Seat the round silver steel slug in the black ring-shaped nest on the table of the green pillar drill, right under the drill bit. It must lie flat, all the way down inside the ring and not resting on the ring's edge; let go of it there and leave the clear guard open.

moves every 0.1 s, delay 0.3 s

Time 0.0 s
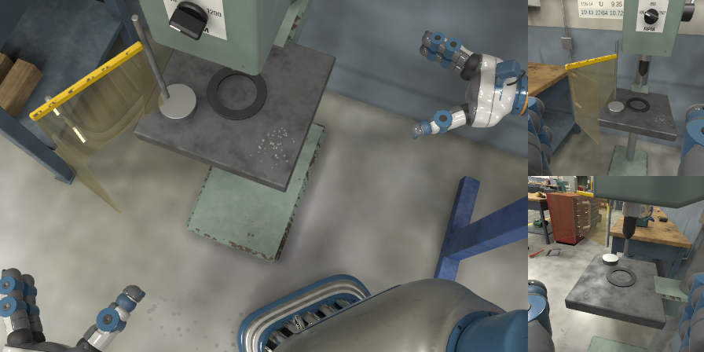C573 R562666336403518518518495598115t500428616i515570617m485570617e630586298 L444649256511511599599491490115t500572616i515429617m485429617e458569193

hold
Re507503497
Re517507493
Re523510490
Re524512489
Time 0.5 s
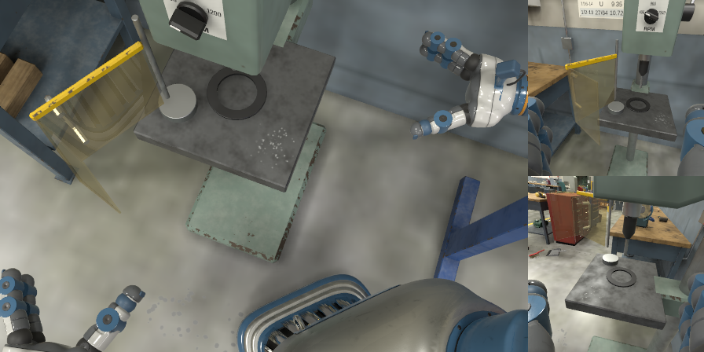C573 R562666336403518518518495598115t500428616i515570617m485570617e631587298 L444649256511511599599491490115t500572616i515429617m485429617e458569193

Re525515488
Re525516487
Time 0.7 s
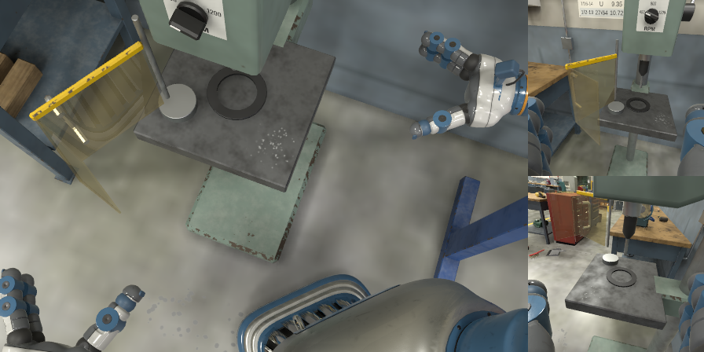C573 R562666336403518518518495598115t500428616i515570617m485570617e633588297 L444649257511511599599491489115t500572616i515429617m485429617e458569193

Re524518487
Re523520487
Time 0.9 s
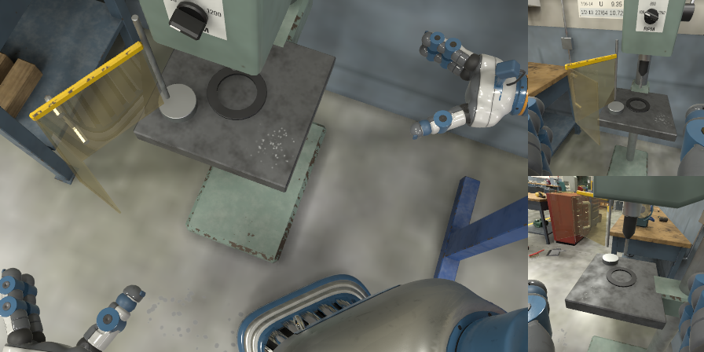C573 R562666336403518518518495598115t500428616i515570617m485570617e639590295 L444649257511511599599491489115t500572616i515429617m485429617e458569193

Re522521487
Re521523487
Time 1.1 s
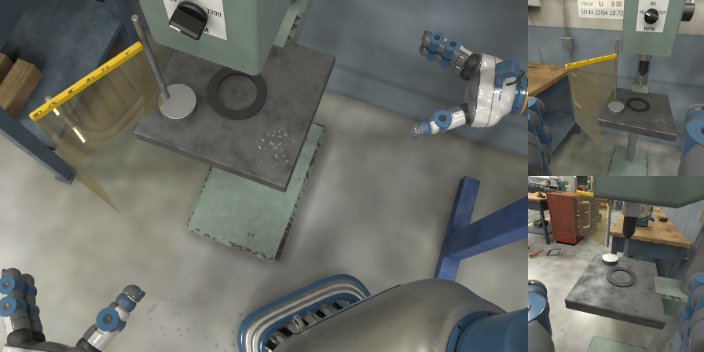C573 R562666336403518518518495598115t500428616i515570617m485570617e644594292 L444649257512511599599491489115t500572616i515429617m485429617e458569193

Re520526487
Re518525487
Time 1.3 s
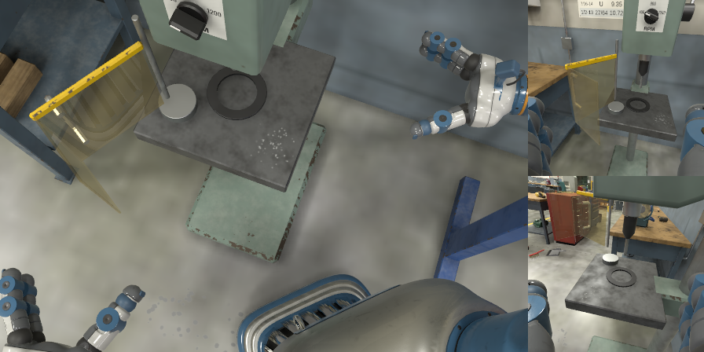C573 R562666336403518518518495598115t500428616i515570617m485570617e651601288 L444649257512511599599491489115t500572616i515429617m485429617e458569193

Re516525488
Re514527489
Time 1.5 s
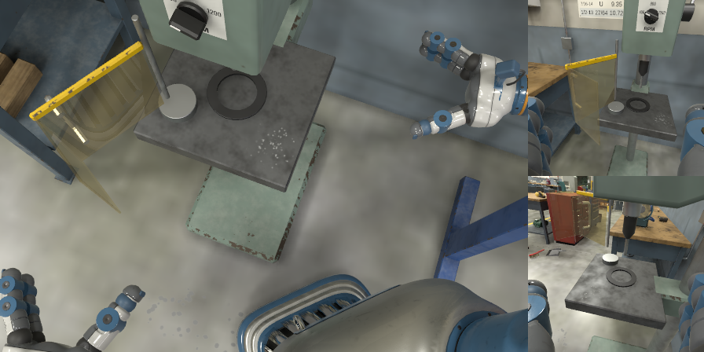C573 R562666336403518518518495598115t500428616i515570617m485570617e656606285 L444649257511511599599491489115t500572616i515429617m485429617e458569193

Re512525489
Re509524491
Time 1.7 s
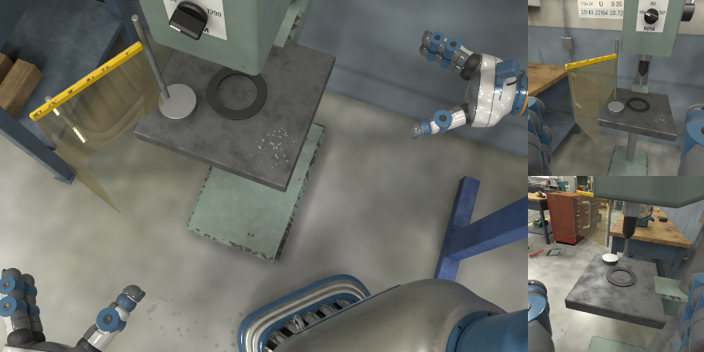C573 R562666336403518518518495598115t500428616i515570617m485570617e660611282 L444649257512511599599491489115t500572616i515429617m485429617e458569193

Re509524490
Re508525490
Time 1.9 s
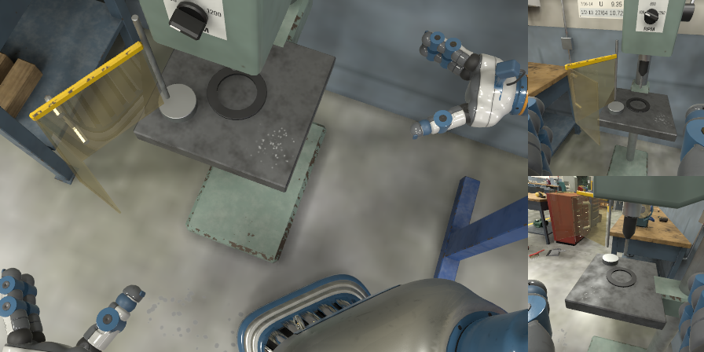C573 R562666336403518518518495598115t500428616i515570617m485570617e662617280 L444649257511511599599491490115t500572616i515429617m485429617e458569193

Re506522492
Re505522492
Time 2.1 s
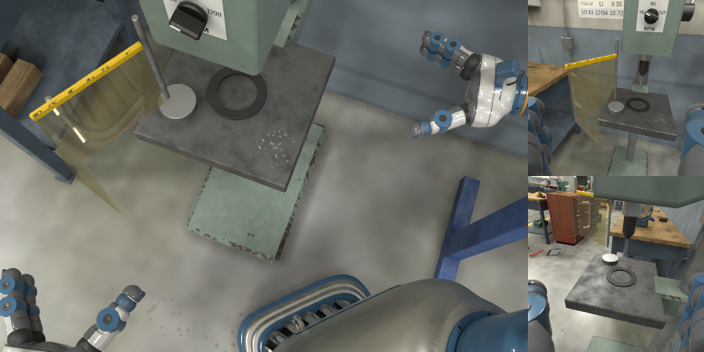C573 R562666336403518518518495598115t500428616i515570617m485570617e664622278 L444649257511511599599491489115t500572616i515429617m485429617e458569193

Re505522493
Re503523492
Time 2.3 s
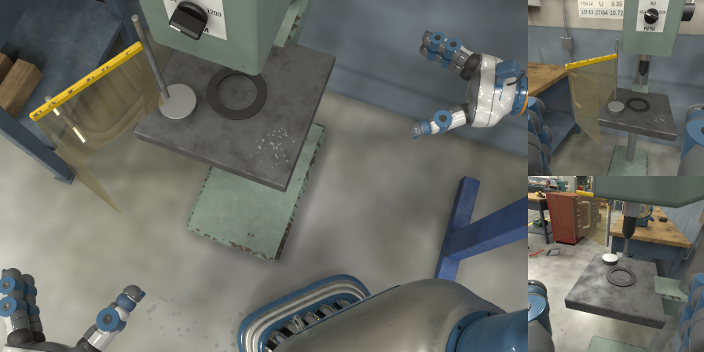C573 R562667336403518518518495598115t500428616i515570617m485570617e665625277 L444649257511511599599491490115t500572616i515429617m485429617e458569193

R497500499t500504500i500495500m500495500e501518496
R490505498500502499500t500505500e499509502
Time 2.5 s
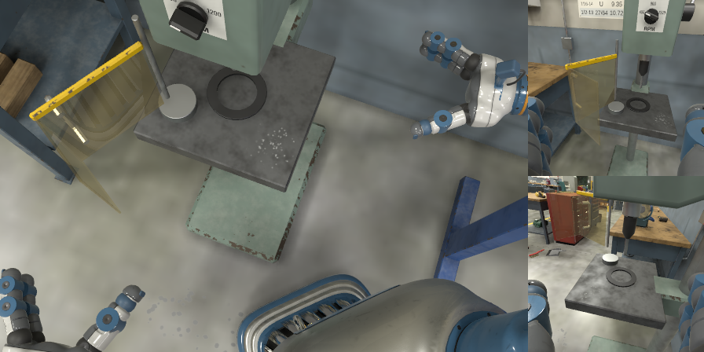C573 R562667336403518518518495598115t500428616i515570617m485570617e666630275 L444649257511511599599491490115t500572616i515429617m485429617e458569193

R480509497500503497500e495503511
R469515496499505495500t500504499i500496499m500496499
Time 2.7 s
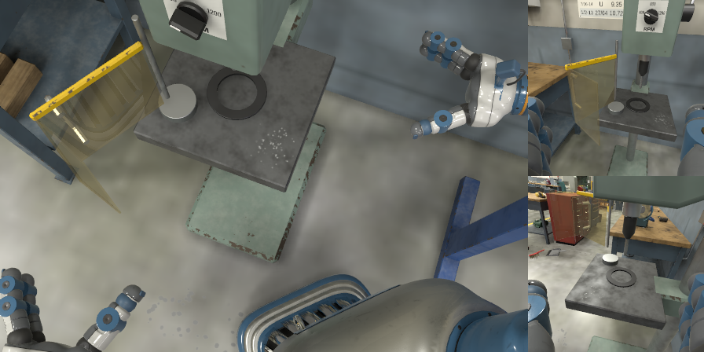C573 R562666336403518518518495598115t500428616i515570617m485570617e667635274 L444649257512511599599491489115t500572616i515429617m485429617e458569193

R460518495499507494500t500504502i500497501m500497501
R455521493499507493500t500501500i500499500m500499500
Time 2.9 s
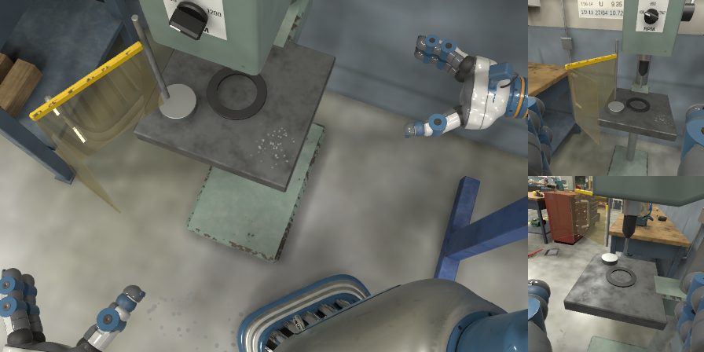C573 R558669335404520521520495598110t500433616i515566618m485566618e666637275 L444649256511511599599491490115t500572616i515429617m485429617e458569193

R454522493499508493500t500504501i500497501m500497501
R454523493499508493500t500510501i500493501m500493501
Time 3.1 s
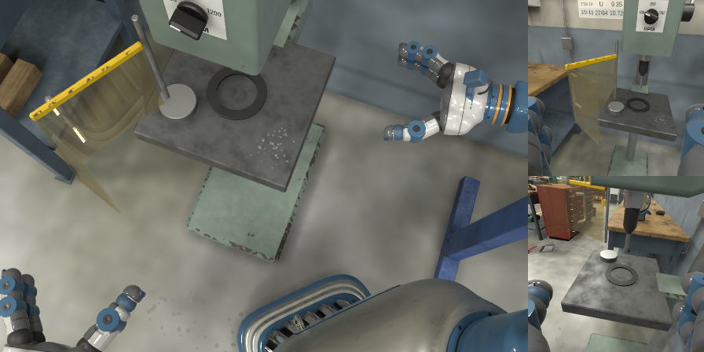C573 R549673334406524525525495597106t500435616i515564618m485564618e663638282 L444649256511511599599491490115t500572616i515429617m485429617e458569193

R454523493499508493500t500499499i500500499m500500499
R453522493499508493500t500501500i500499500m500499500
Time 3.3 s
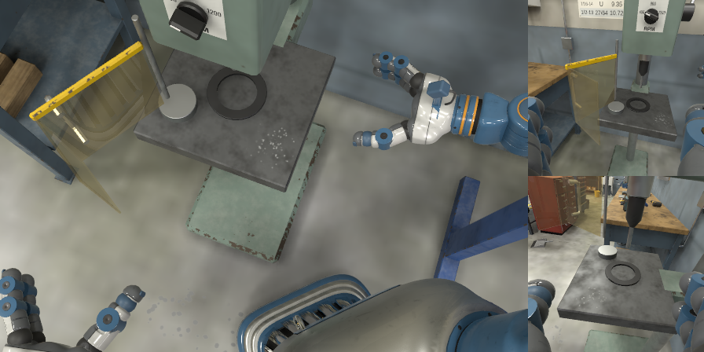C573 R539677333409528530530494595105t500436617i515563618m485563618e657638290 L444649256511511599599491490115t500572616i515429617m485429617e458569193

R454521494499508492500t500495499i500503499m500503499
R458520495499510491500t500497499
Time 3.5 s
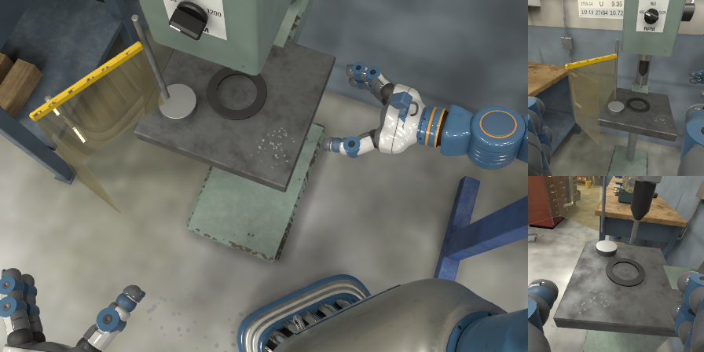C573 R531681331411532534534493594098t500440617i515560618m485560618e653639295 L444649256511511599599491490115t500572616i515429617m485429617e458569193

R460520497499510491500
R460521499499508493500
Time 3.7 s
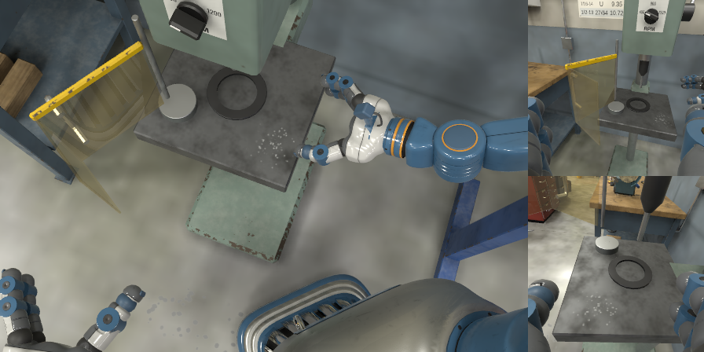C573 R521686330415536539539492592100t500438617i515561618m485561618e643642305 L444649257511511599599491490115t500572616i515429617m485429617e458569193

R458521503500505495500
R457522507500503497500i500501500m500501500
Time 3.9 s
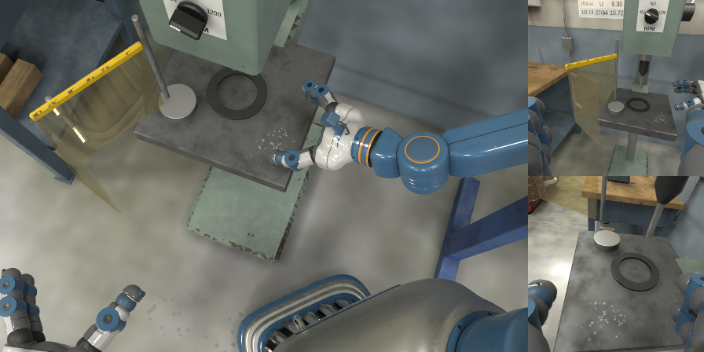C573 R512691329421542545545490589103t500436616i515562618m485562618e631644313 L444649257511511599599491490115t500572616i515429617m485429617e458569193

R457522511
R460522515e462521501
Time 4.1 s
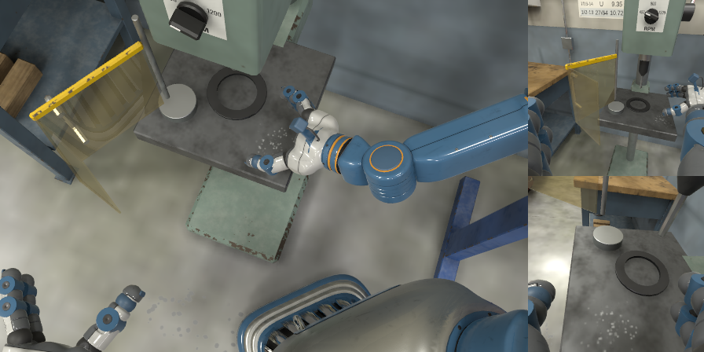C573 R500697329426546549549487586104t500436616i515562618m485562618e612648320 L444649257511511599599491490115t500572616i515429617m485429617e458569193

R467519515e470517499
R477514513
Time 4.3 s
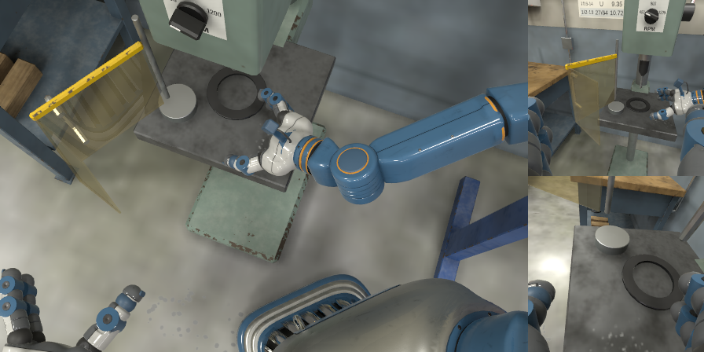C573 R490702331427547550550487585105t500436616i515563618m485563618e602652322 L444649257511511599599491490115t500572616i515429617m485429617e458569193

R487507509
R496502504
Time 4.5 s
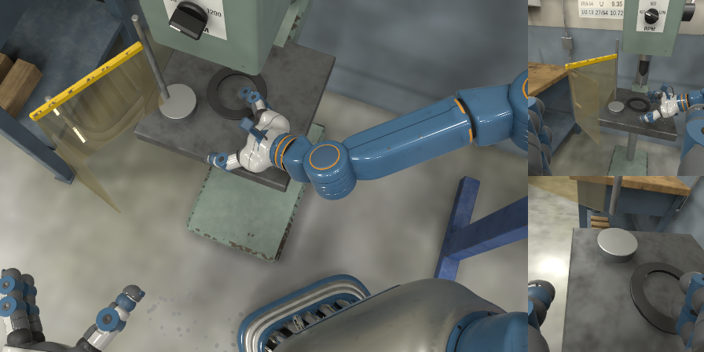C573 R483706335427547550550487586105t500436616i515563618m485563618e594656321 L444649257511511599599491490115t500572616i515429617m485429617e458569193

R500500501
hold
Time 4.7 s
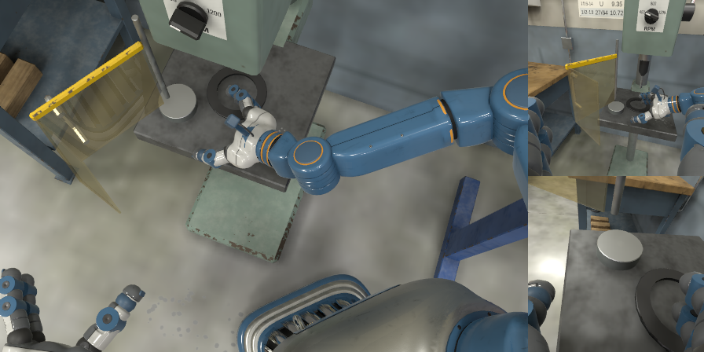C573 R480708336427547550550487586105t500436616i515563618m485563618e592657321 L444649257511511599599491490115t500572616i515429617m485429617e458569193

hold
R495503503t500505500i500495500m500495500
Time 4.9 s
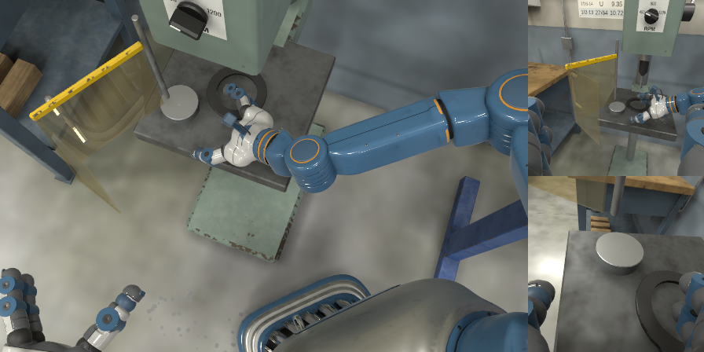C573 R479708337427547550550487586105t500436616i515563618m485563618e591657321 L444649257511511599599491490115t500572616i515429617m485429617e458569193

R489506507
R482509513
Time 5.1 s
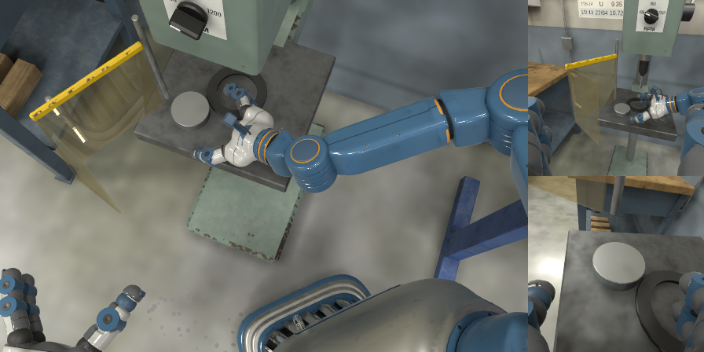C573 R479708337427547550550487586105t500436616i515563618m485563618e591657321 L444649257511511599599491490115t500572616i515429617m485429617e458569193

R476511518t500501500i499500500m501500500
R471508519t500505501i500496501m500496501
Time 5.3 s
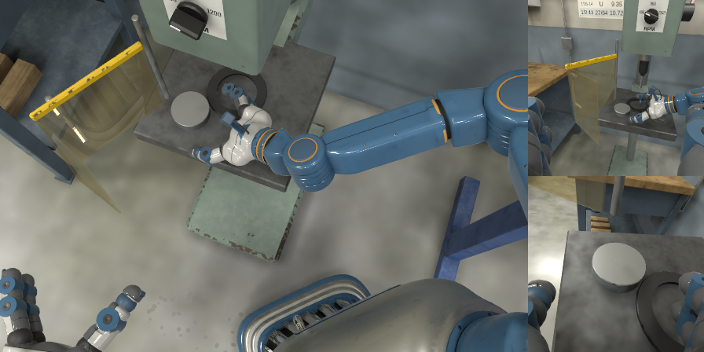C573 R477710338427547550550487586099t500439616i515560618m485560618e589658321 L444649257511511599599491490115t500572616i515429617m485429617e458569193

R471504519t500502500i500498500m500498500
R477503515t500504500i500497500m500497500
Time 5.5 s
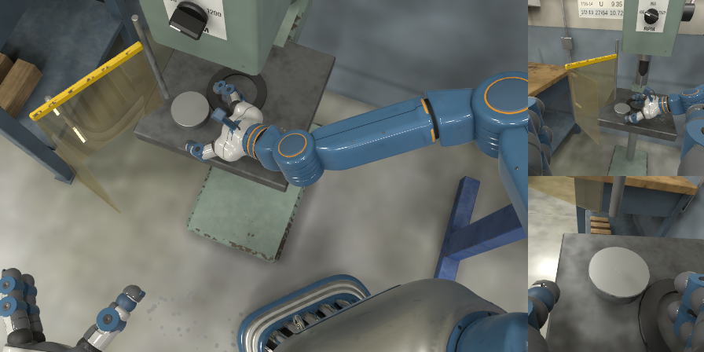C573 R471712342427547550550487586096t500440616i515559617m485559617e583659320 L444649257511511599599491490115t500572616i515429617m485429617e458569193

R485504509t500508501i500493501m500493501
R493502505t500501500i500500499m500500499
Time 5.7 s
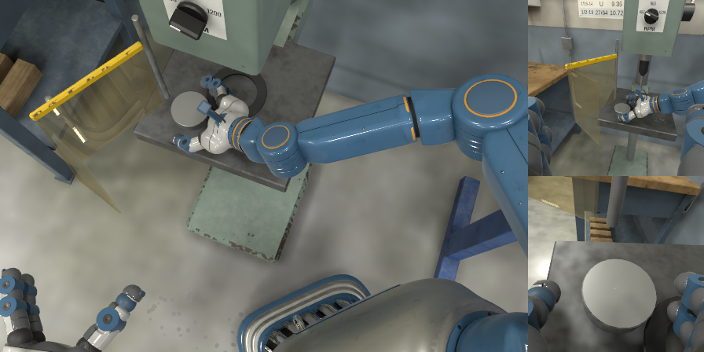C573 R466713345427547550550487586094t500441616i515558618m485558618e580659320 L444649257511511599599491490115t500572616i515429617m485429617e458569193

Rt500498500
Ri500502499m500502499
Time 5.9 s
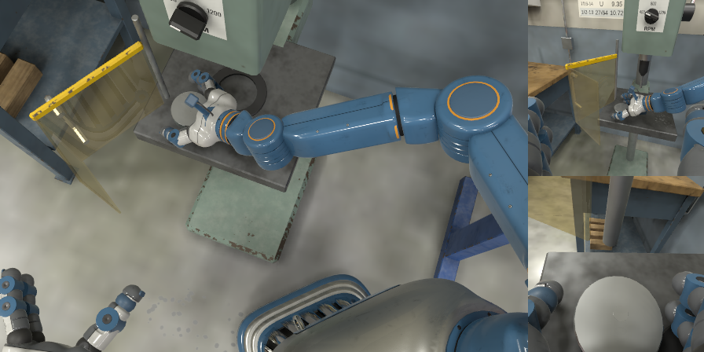C573 R462714348427547550550487586091t500443616i515557618m485557618e574659319 L444649257511511599599491490115t500572616i515429617m485429617e458569193

Rt500497499
R501500499
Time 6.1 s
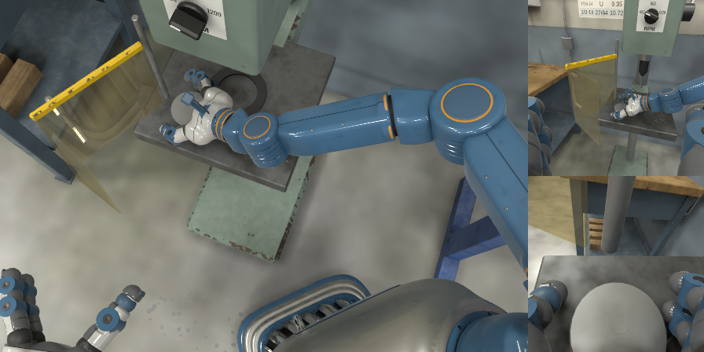C573 R461715349427547550550487586086t500446617i515554618m485554618e572659318 L444649257511511599599491490115t500572616i515429617m485429617e458569193

R504499497501500500500
R507498494502500499500
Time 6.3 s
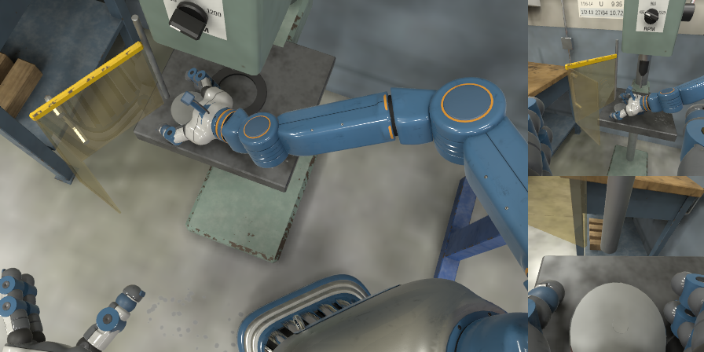C573 R461715349427547550550487586090t500443616i515556617m485556617e572659318 L444649257511511599599491490115t500572616i515429617m485429617e458569193

R509498494
R508500494e510505500
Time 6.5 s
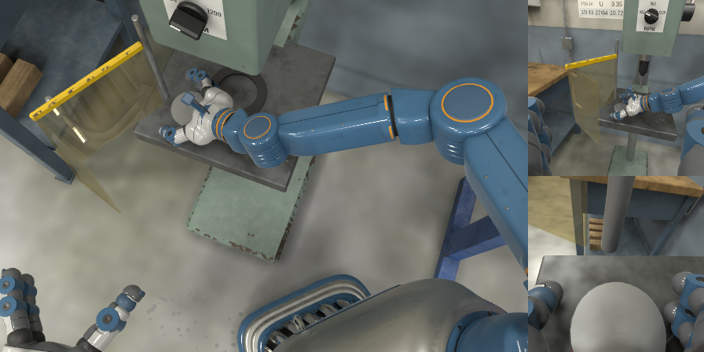C573 R461715348427547550550487585091t500443616i515556617m485556617e572659318 L444649257511511599599491490115t500572616i515429617m485429617e458569193

R505501496e506504500
Re502501500
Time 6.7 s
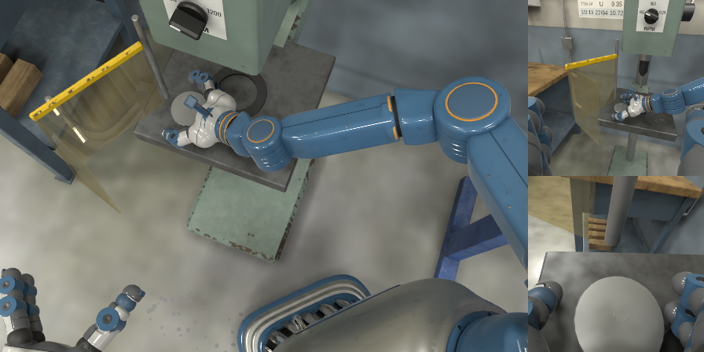C573 R463714347428547551550485585091t500442616i515556617m485556617e574659319 L444649257511511599599491489115t500572616i515429617m485429617e458569193

hold
hold
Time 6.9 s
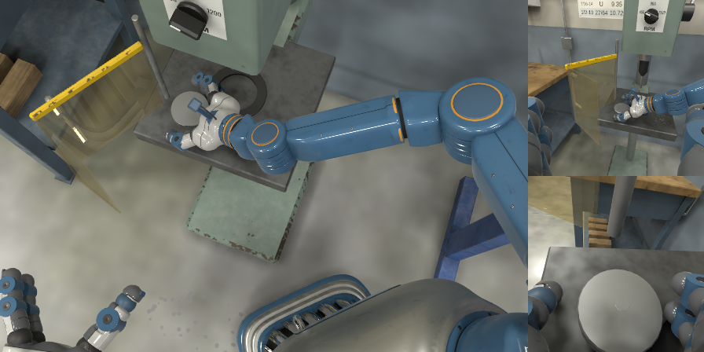C573 R465714346428547551550485585091t500442616i515556617m485556617e576660319 L444649257511511599599491490115t500572616i515429617m485429617e458569193

Rt500510500m500492500
Rt500519500m500482500
Rm500482500
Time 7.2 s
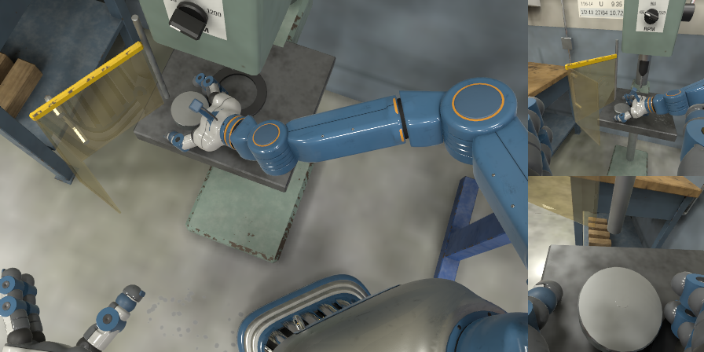C573 R465714346428547551550485585091t500442616i515556617m485556617e576660319 L444649257511511599599491490115t500572616i515429617m485429617e458569193

Rt500512500m500483500
Rt500508499m500483498
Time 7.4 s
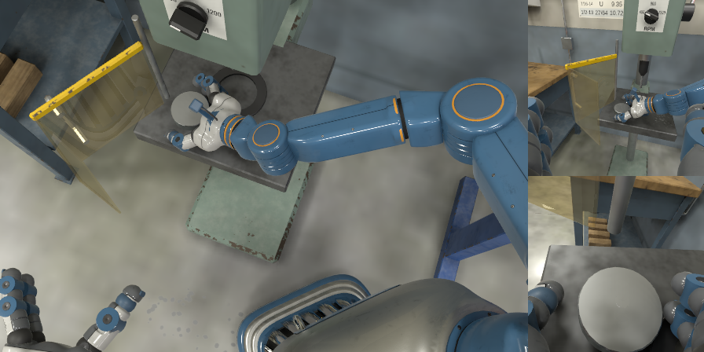C573 R465714346428547551550485585086t500446616i515556617m485554617e576660319 L444649257511511599599491490115t500572616i515429617m485429617e458569193

Rt500512498m500482497
Rt500516497
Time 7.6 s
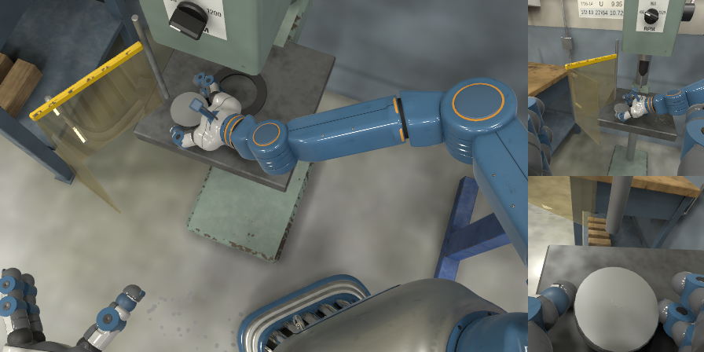C573 R465714347428547551550485585073t500455616i515556617m485547618e576660319 L444649257511511599599491490115t500572616i515429617m485429617e458569193

Rt500521496
Rt500523494m500482497
R500499500500500500500t500523493
R501499501t500524492
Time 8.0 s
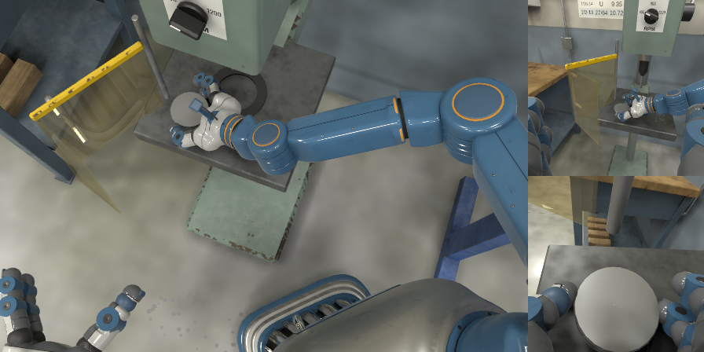C573 R465714346428547551550485585072t500457616i515556617m485547618e576660319 L444649257511511599599491490115t500572616i515429617m485429617e458569193

hold
hold
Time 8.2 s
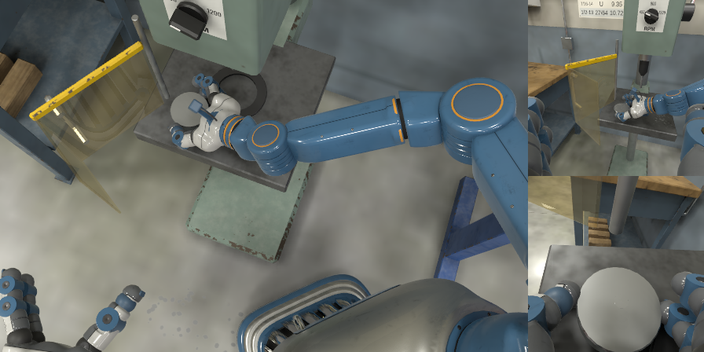C573 R464715346428547551550485585070t500460616i515556617m484550617e575660319 L444649256511511599599491490115t500572616i515429617m485429617e458569193

hold
R501497500
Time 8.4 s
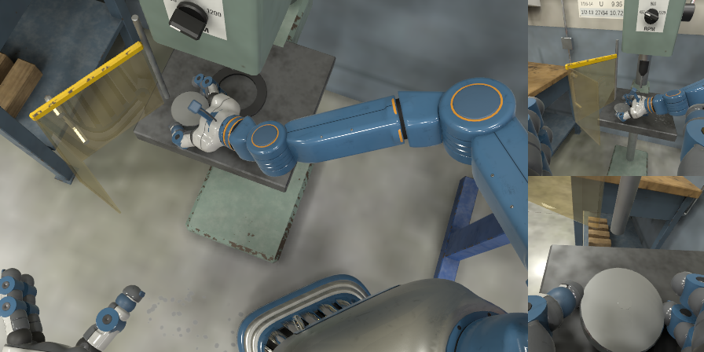C573 R464715346428547551550484585069t500462616i515556617m484552617e575660319 L444649257511511599599491490115t500572616i515429617m485429617e458569193

R501494501499500501500
R501491501
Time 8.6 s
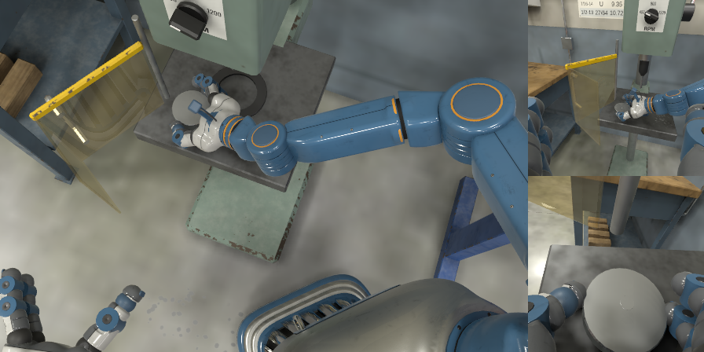C573 R464714346428547551550484585068t500464616i515556617m483553617e575660319 L444649257511511599599491490115t500572616i515429617m485429617e458569193

R502490500499500501500 L501499499
R505491498
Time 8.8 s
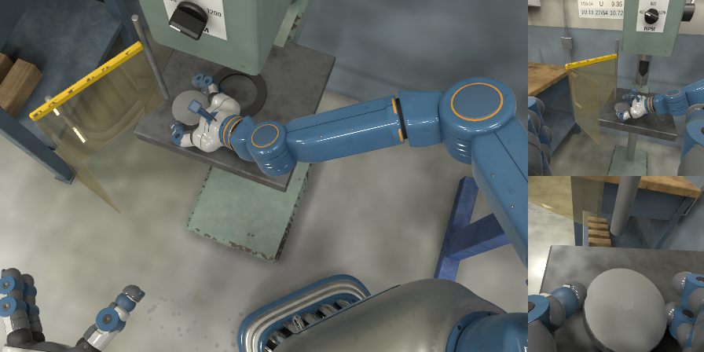C573 R464714346428547550550485585067t500465616i515556617m482554617e576660319 L444649257511511599599491490115t500572616i515429617m485429617e458569193

R510493495
R517495493500500500500
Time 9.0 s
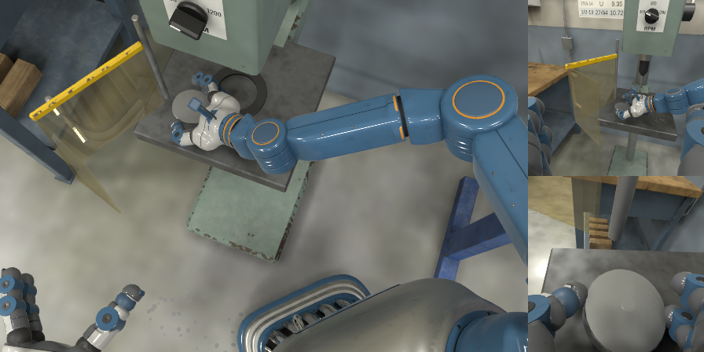C573 R464713346427547550550486586067t500465615i515556617m479554617e576659319 L444649257511511599599491490115t500572616i515429617m485429617e458569193

R525496493500501500500
R534498500t500494501
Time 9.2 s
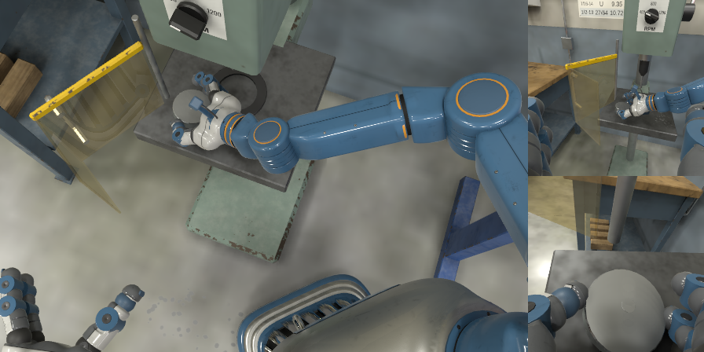C573 R465712345427547549550487586067t500465615i515556617m478554617e577658320 L444649257511511599599491490115t500572616i515429617m485429617e458569193

R539500507t500492501
R537503520t500488501e532496501
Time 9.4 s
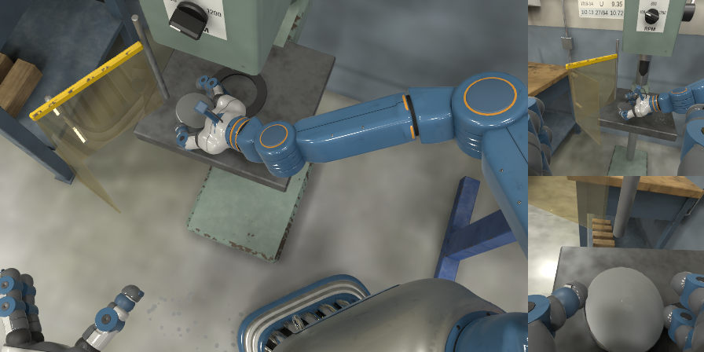C573 R469711342426547548549488587067t500464616i515556617m481553617e582658320 L444649256511511599599491489115t500572616i515429617m485429617e458569193

R530503528t500497499e526497500
R522502534t500513498
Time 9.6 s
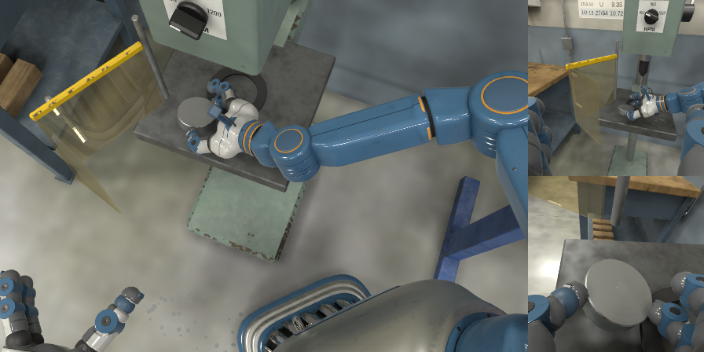C573 R476710342426546549549488586066t500456617i515556617m484534616e589657321 L444649256511511599599491489115t500572616i515429617m485429617e458569193

R510501526
R505500518500500500500
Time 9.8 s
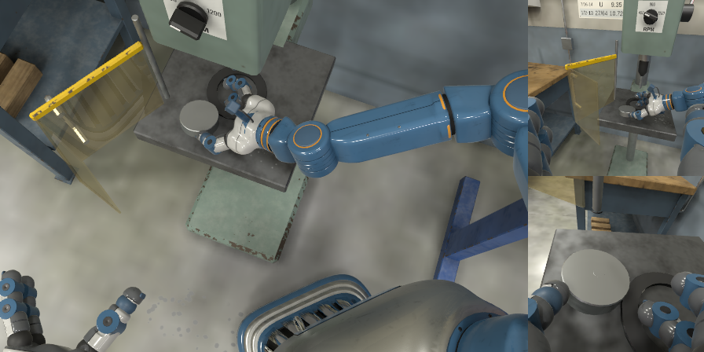C573 R481711345426547549549488586073t500448616i515556617m485530615e592657321 L444649256511511599599491489115t500572616i515429617m485429617e458569193

R501500511
R500500506t500502500
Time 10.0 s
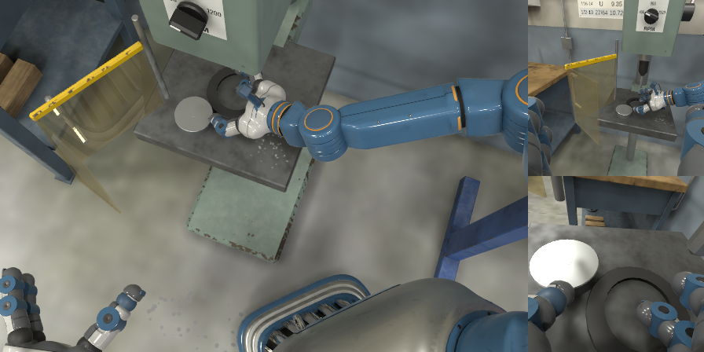C573 R485711352427547550550487586065t500455616i515556617m485529615e596656321 L444649257511511599599491490115t500572616i515429617m485429617e458569193

hold
Rt500501500
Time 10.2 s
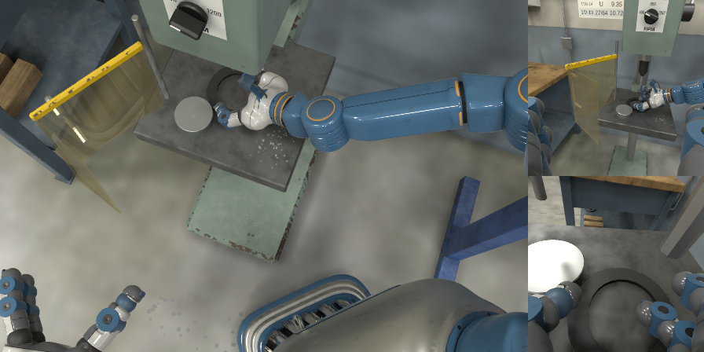C573 R486711356427547550550487586060t500460615i515556617m485529615e596655322 L444649256511511599599491490115t500572616i515429617m485429617e458569193

hold
Rt500493501i500488500m500515502
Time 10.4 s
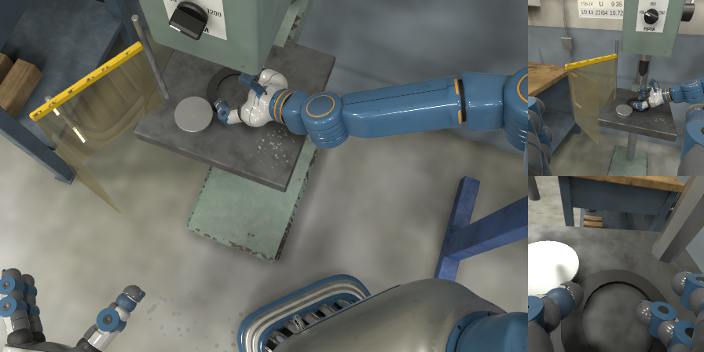C573 R485711357427547549550487586059t500461615i515556617m485529615e596655322 L444649257511511599599491490115t500572616i515429617m485429617e458569193

R501500495500499500500t500487501i500494500m500521502
R501499489500498500500t500482501i500501500m500525502
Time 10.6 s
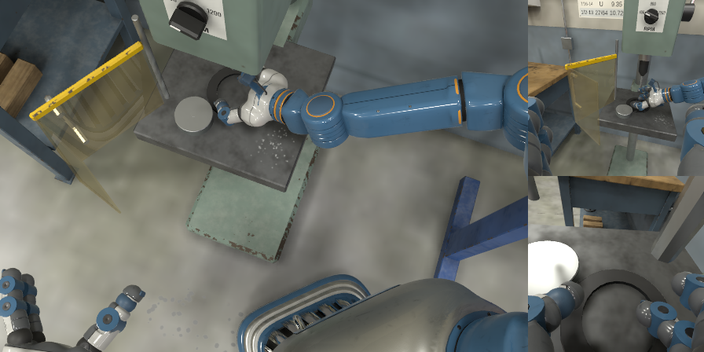C573 R485711357427547550550487586058t500462615i515556617m485529615e596655322 L444649256511511599599491490115t500572616i515429617m485429617e458569193

R500498482500497500500t500482500i500509500m500522501
R499498477500496500500
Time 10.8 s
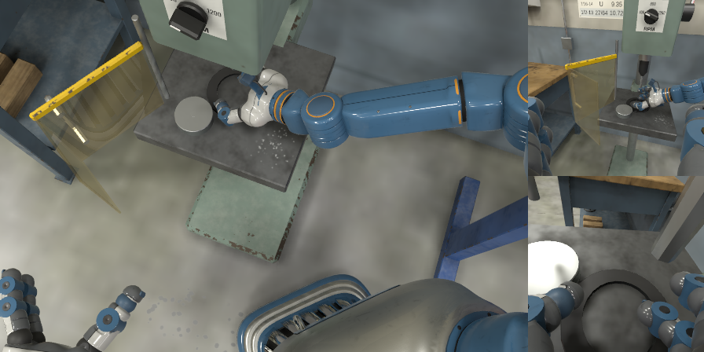C573 R486711356427547549549487586064t500457615i515550617m485537617e596655322 L444649257511511599599491490115t500572616i515429617m485429617e458569193

R498499475500494500500t500493500
R497499476500492500500
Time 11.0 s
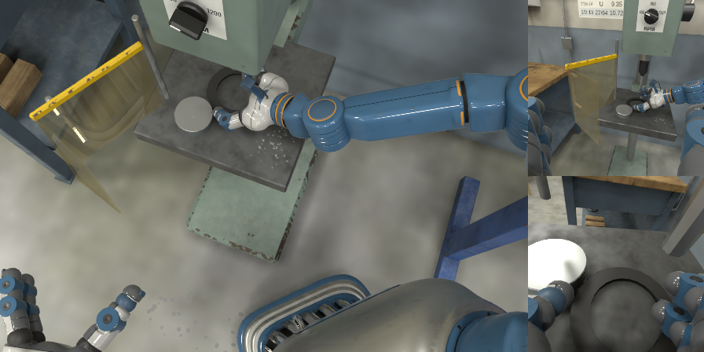C573 R486711354426547548548487587078t500449616i515552617m485548618e597655322 L444649257511511599599491490115t500572616i515429617m485429617e458569193

R496498476500489500500i500501500
R496498477500488500500
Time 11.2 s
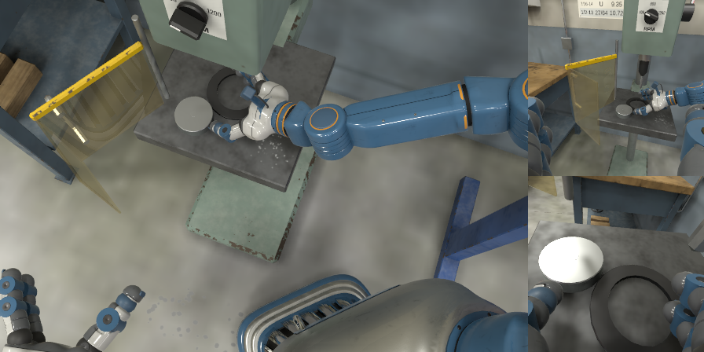C573 R486710348424547545545487588093t500441616i515558618m485557618e598655322 L444649256511511599599491490115t500572616i515429617m485429617e458569193

R496498482500490500500
R496499487500493500500
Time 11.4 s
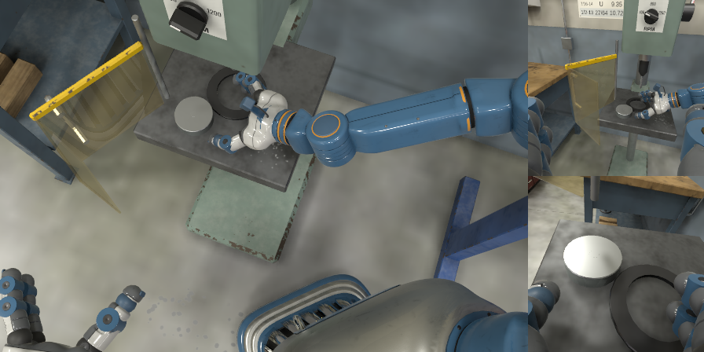C573 R485710342420547538537487592096t500440616i515559617m485559618e599654322 L444649257511511599599491490115t500572616i515429617m485429617e458569193

R498499493500496500500
hold
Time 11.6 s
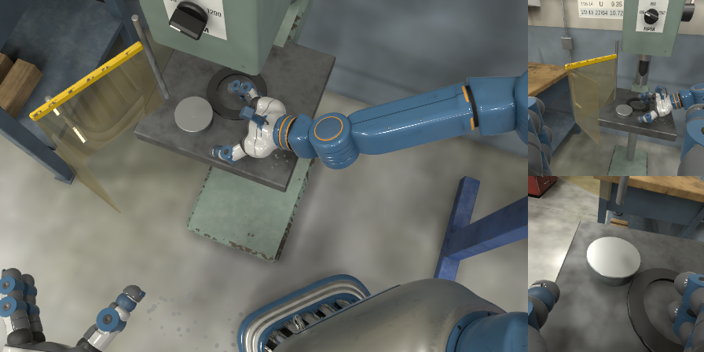C573 R484710338418547533531487594097t500440616i515559617m485559618e599653322 L444649256511511599599491490115t500572616i515429617m485429617e458569193

hold
hold
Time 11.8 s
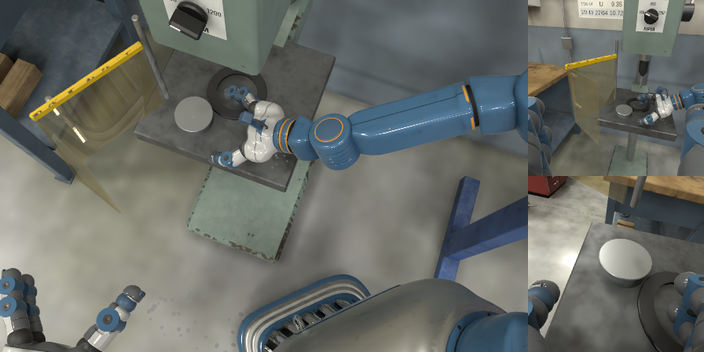C573 R483710336417547529526487596097t500440616i515559617m485559618e599652322 L444649256511511599599491490115t500572616i515429617m485429617e458569193

R495502502
R489504505
R482506508
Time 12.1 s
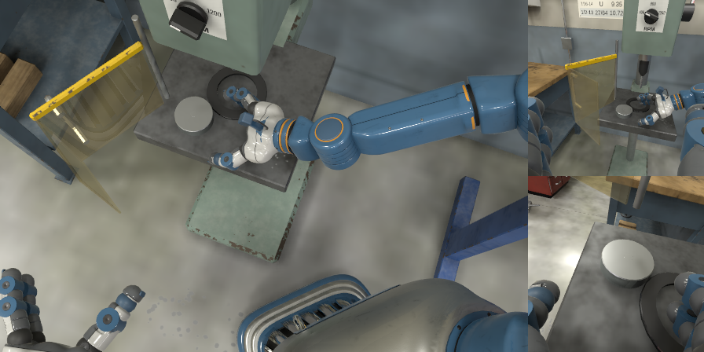C573 R483710336417547529526487596097t500440616i515559617m485559618e599652322 L444649256511511599599491490115t500572616i515429617m485429617e458569193

R477507510
R474506511
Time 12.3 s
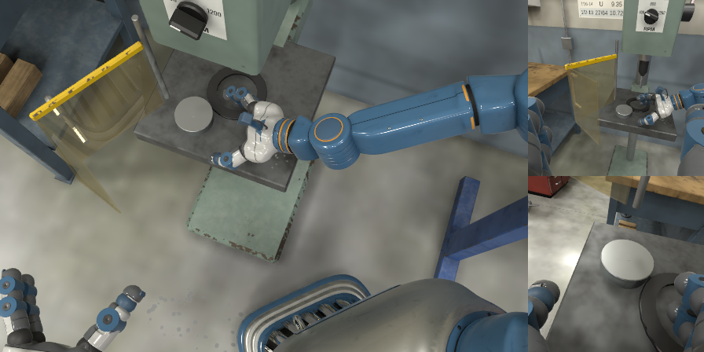C573 R482710336417547529526487596097t500440616i515559617m485559618e597653322 L444649256511511599599491490115t500572616i515429617m485429617e458569193

R475504512
R480504509
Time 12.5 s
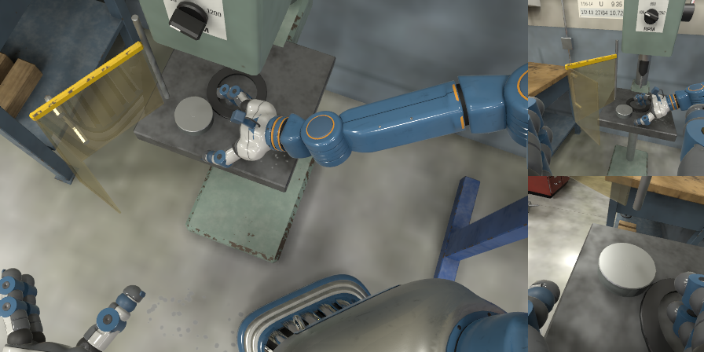C573 R477712338417547529526487596097t500440616i515559617m485559618e591654322 L444649256511511599599491490115t500572616i515429617m485429617e458569193

R487504505
R494503502
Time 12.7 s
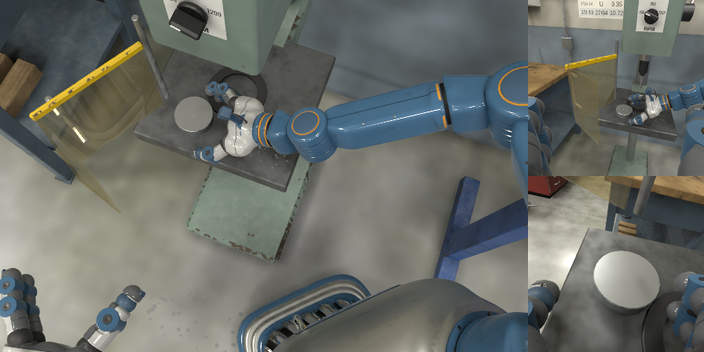C573 R472713341417547529526487596097t500440616i515559617m485559618e585654322 L444649256511511599599491490115t500572616i515429617m485429617e458569193

hold
hold
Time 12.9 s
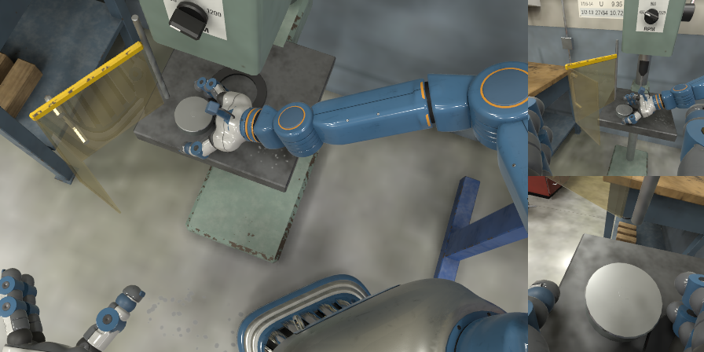C573 R467714343417547529526487596097t500440616i515559617m485559618e582655321 L444649256511511599599491490115t500572616i515429617m485429617e458569193

hold
Rt500518500m500485501
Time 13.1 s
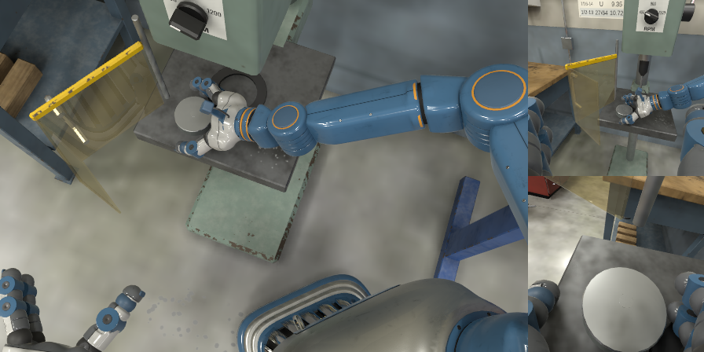C573 R467715343417547529526487596097t500440616i515559617m485559618e581655321 L444649256511511599599491490115t500572616i515429617m485429617e458569193

Rt500521500m500480501
Rm500480501
Rm500481499
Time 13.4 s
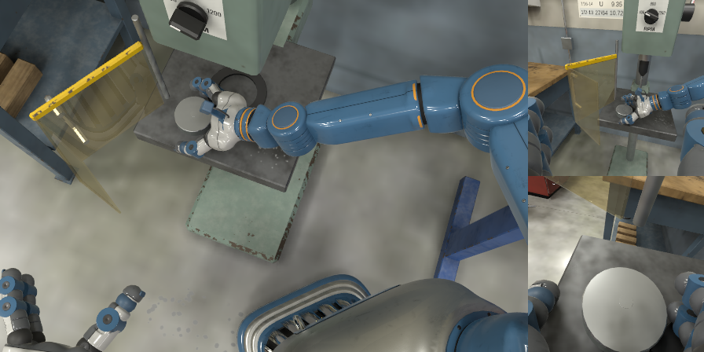C573 R467715343417547529526487596094t500442616i515559617m485557618e581655321 L444649256511511599599491490115t500572616i515429617m485429617e458569193

Rt500508499m501481497
Rt500512498
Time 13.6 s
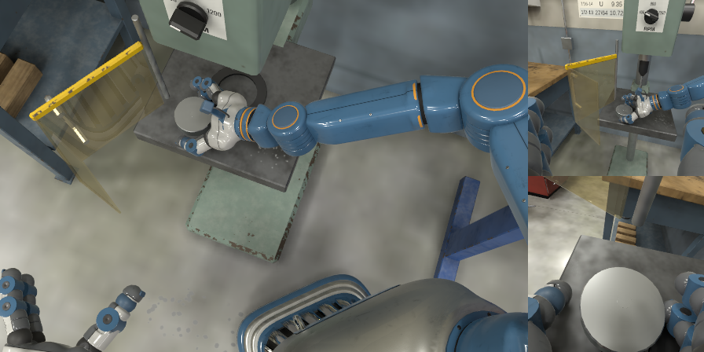C573 R467715343417547529526487596078t500454617i515559617m485550619e581655321 L444649257511511599599491490115t500572616i515429617m485429617e458569193

Rt500516497
Rt500520495
Rt500523493
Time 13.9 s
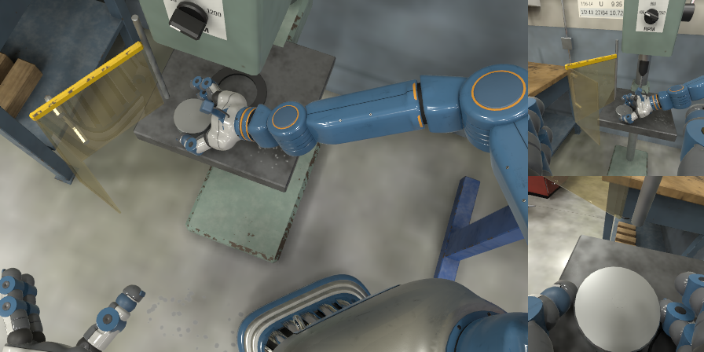C573 R467715343417547529526487596074t500456616i515559617m485547619e581655321 L444649257511511599599491490115t500572616i515429617m485429617e458569193

Rt500525492
hold
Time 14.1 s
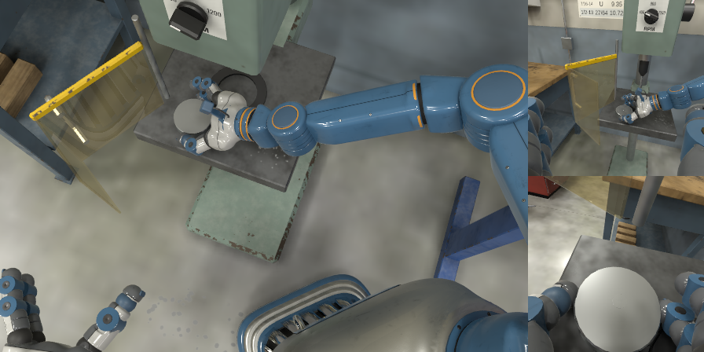C573 R467715343417547529526487596073t500458616i515559617m485548618e581655321 L444649257511511599599491490115t500572616i515429617m485429617e458569193

hold
hold
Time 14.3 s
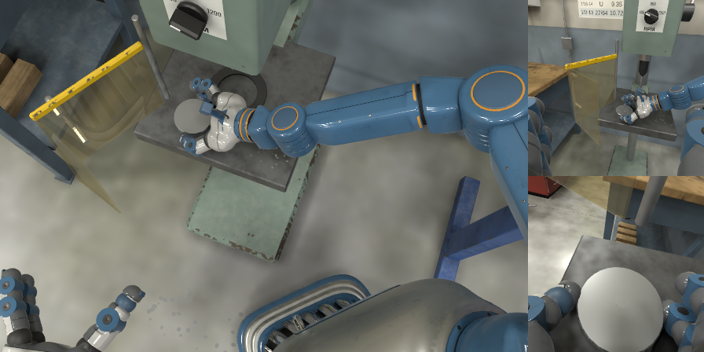C573 R467715343417547529526487596071t500461616i515559617m484551618e581655321 L444649256511511599599491490115t500572616i515429617m485429617e458569193

R500497500
R500495500
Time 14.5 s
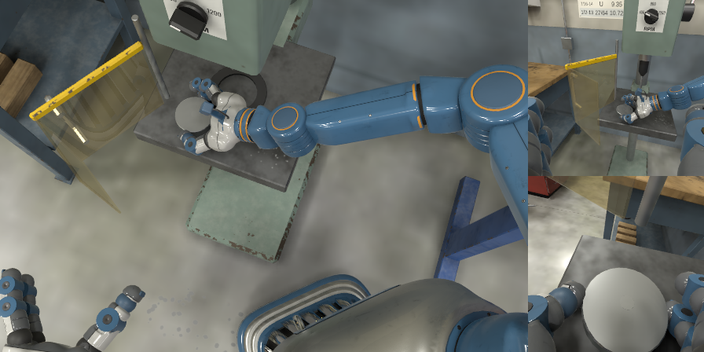C573 R467715343417547529526487596070t500464615i515559617m484553618e581655321 L444649256511511599599491490115t500572616i515429617m485429617e458569193

R501492500
R501489500
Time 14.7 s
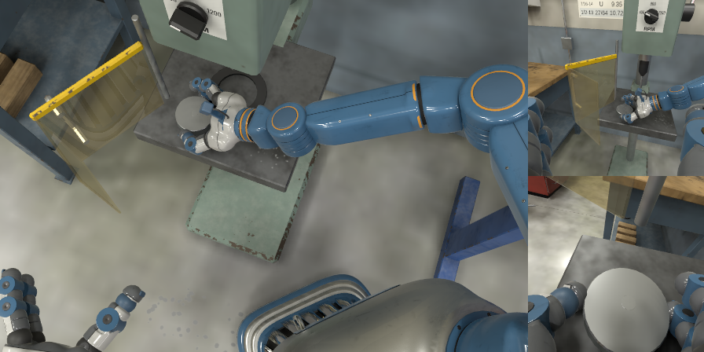C573 R467715343417547529526487596069t500465615i515559617m483554618e581655321 L444649256511511599599491490115t500572616i515429617m485429617e458569193

R501487500
R503488499
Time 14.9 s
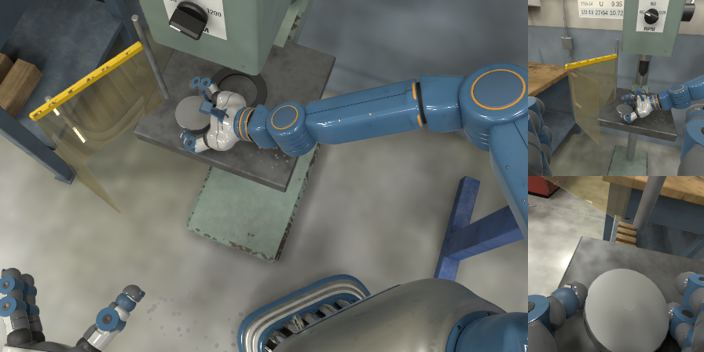C573 R466714343417547529526487596069t500465615i515559617m481554618e581655321 L444649257511511599599491490115t500572616i515429617m485429617e458569193

R508489496
R513492494
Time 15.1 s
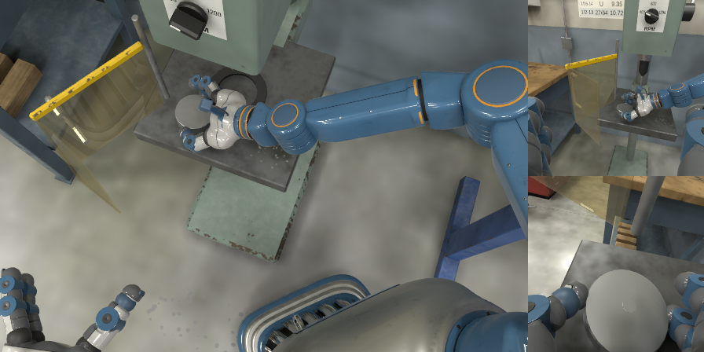C573 R467712343417547529526487596068t500466615i515559617m479554618e581652322 L444649257511511599599491490115t500572616i515429617m485429617e458569193

R519495493
R524497492e526505499
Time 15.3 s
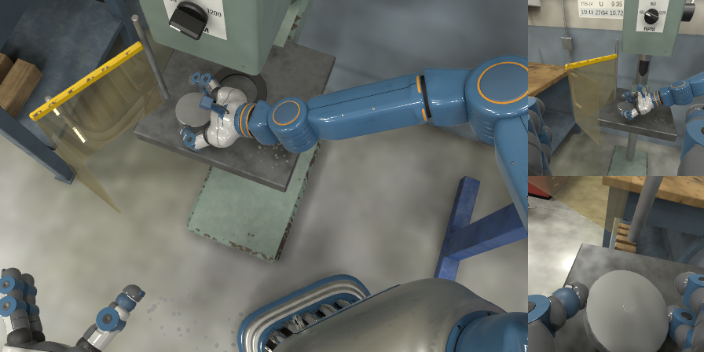C573 R467710343417547529526487596068t500466615i515559617m479555618e582651322 L444649257511511599599491490115t500572616i515429617m485429617e458569193

R529498494e530504498
R532499498e530500498
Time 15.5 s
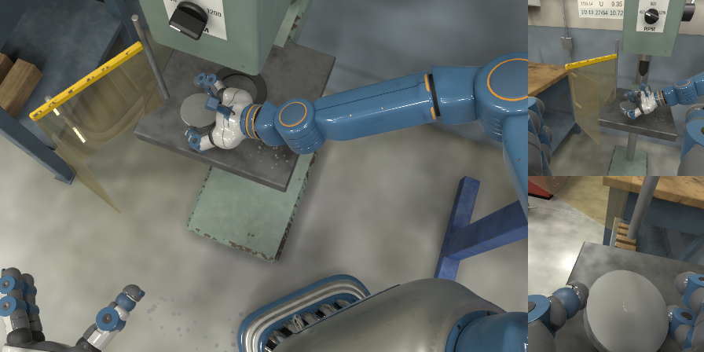C573 R472709341417547529526487596068t500466615i515559617m479555618e587650323 L444649257511511599599491489115t500572616i515429617m485429617e458569193

R531499506
R527498515
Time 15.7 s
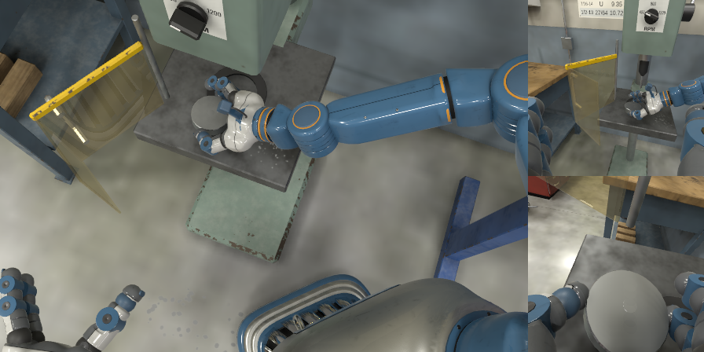C573 R478709340417547529526487596068t500466615i515559617m479555618e594651323 L444649257512511599599491489115t500572616i515429617m485429617e458569193

R516498523
R505500528
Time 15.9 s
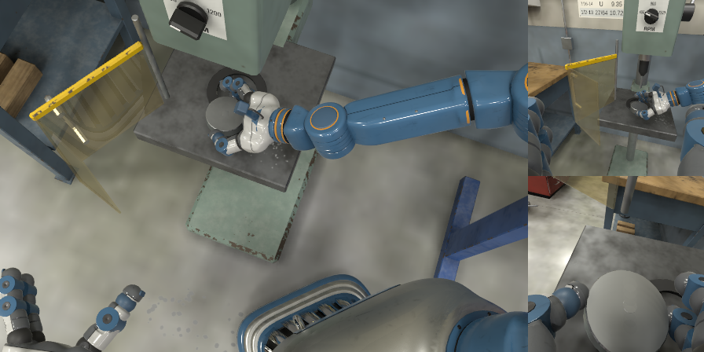C573 R483709341417547529526487596068t500466615i515559617m479555618e597651322 L444649257511511599599491490115t500572616i515429617m485429617e458569193

R497501526
R495501521
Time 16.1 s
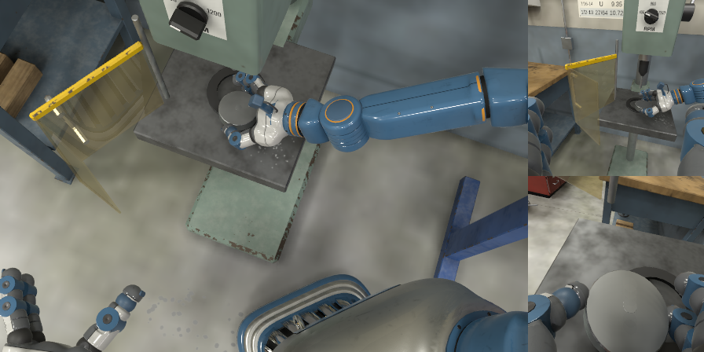C573 R488709345417547529526487596068t500466615i515559617m479555618e602650322 L444649257511511599599491489115t500572616i515429617m485429617e458569193

R495501514
R497500509
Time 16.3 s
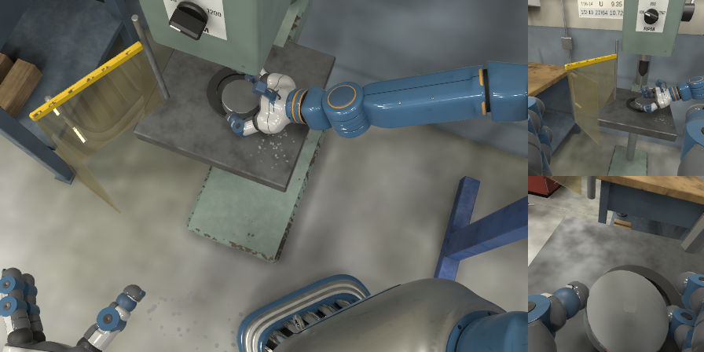C573 R488710351417547529526487596068t500466615i515559617m479555618e602649322 L444649257511511599599491490115t500572616i515429617m485429617e458569193

hold
R500498501
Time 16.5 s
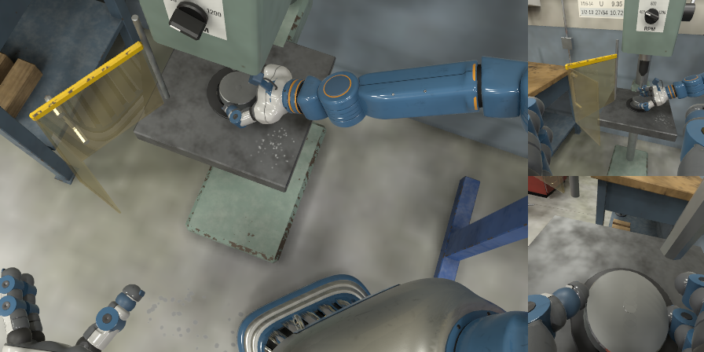C573 R487710355417547529526487596068t500466615i515559617m479555618e600649323 L444649257511511599599491490115t500572616i515429617m485429617e458569193

hold
hold
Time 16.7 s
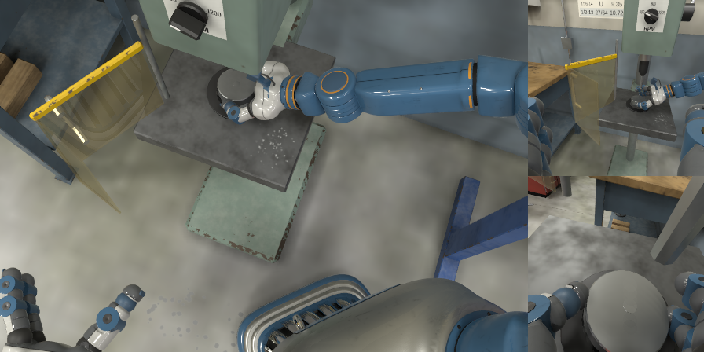C573 R486711357417547529526487596068t500466615i515559617m479555618e598649323 L444649257511511599599491490115t500572616i515429617m485429617e458569193

hold
hold
R501497498
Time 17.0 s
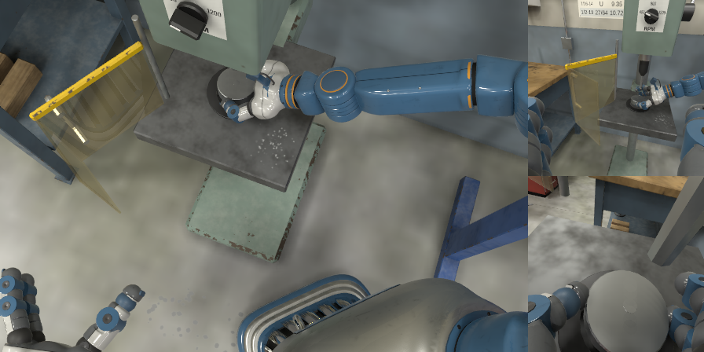C573 R486711357417547529526487596068t500466615i515559617m479555618e598649323 L444649257511511599599491490115t500572616i515429617m485429617e458569193

hold
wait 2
R501499499
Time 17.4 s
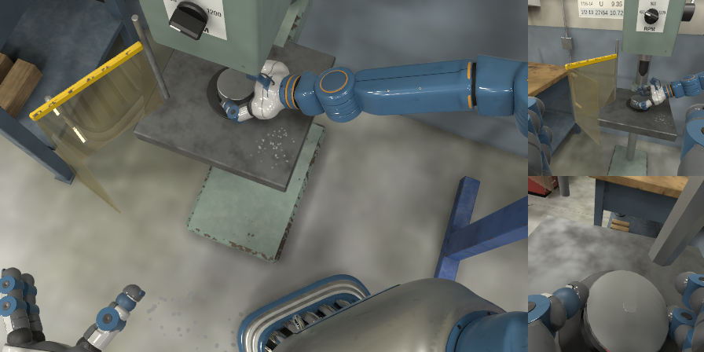C573 R486711357417547529526487596068t500466615i515559617m479555618e598649323 L444649257511511599599491490115t500572616i515429617m485429617e458569193

R501500498
R501502498
R501503499
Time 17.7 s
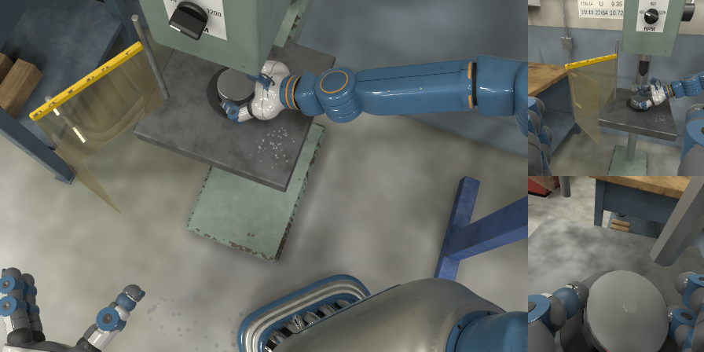C573 R486711357417547529526487596068t500466615i515559617m479555618e598649323 L444649257511511599599491490115t500572616i515429617m485429617e458569193

R501503500
R500501500
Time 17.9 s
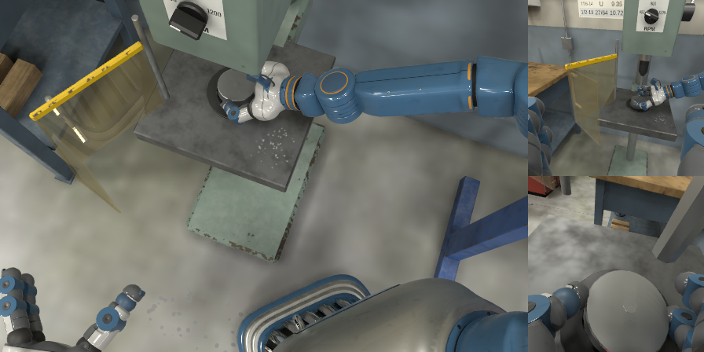C573 R486711357417547529526487596068t500466615i515559617m479555618e598650323 L444649257511511599599491490115t500572616i515429617m485429617e458569193

R500499501
R500499502502500499500
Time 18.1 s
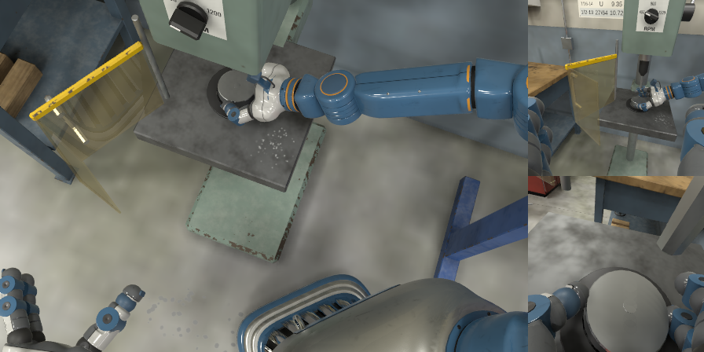C573 R486713357417547529526487596068t500466615i515559617m479555618e598651322 L444649257511511599599491490115t500572616i515429617m485429617e458569193

R500500501503500499500
R500500501504500499500
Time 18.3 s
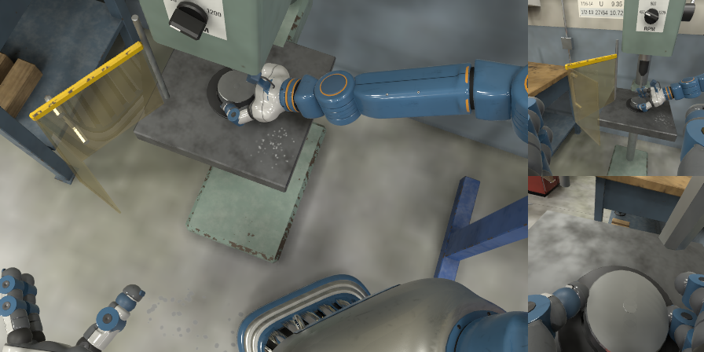C573 R486713357417547529526487596068t500466615i515559617m479555618e597652322 L444649257511511599599491490115t500572616i515429617m485429617e458569193

R500500501504500499500
R500500501503500499500
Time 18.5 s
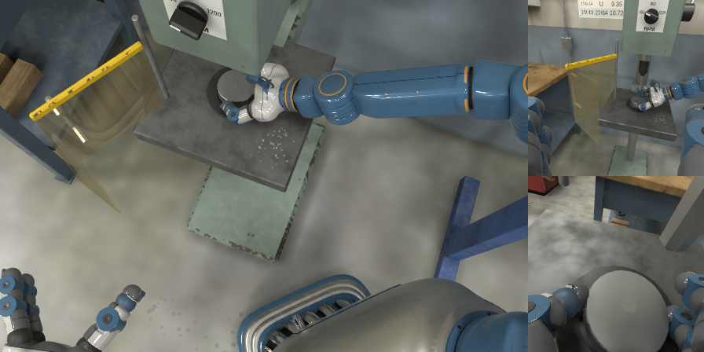C573 R486713357417547530526486596068t500466615i515559617m479555618e597652322 L444649257511511599599491490115t500572616i515429617m485429617e458569193

hold
hold
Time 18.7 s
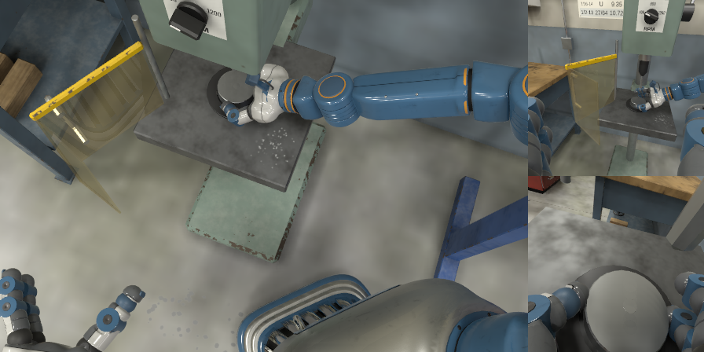C573 R486714357417547531526482595068t500466615i515559617m479555618e597652322 L444649256511511599599491490115t500572616i515429617m485429617e458569193

hold
R500499501
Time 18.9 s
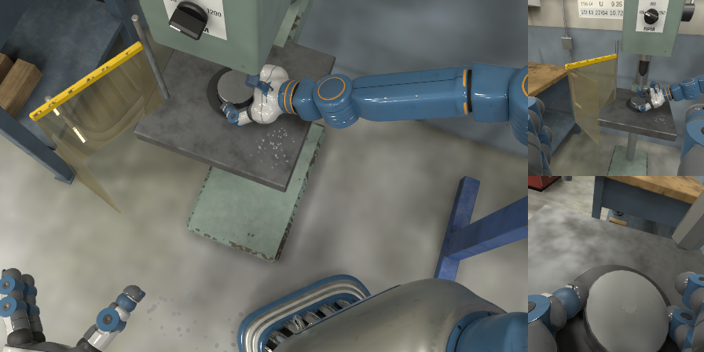C573 R486714357417547531525482595068t500466615i515559617m479555618e597653322 L444649256511511599599491490115t500572616i515429617m485429617e458569193

R500499500
hold
R501499500
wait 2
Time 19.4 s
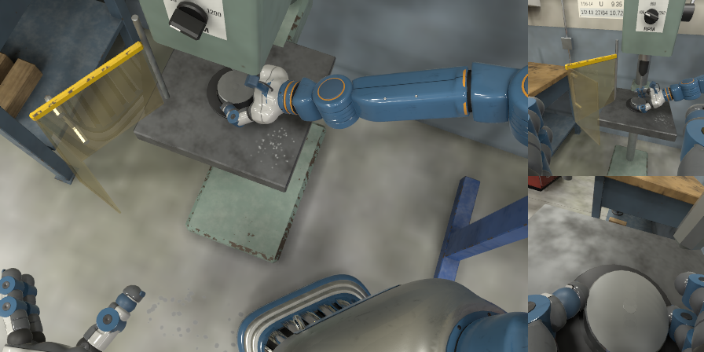C573 R486714357417547531526481595068t500466615i515559617m479555618e597653322 L444649257511511599599491490115t500572616i515429617m485429617e458569193

R500499499t500497501m502487501
Rt500501500m500499500
R500498499t500499500i500501500m500501500
Rt500501499i500502500m500503500
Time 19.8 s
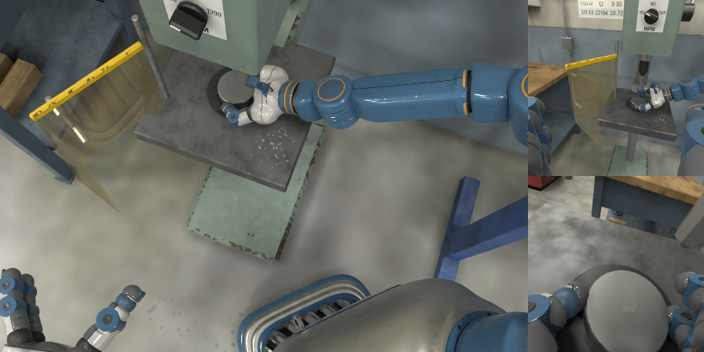C573 R486714357417547532526481595068t500466615i515559617m479555618e597653322 L444649257511511599599491490115t500572616i515429617m485429617e458569193

R500498499t500500499i500503500m501503500
R501497499t500498499i500504500m501503500
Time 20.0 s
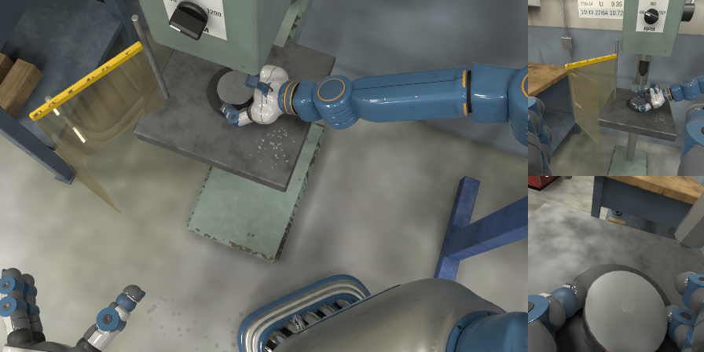C573 R486714357417547532526481595070t500463616i515559617m479554618e597653322 L444649257511511599599491490115t500572616i515429617m485429617e458569193

R505492498t500486500i500509500m503509500
R510487497t500474500i500509500m504512500
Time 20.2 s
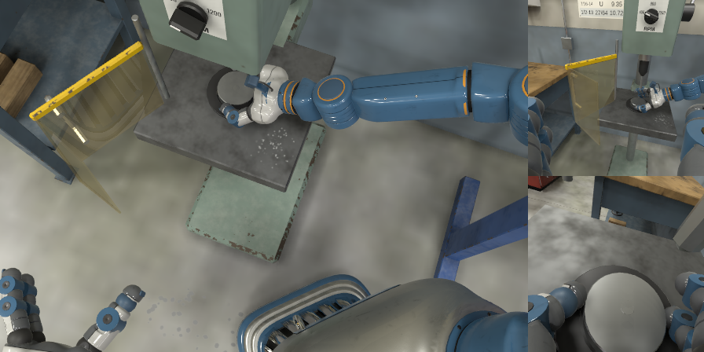C573 R486714357417547532526481595072t500464615i515560617m478556618e597652322 L444649256511511599599491490115t500572616i515429617m485429617e458569193

R521481493t500475501m505510500
R531478489m504507499
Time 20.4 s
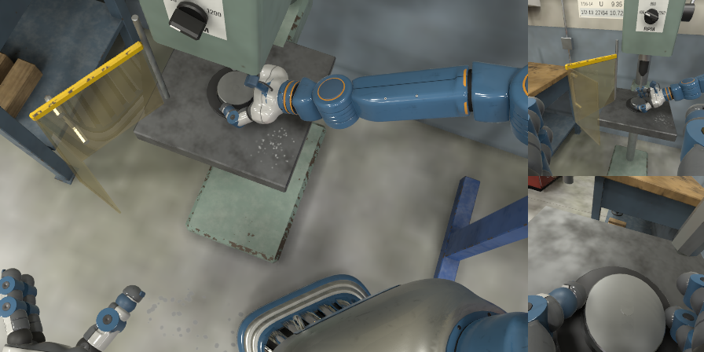C573 R486713356417547532526481595075t500463615i515562618m479558618e598651322 L444649257511511599599491490115t500572616i515429617m485429617e458569193

R540479487m503502500
R544482485500500500500m502499500
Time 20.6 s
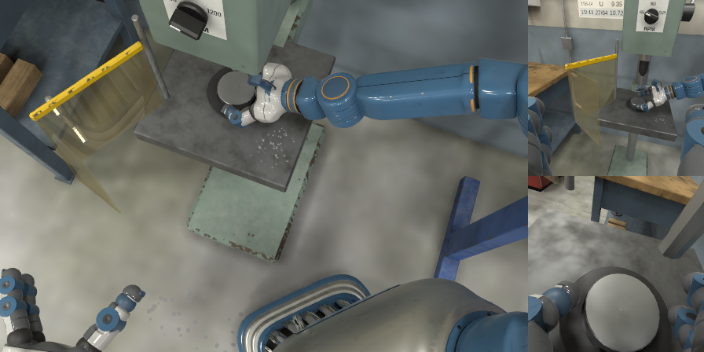C573 R488710356417547532526481595089t500454616i515568618m480564618e600649323 L444649257511511599599491490115t500572616i515429617m485429617e458569193

R543484486i500498500m501497500
R539486487i500497500m500495500
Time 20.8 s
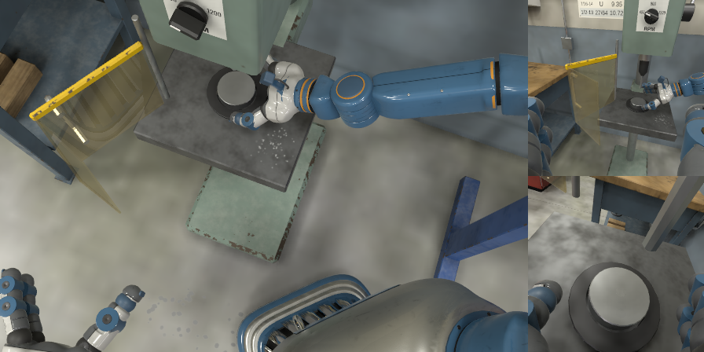C573 R497704353418547532526481595109t500438616i515571617m483569618e611642321 L444649257512511599599491489115t500572616i515429617m485429617e458569193

R529489490i500496500m500495500
R519492493i500496500m500496500
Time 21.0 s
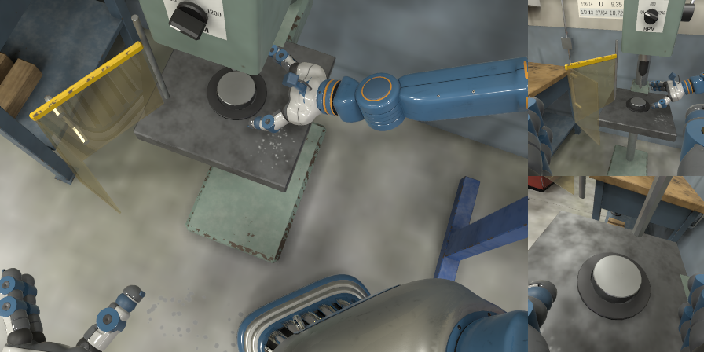C573 R504701351418547532526481595111t500437616i515571617m484570618e616640320 L444649257512511599599491489115t500572616i515429617m485429617e458569193

R509497497i500496500
R503499499i500496500
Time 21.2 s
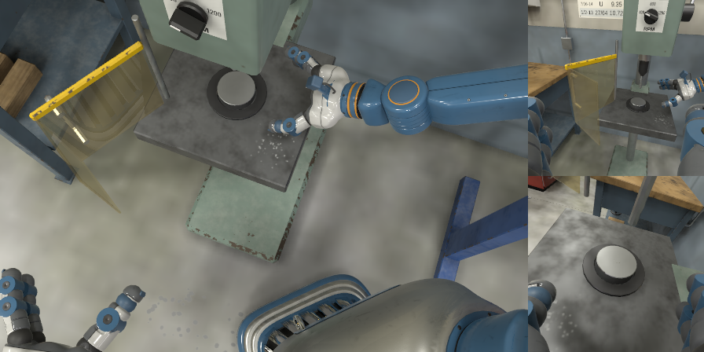C573 R513698348418547532526481595109t500437616i515569618m485567618e625637317 L444649256512511599599491489115t500572616i515429617m485429617e458569193

hold
hold
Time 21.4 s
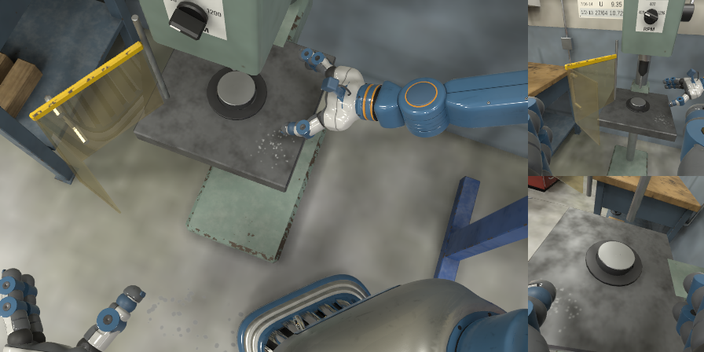C573 R517696347418547532526481595106t500436616i515566618m485564618e629635315 L444649256511511599599491489115t500572616i515429617m485429617e458569193

hold
hold
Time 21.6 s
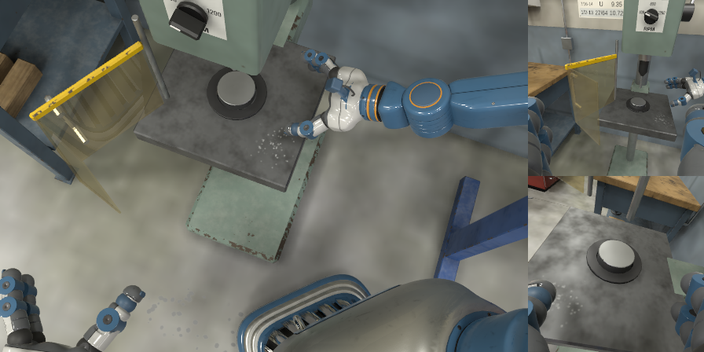C573 R518696346418547532526481595103t500436616i515562618m485563618e630635315 L444649256511511599599491490115t500572616i515429617m485429617e458569193

hold
R500501501
hold
R500500500
hold
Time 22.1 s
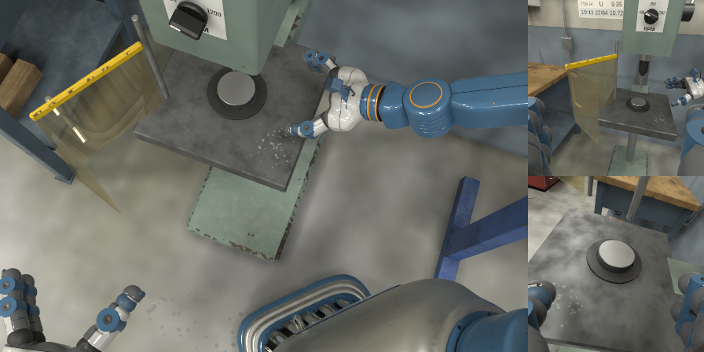C573 R518696346418547532526481595103t500436616i515562618m485563618e630635315 L444649256511511599599491490115t500572616i515429617m485429617e458569193

hold
hold
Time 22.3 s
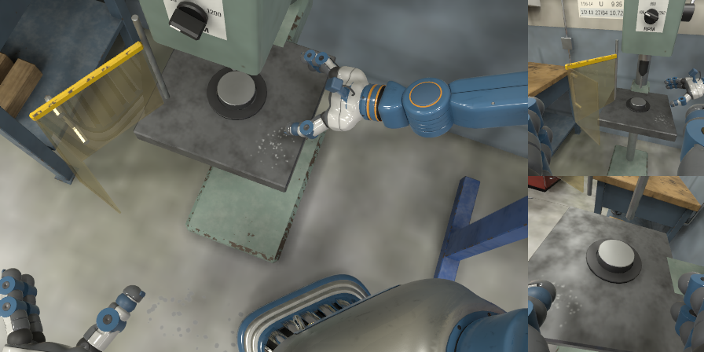C573 R518697347418547532526481595103t500436616i515562618m485563618e630635315 L444649256511511599599491490115t500572616i515429617m485429617e458569193

hold
hold
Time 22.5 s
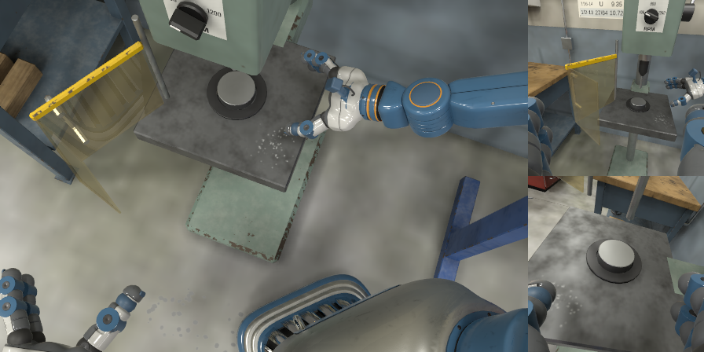C573 R518697347418547532526481595103t500436616i515562618m485563618e630635315 L444649256511511599599491490115t500572616i515429617m485429617e458569193

hold
hold
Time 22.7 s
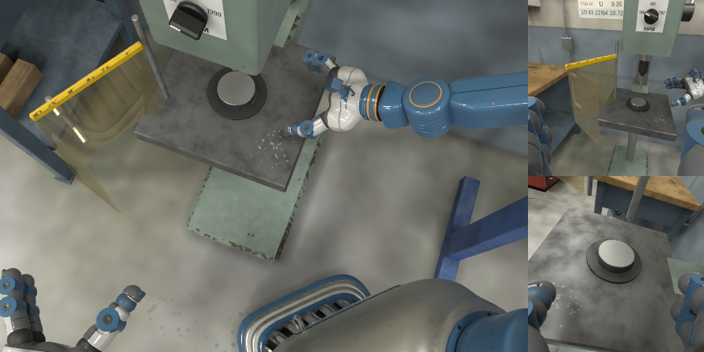C573 R518697347418547532526481595103t500436616i515562618m485563618e630635315 L444649256511511599599491490115t500572616i515429617m485429617e458569193

hold
hold
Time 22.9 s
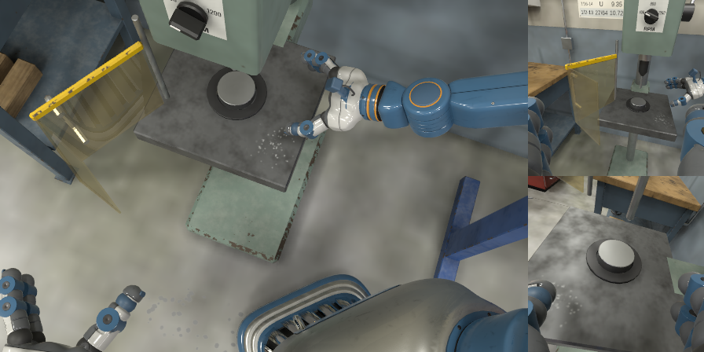C573 R518697347418547532526481595103t500436616i515562618m485563618e630635315 L444649256511511599599491490115t500572616i515429617m485429617e458569193

done
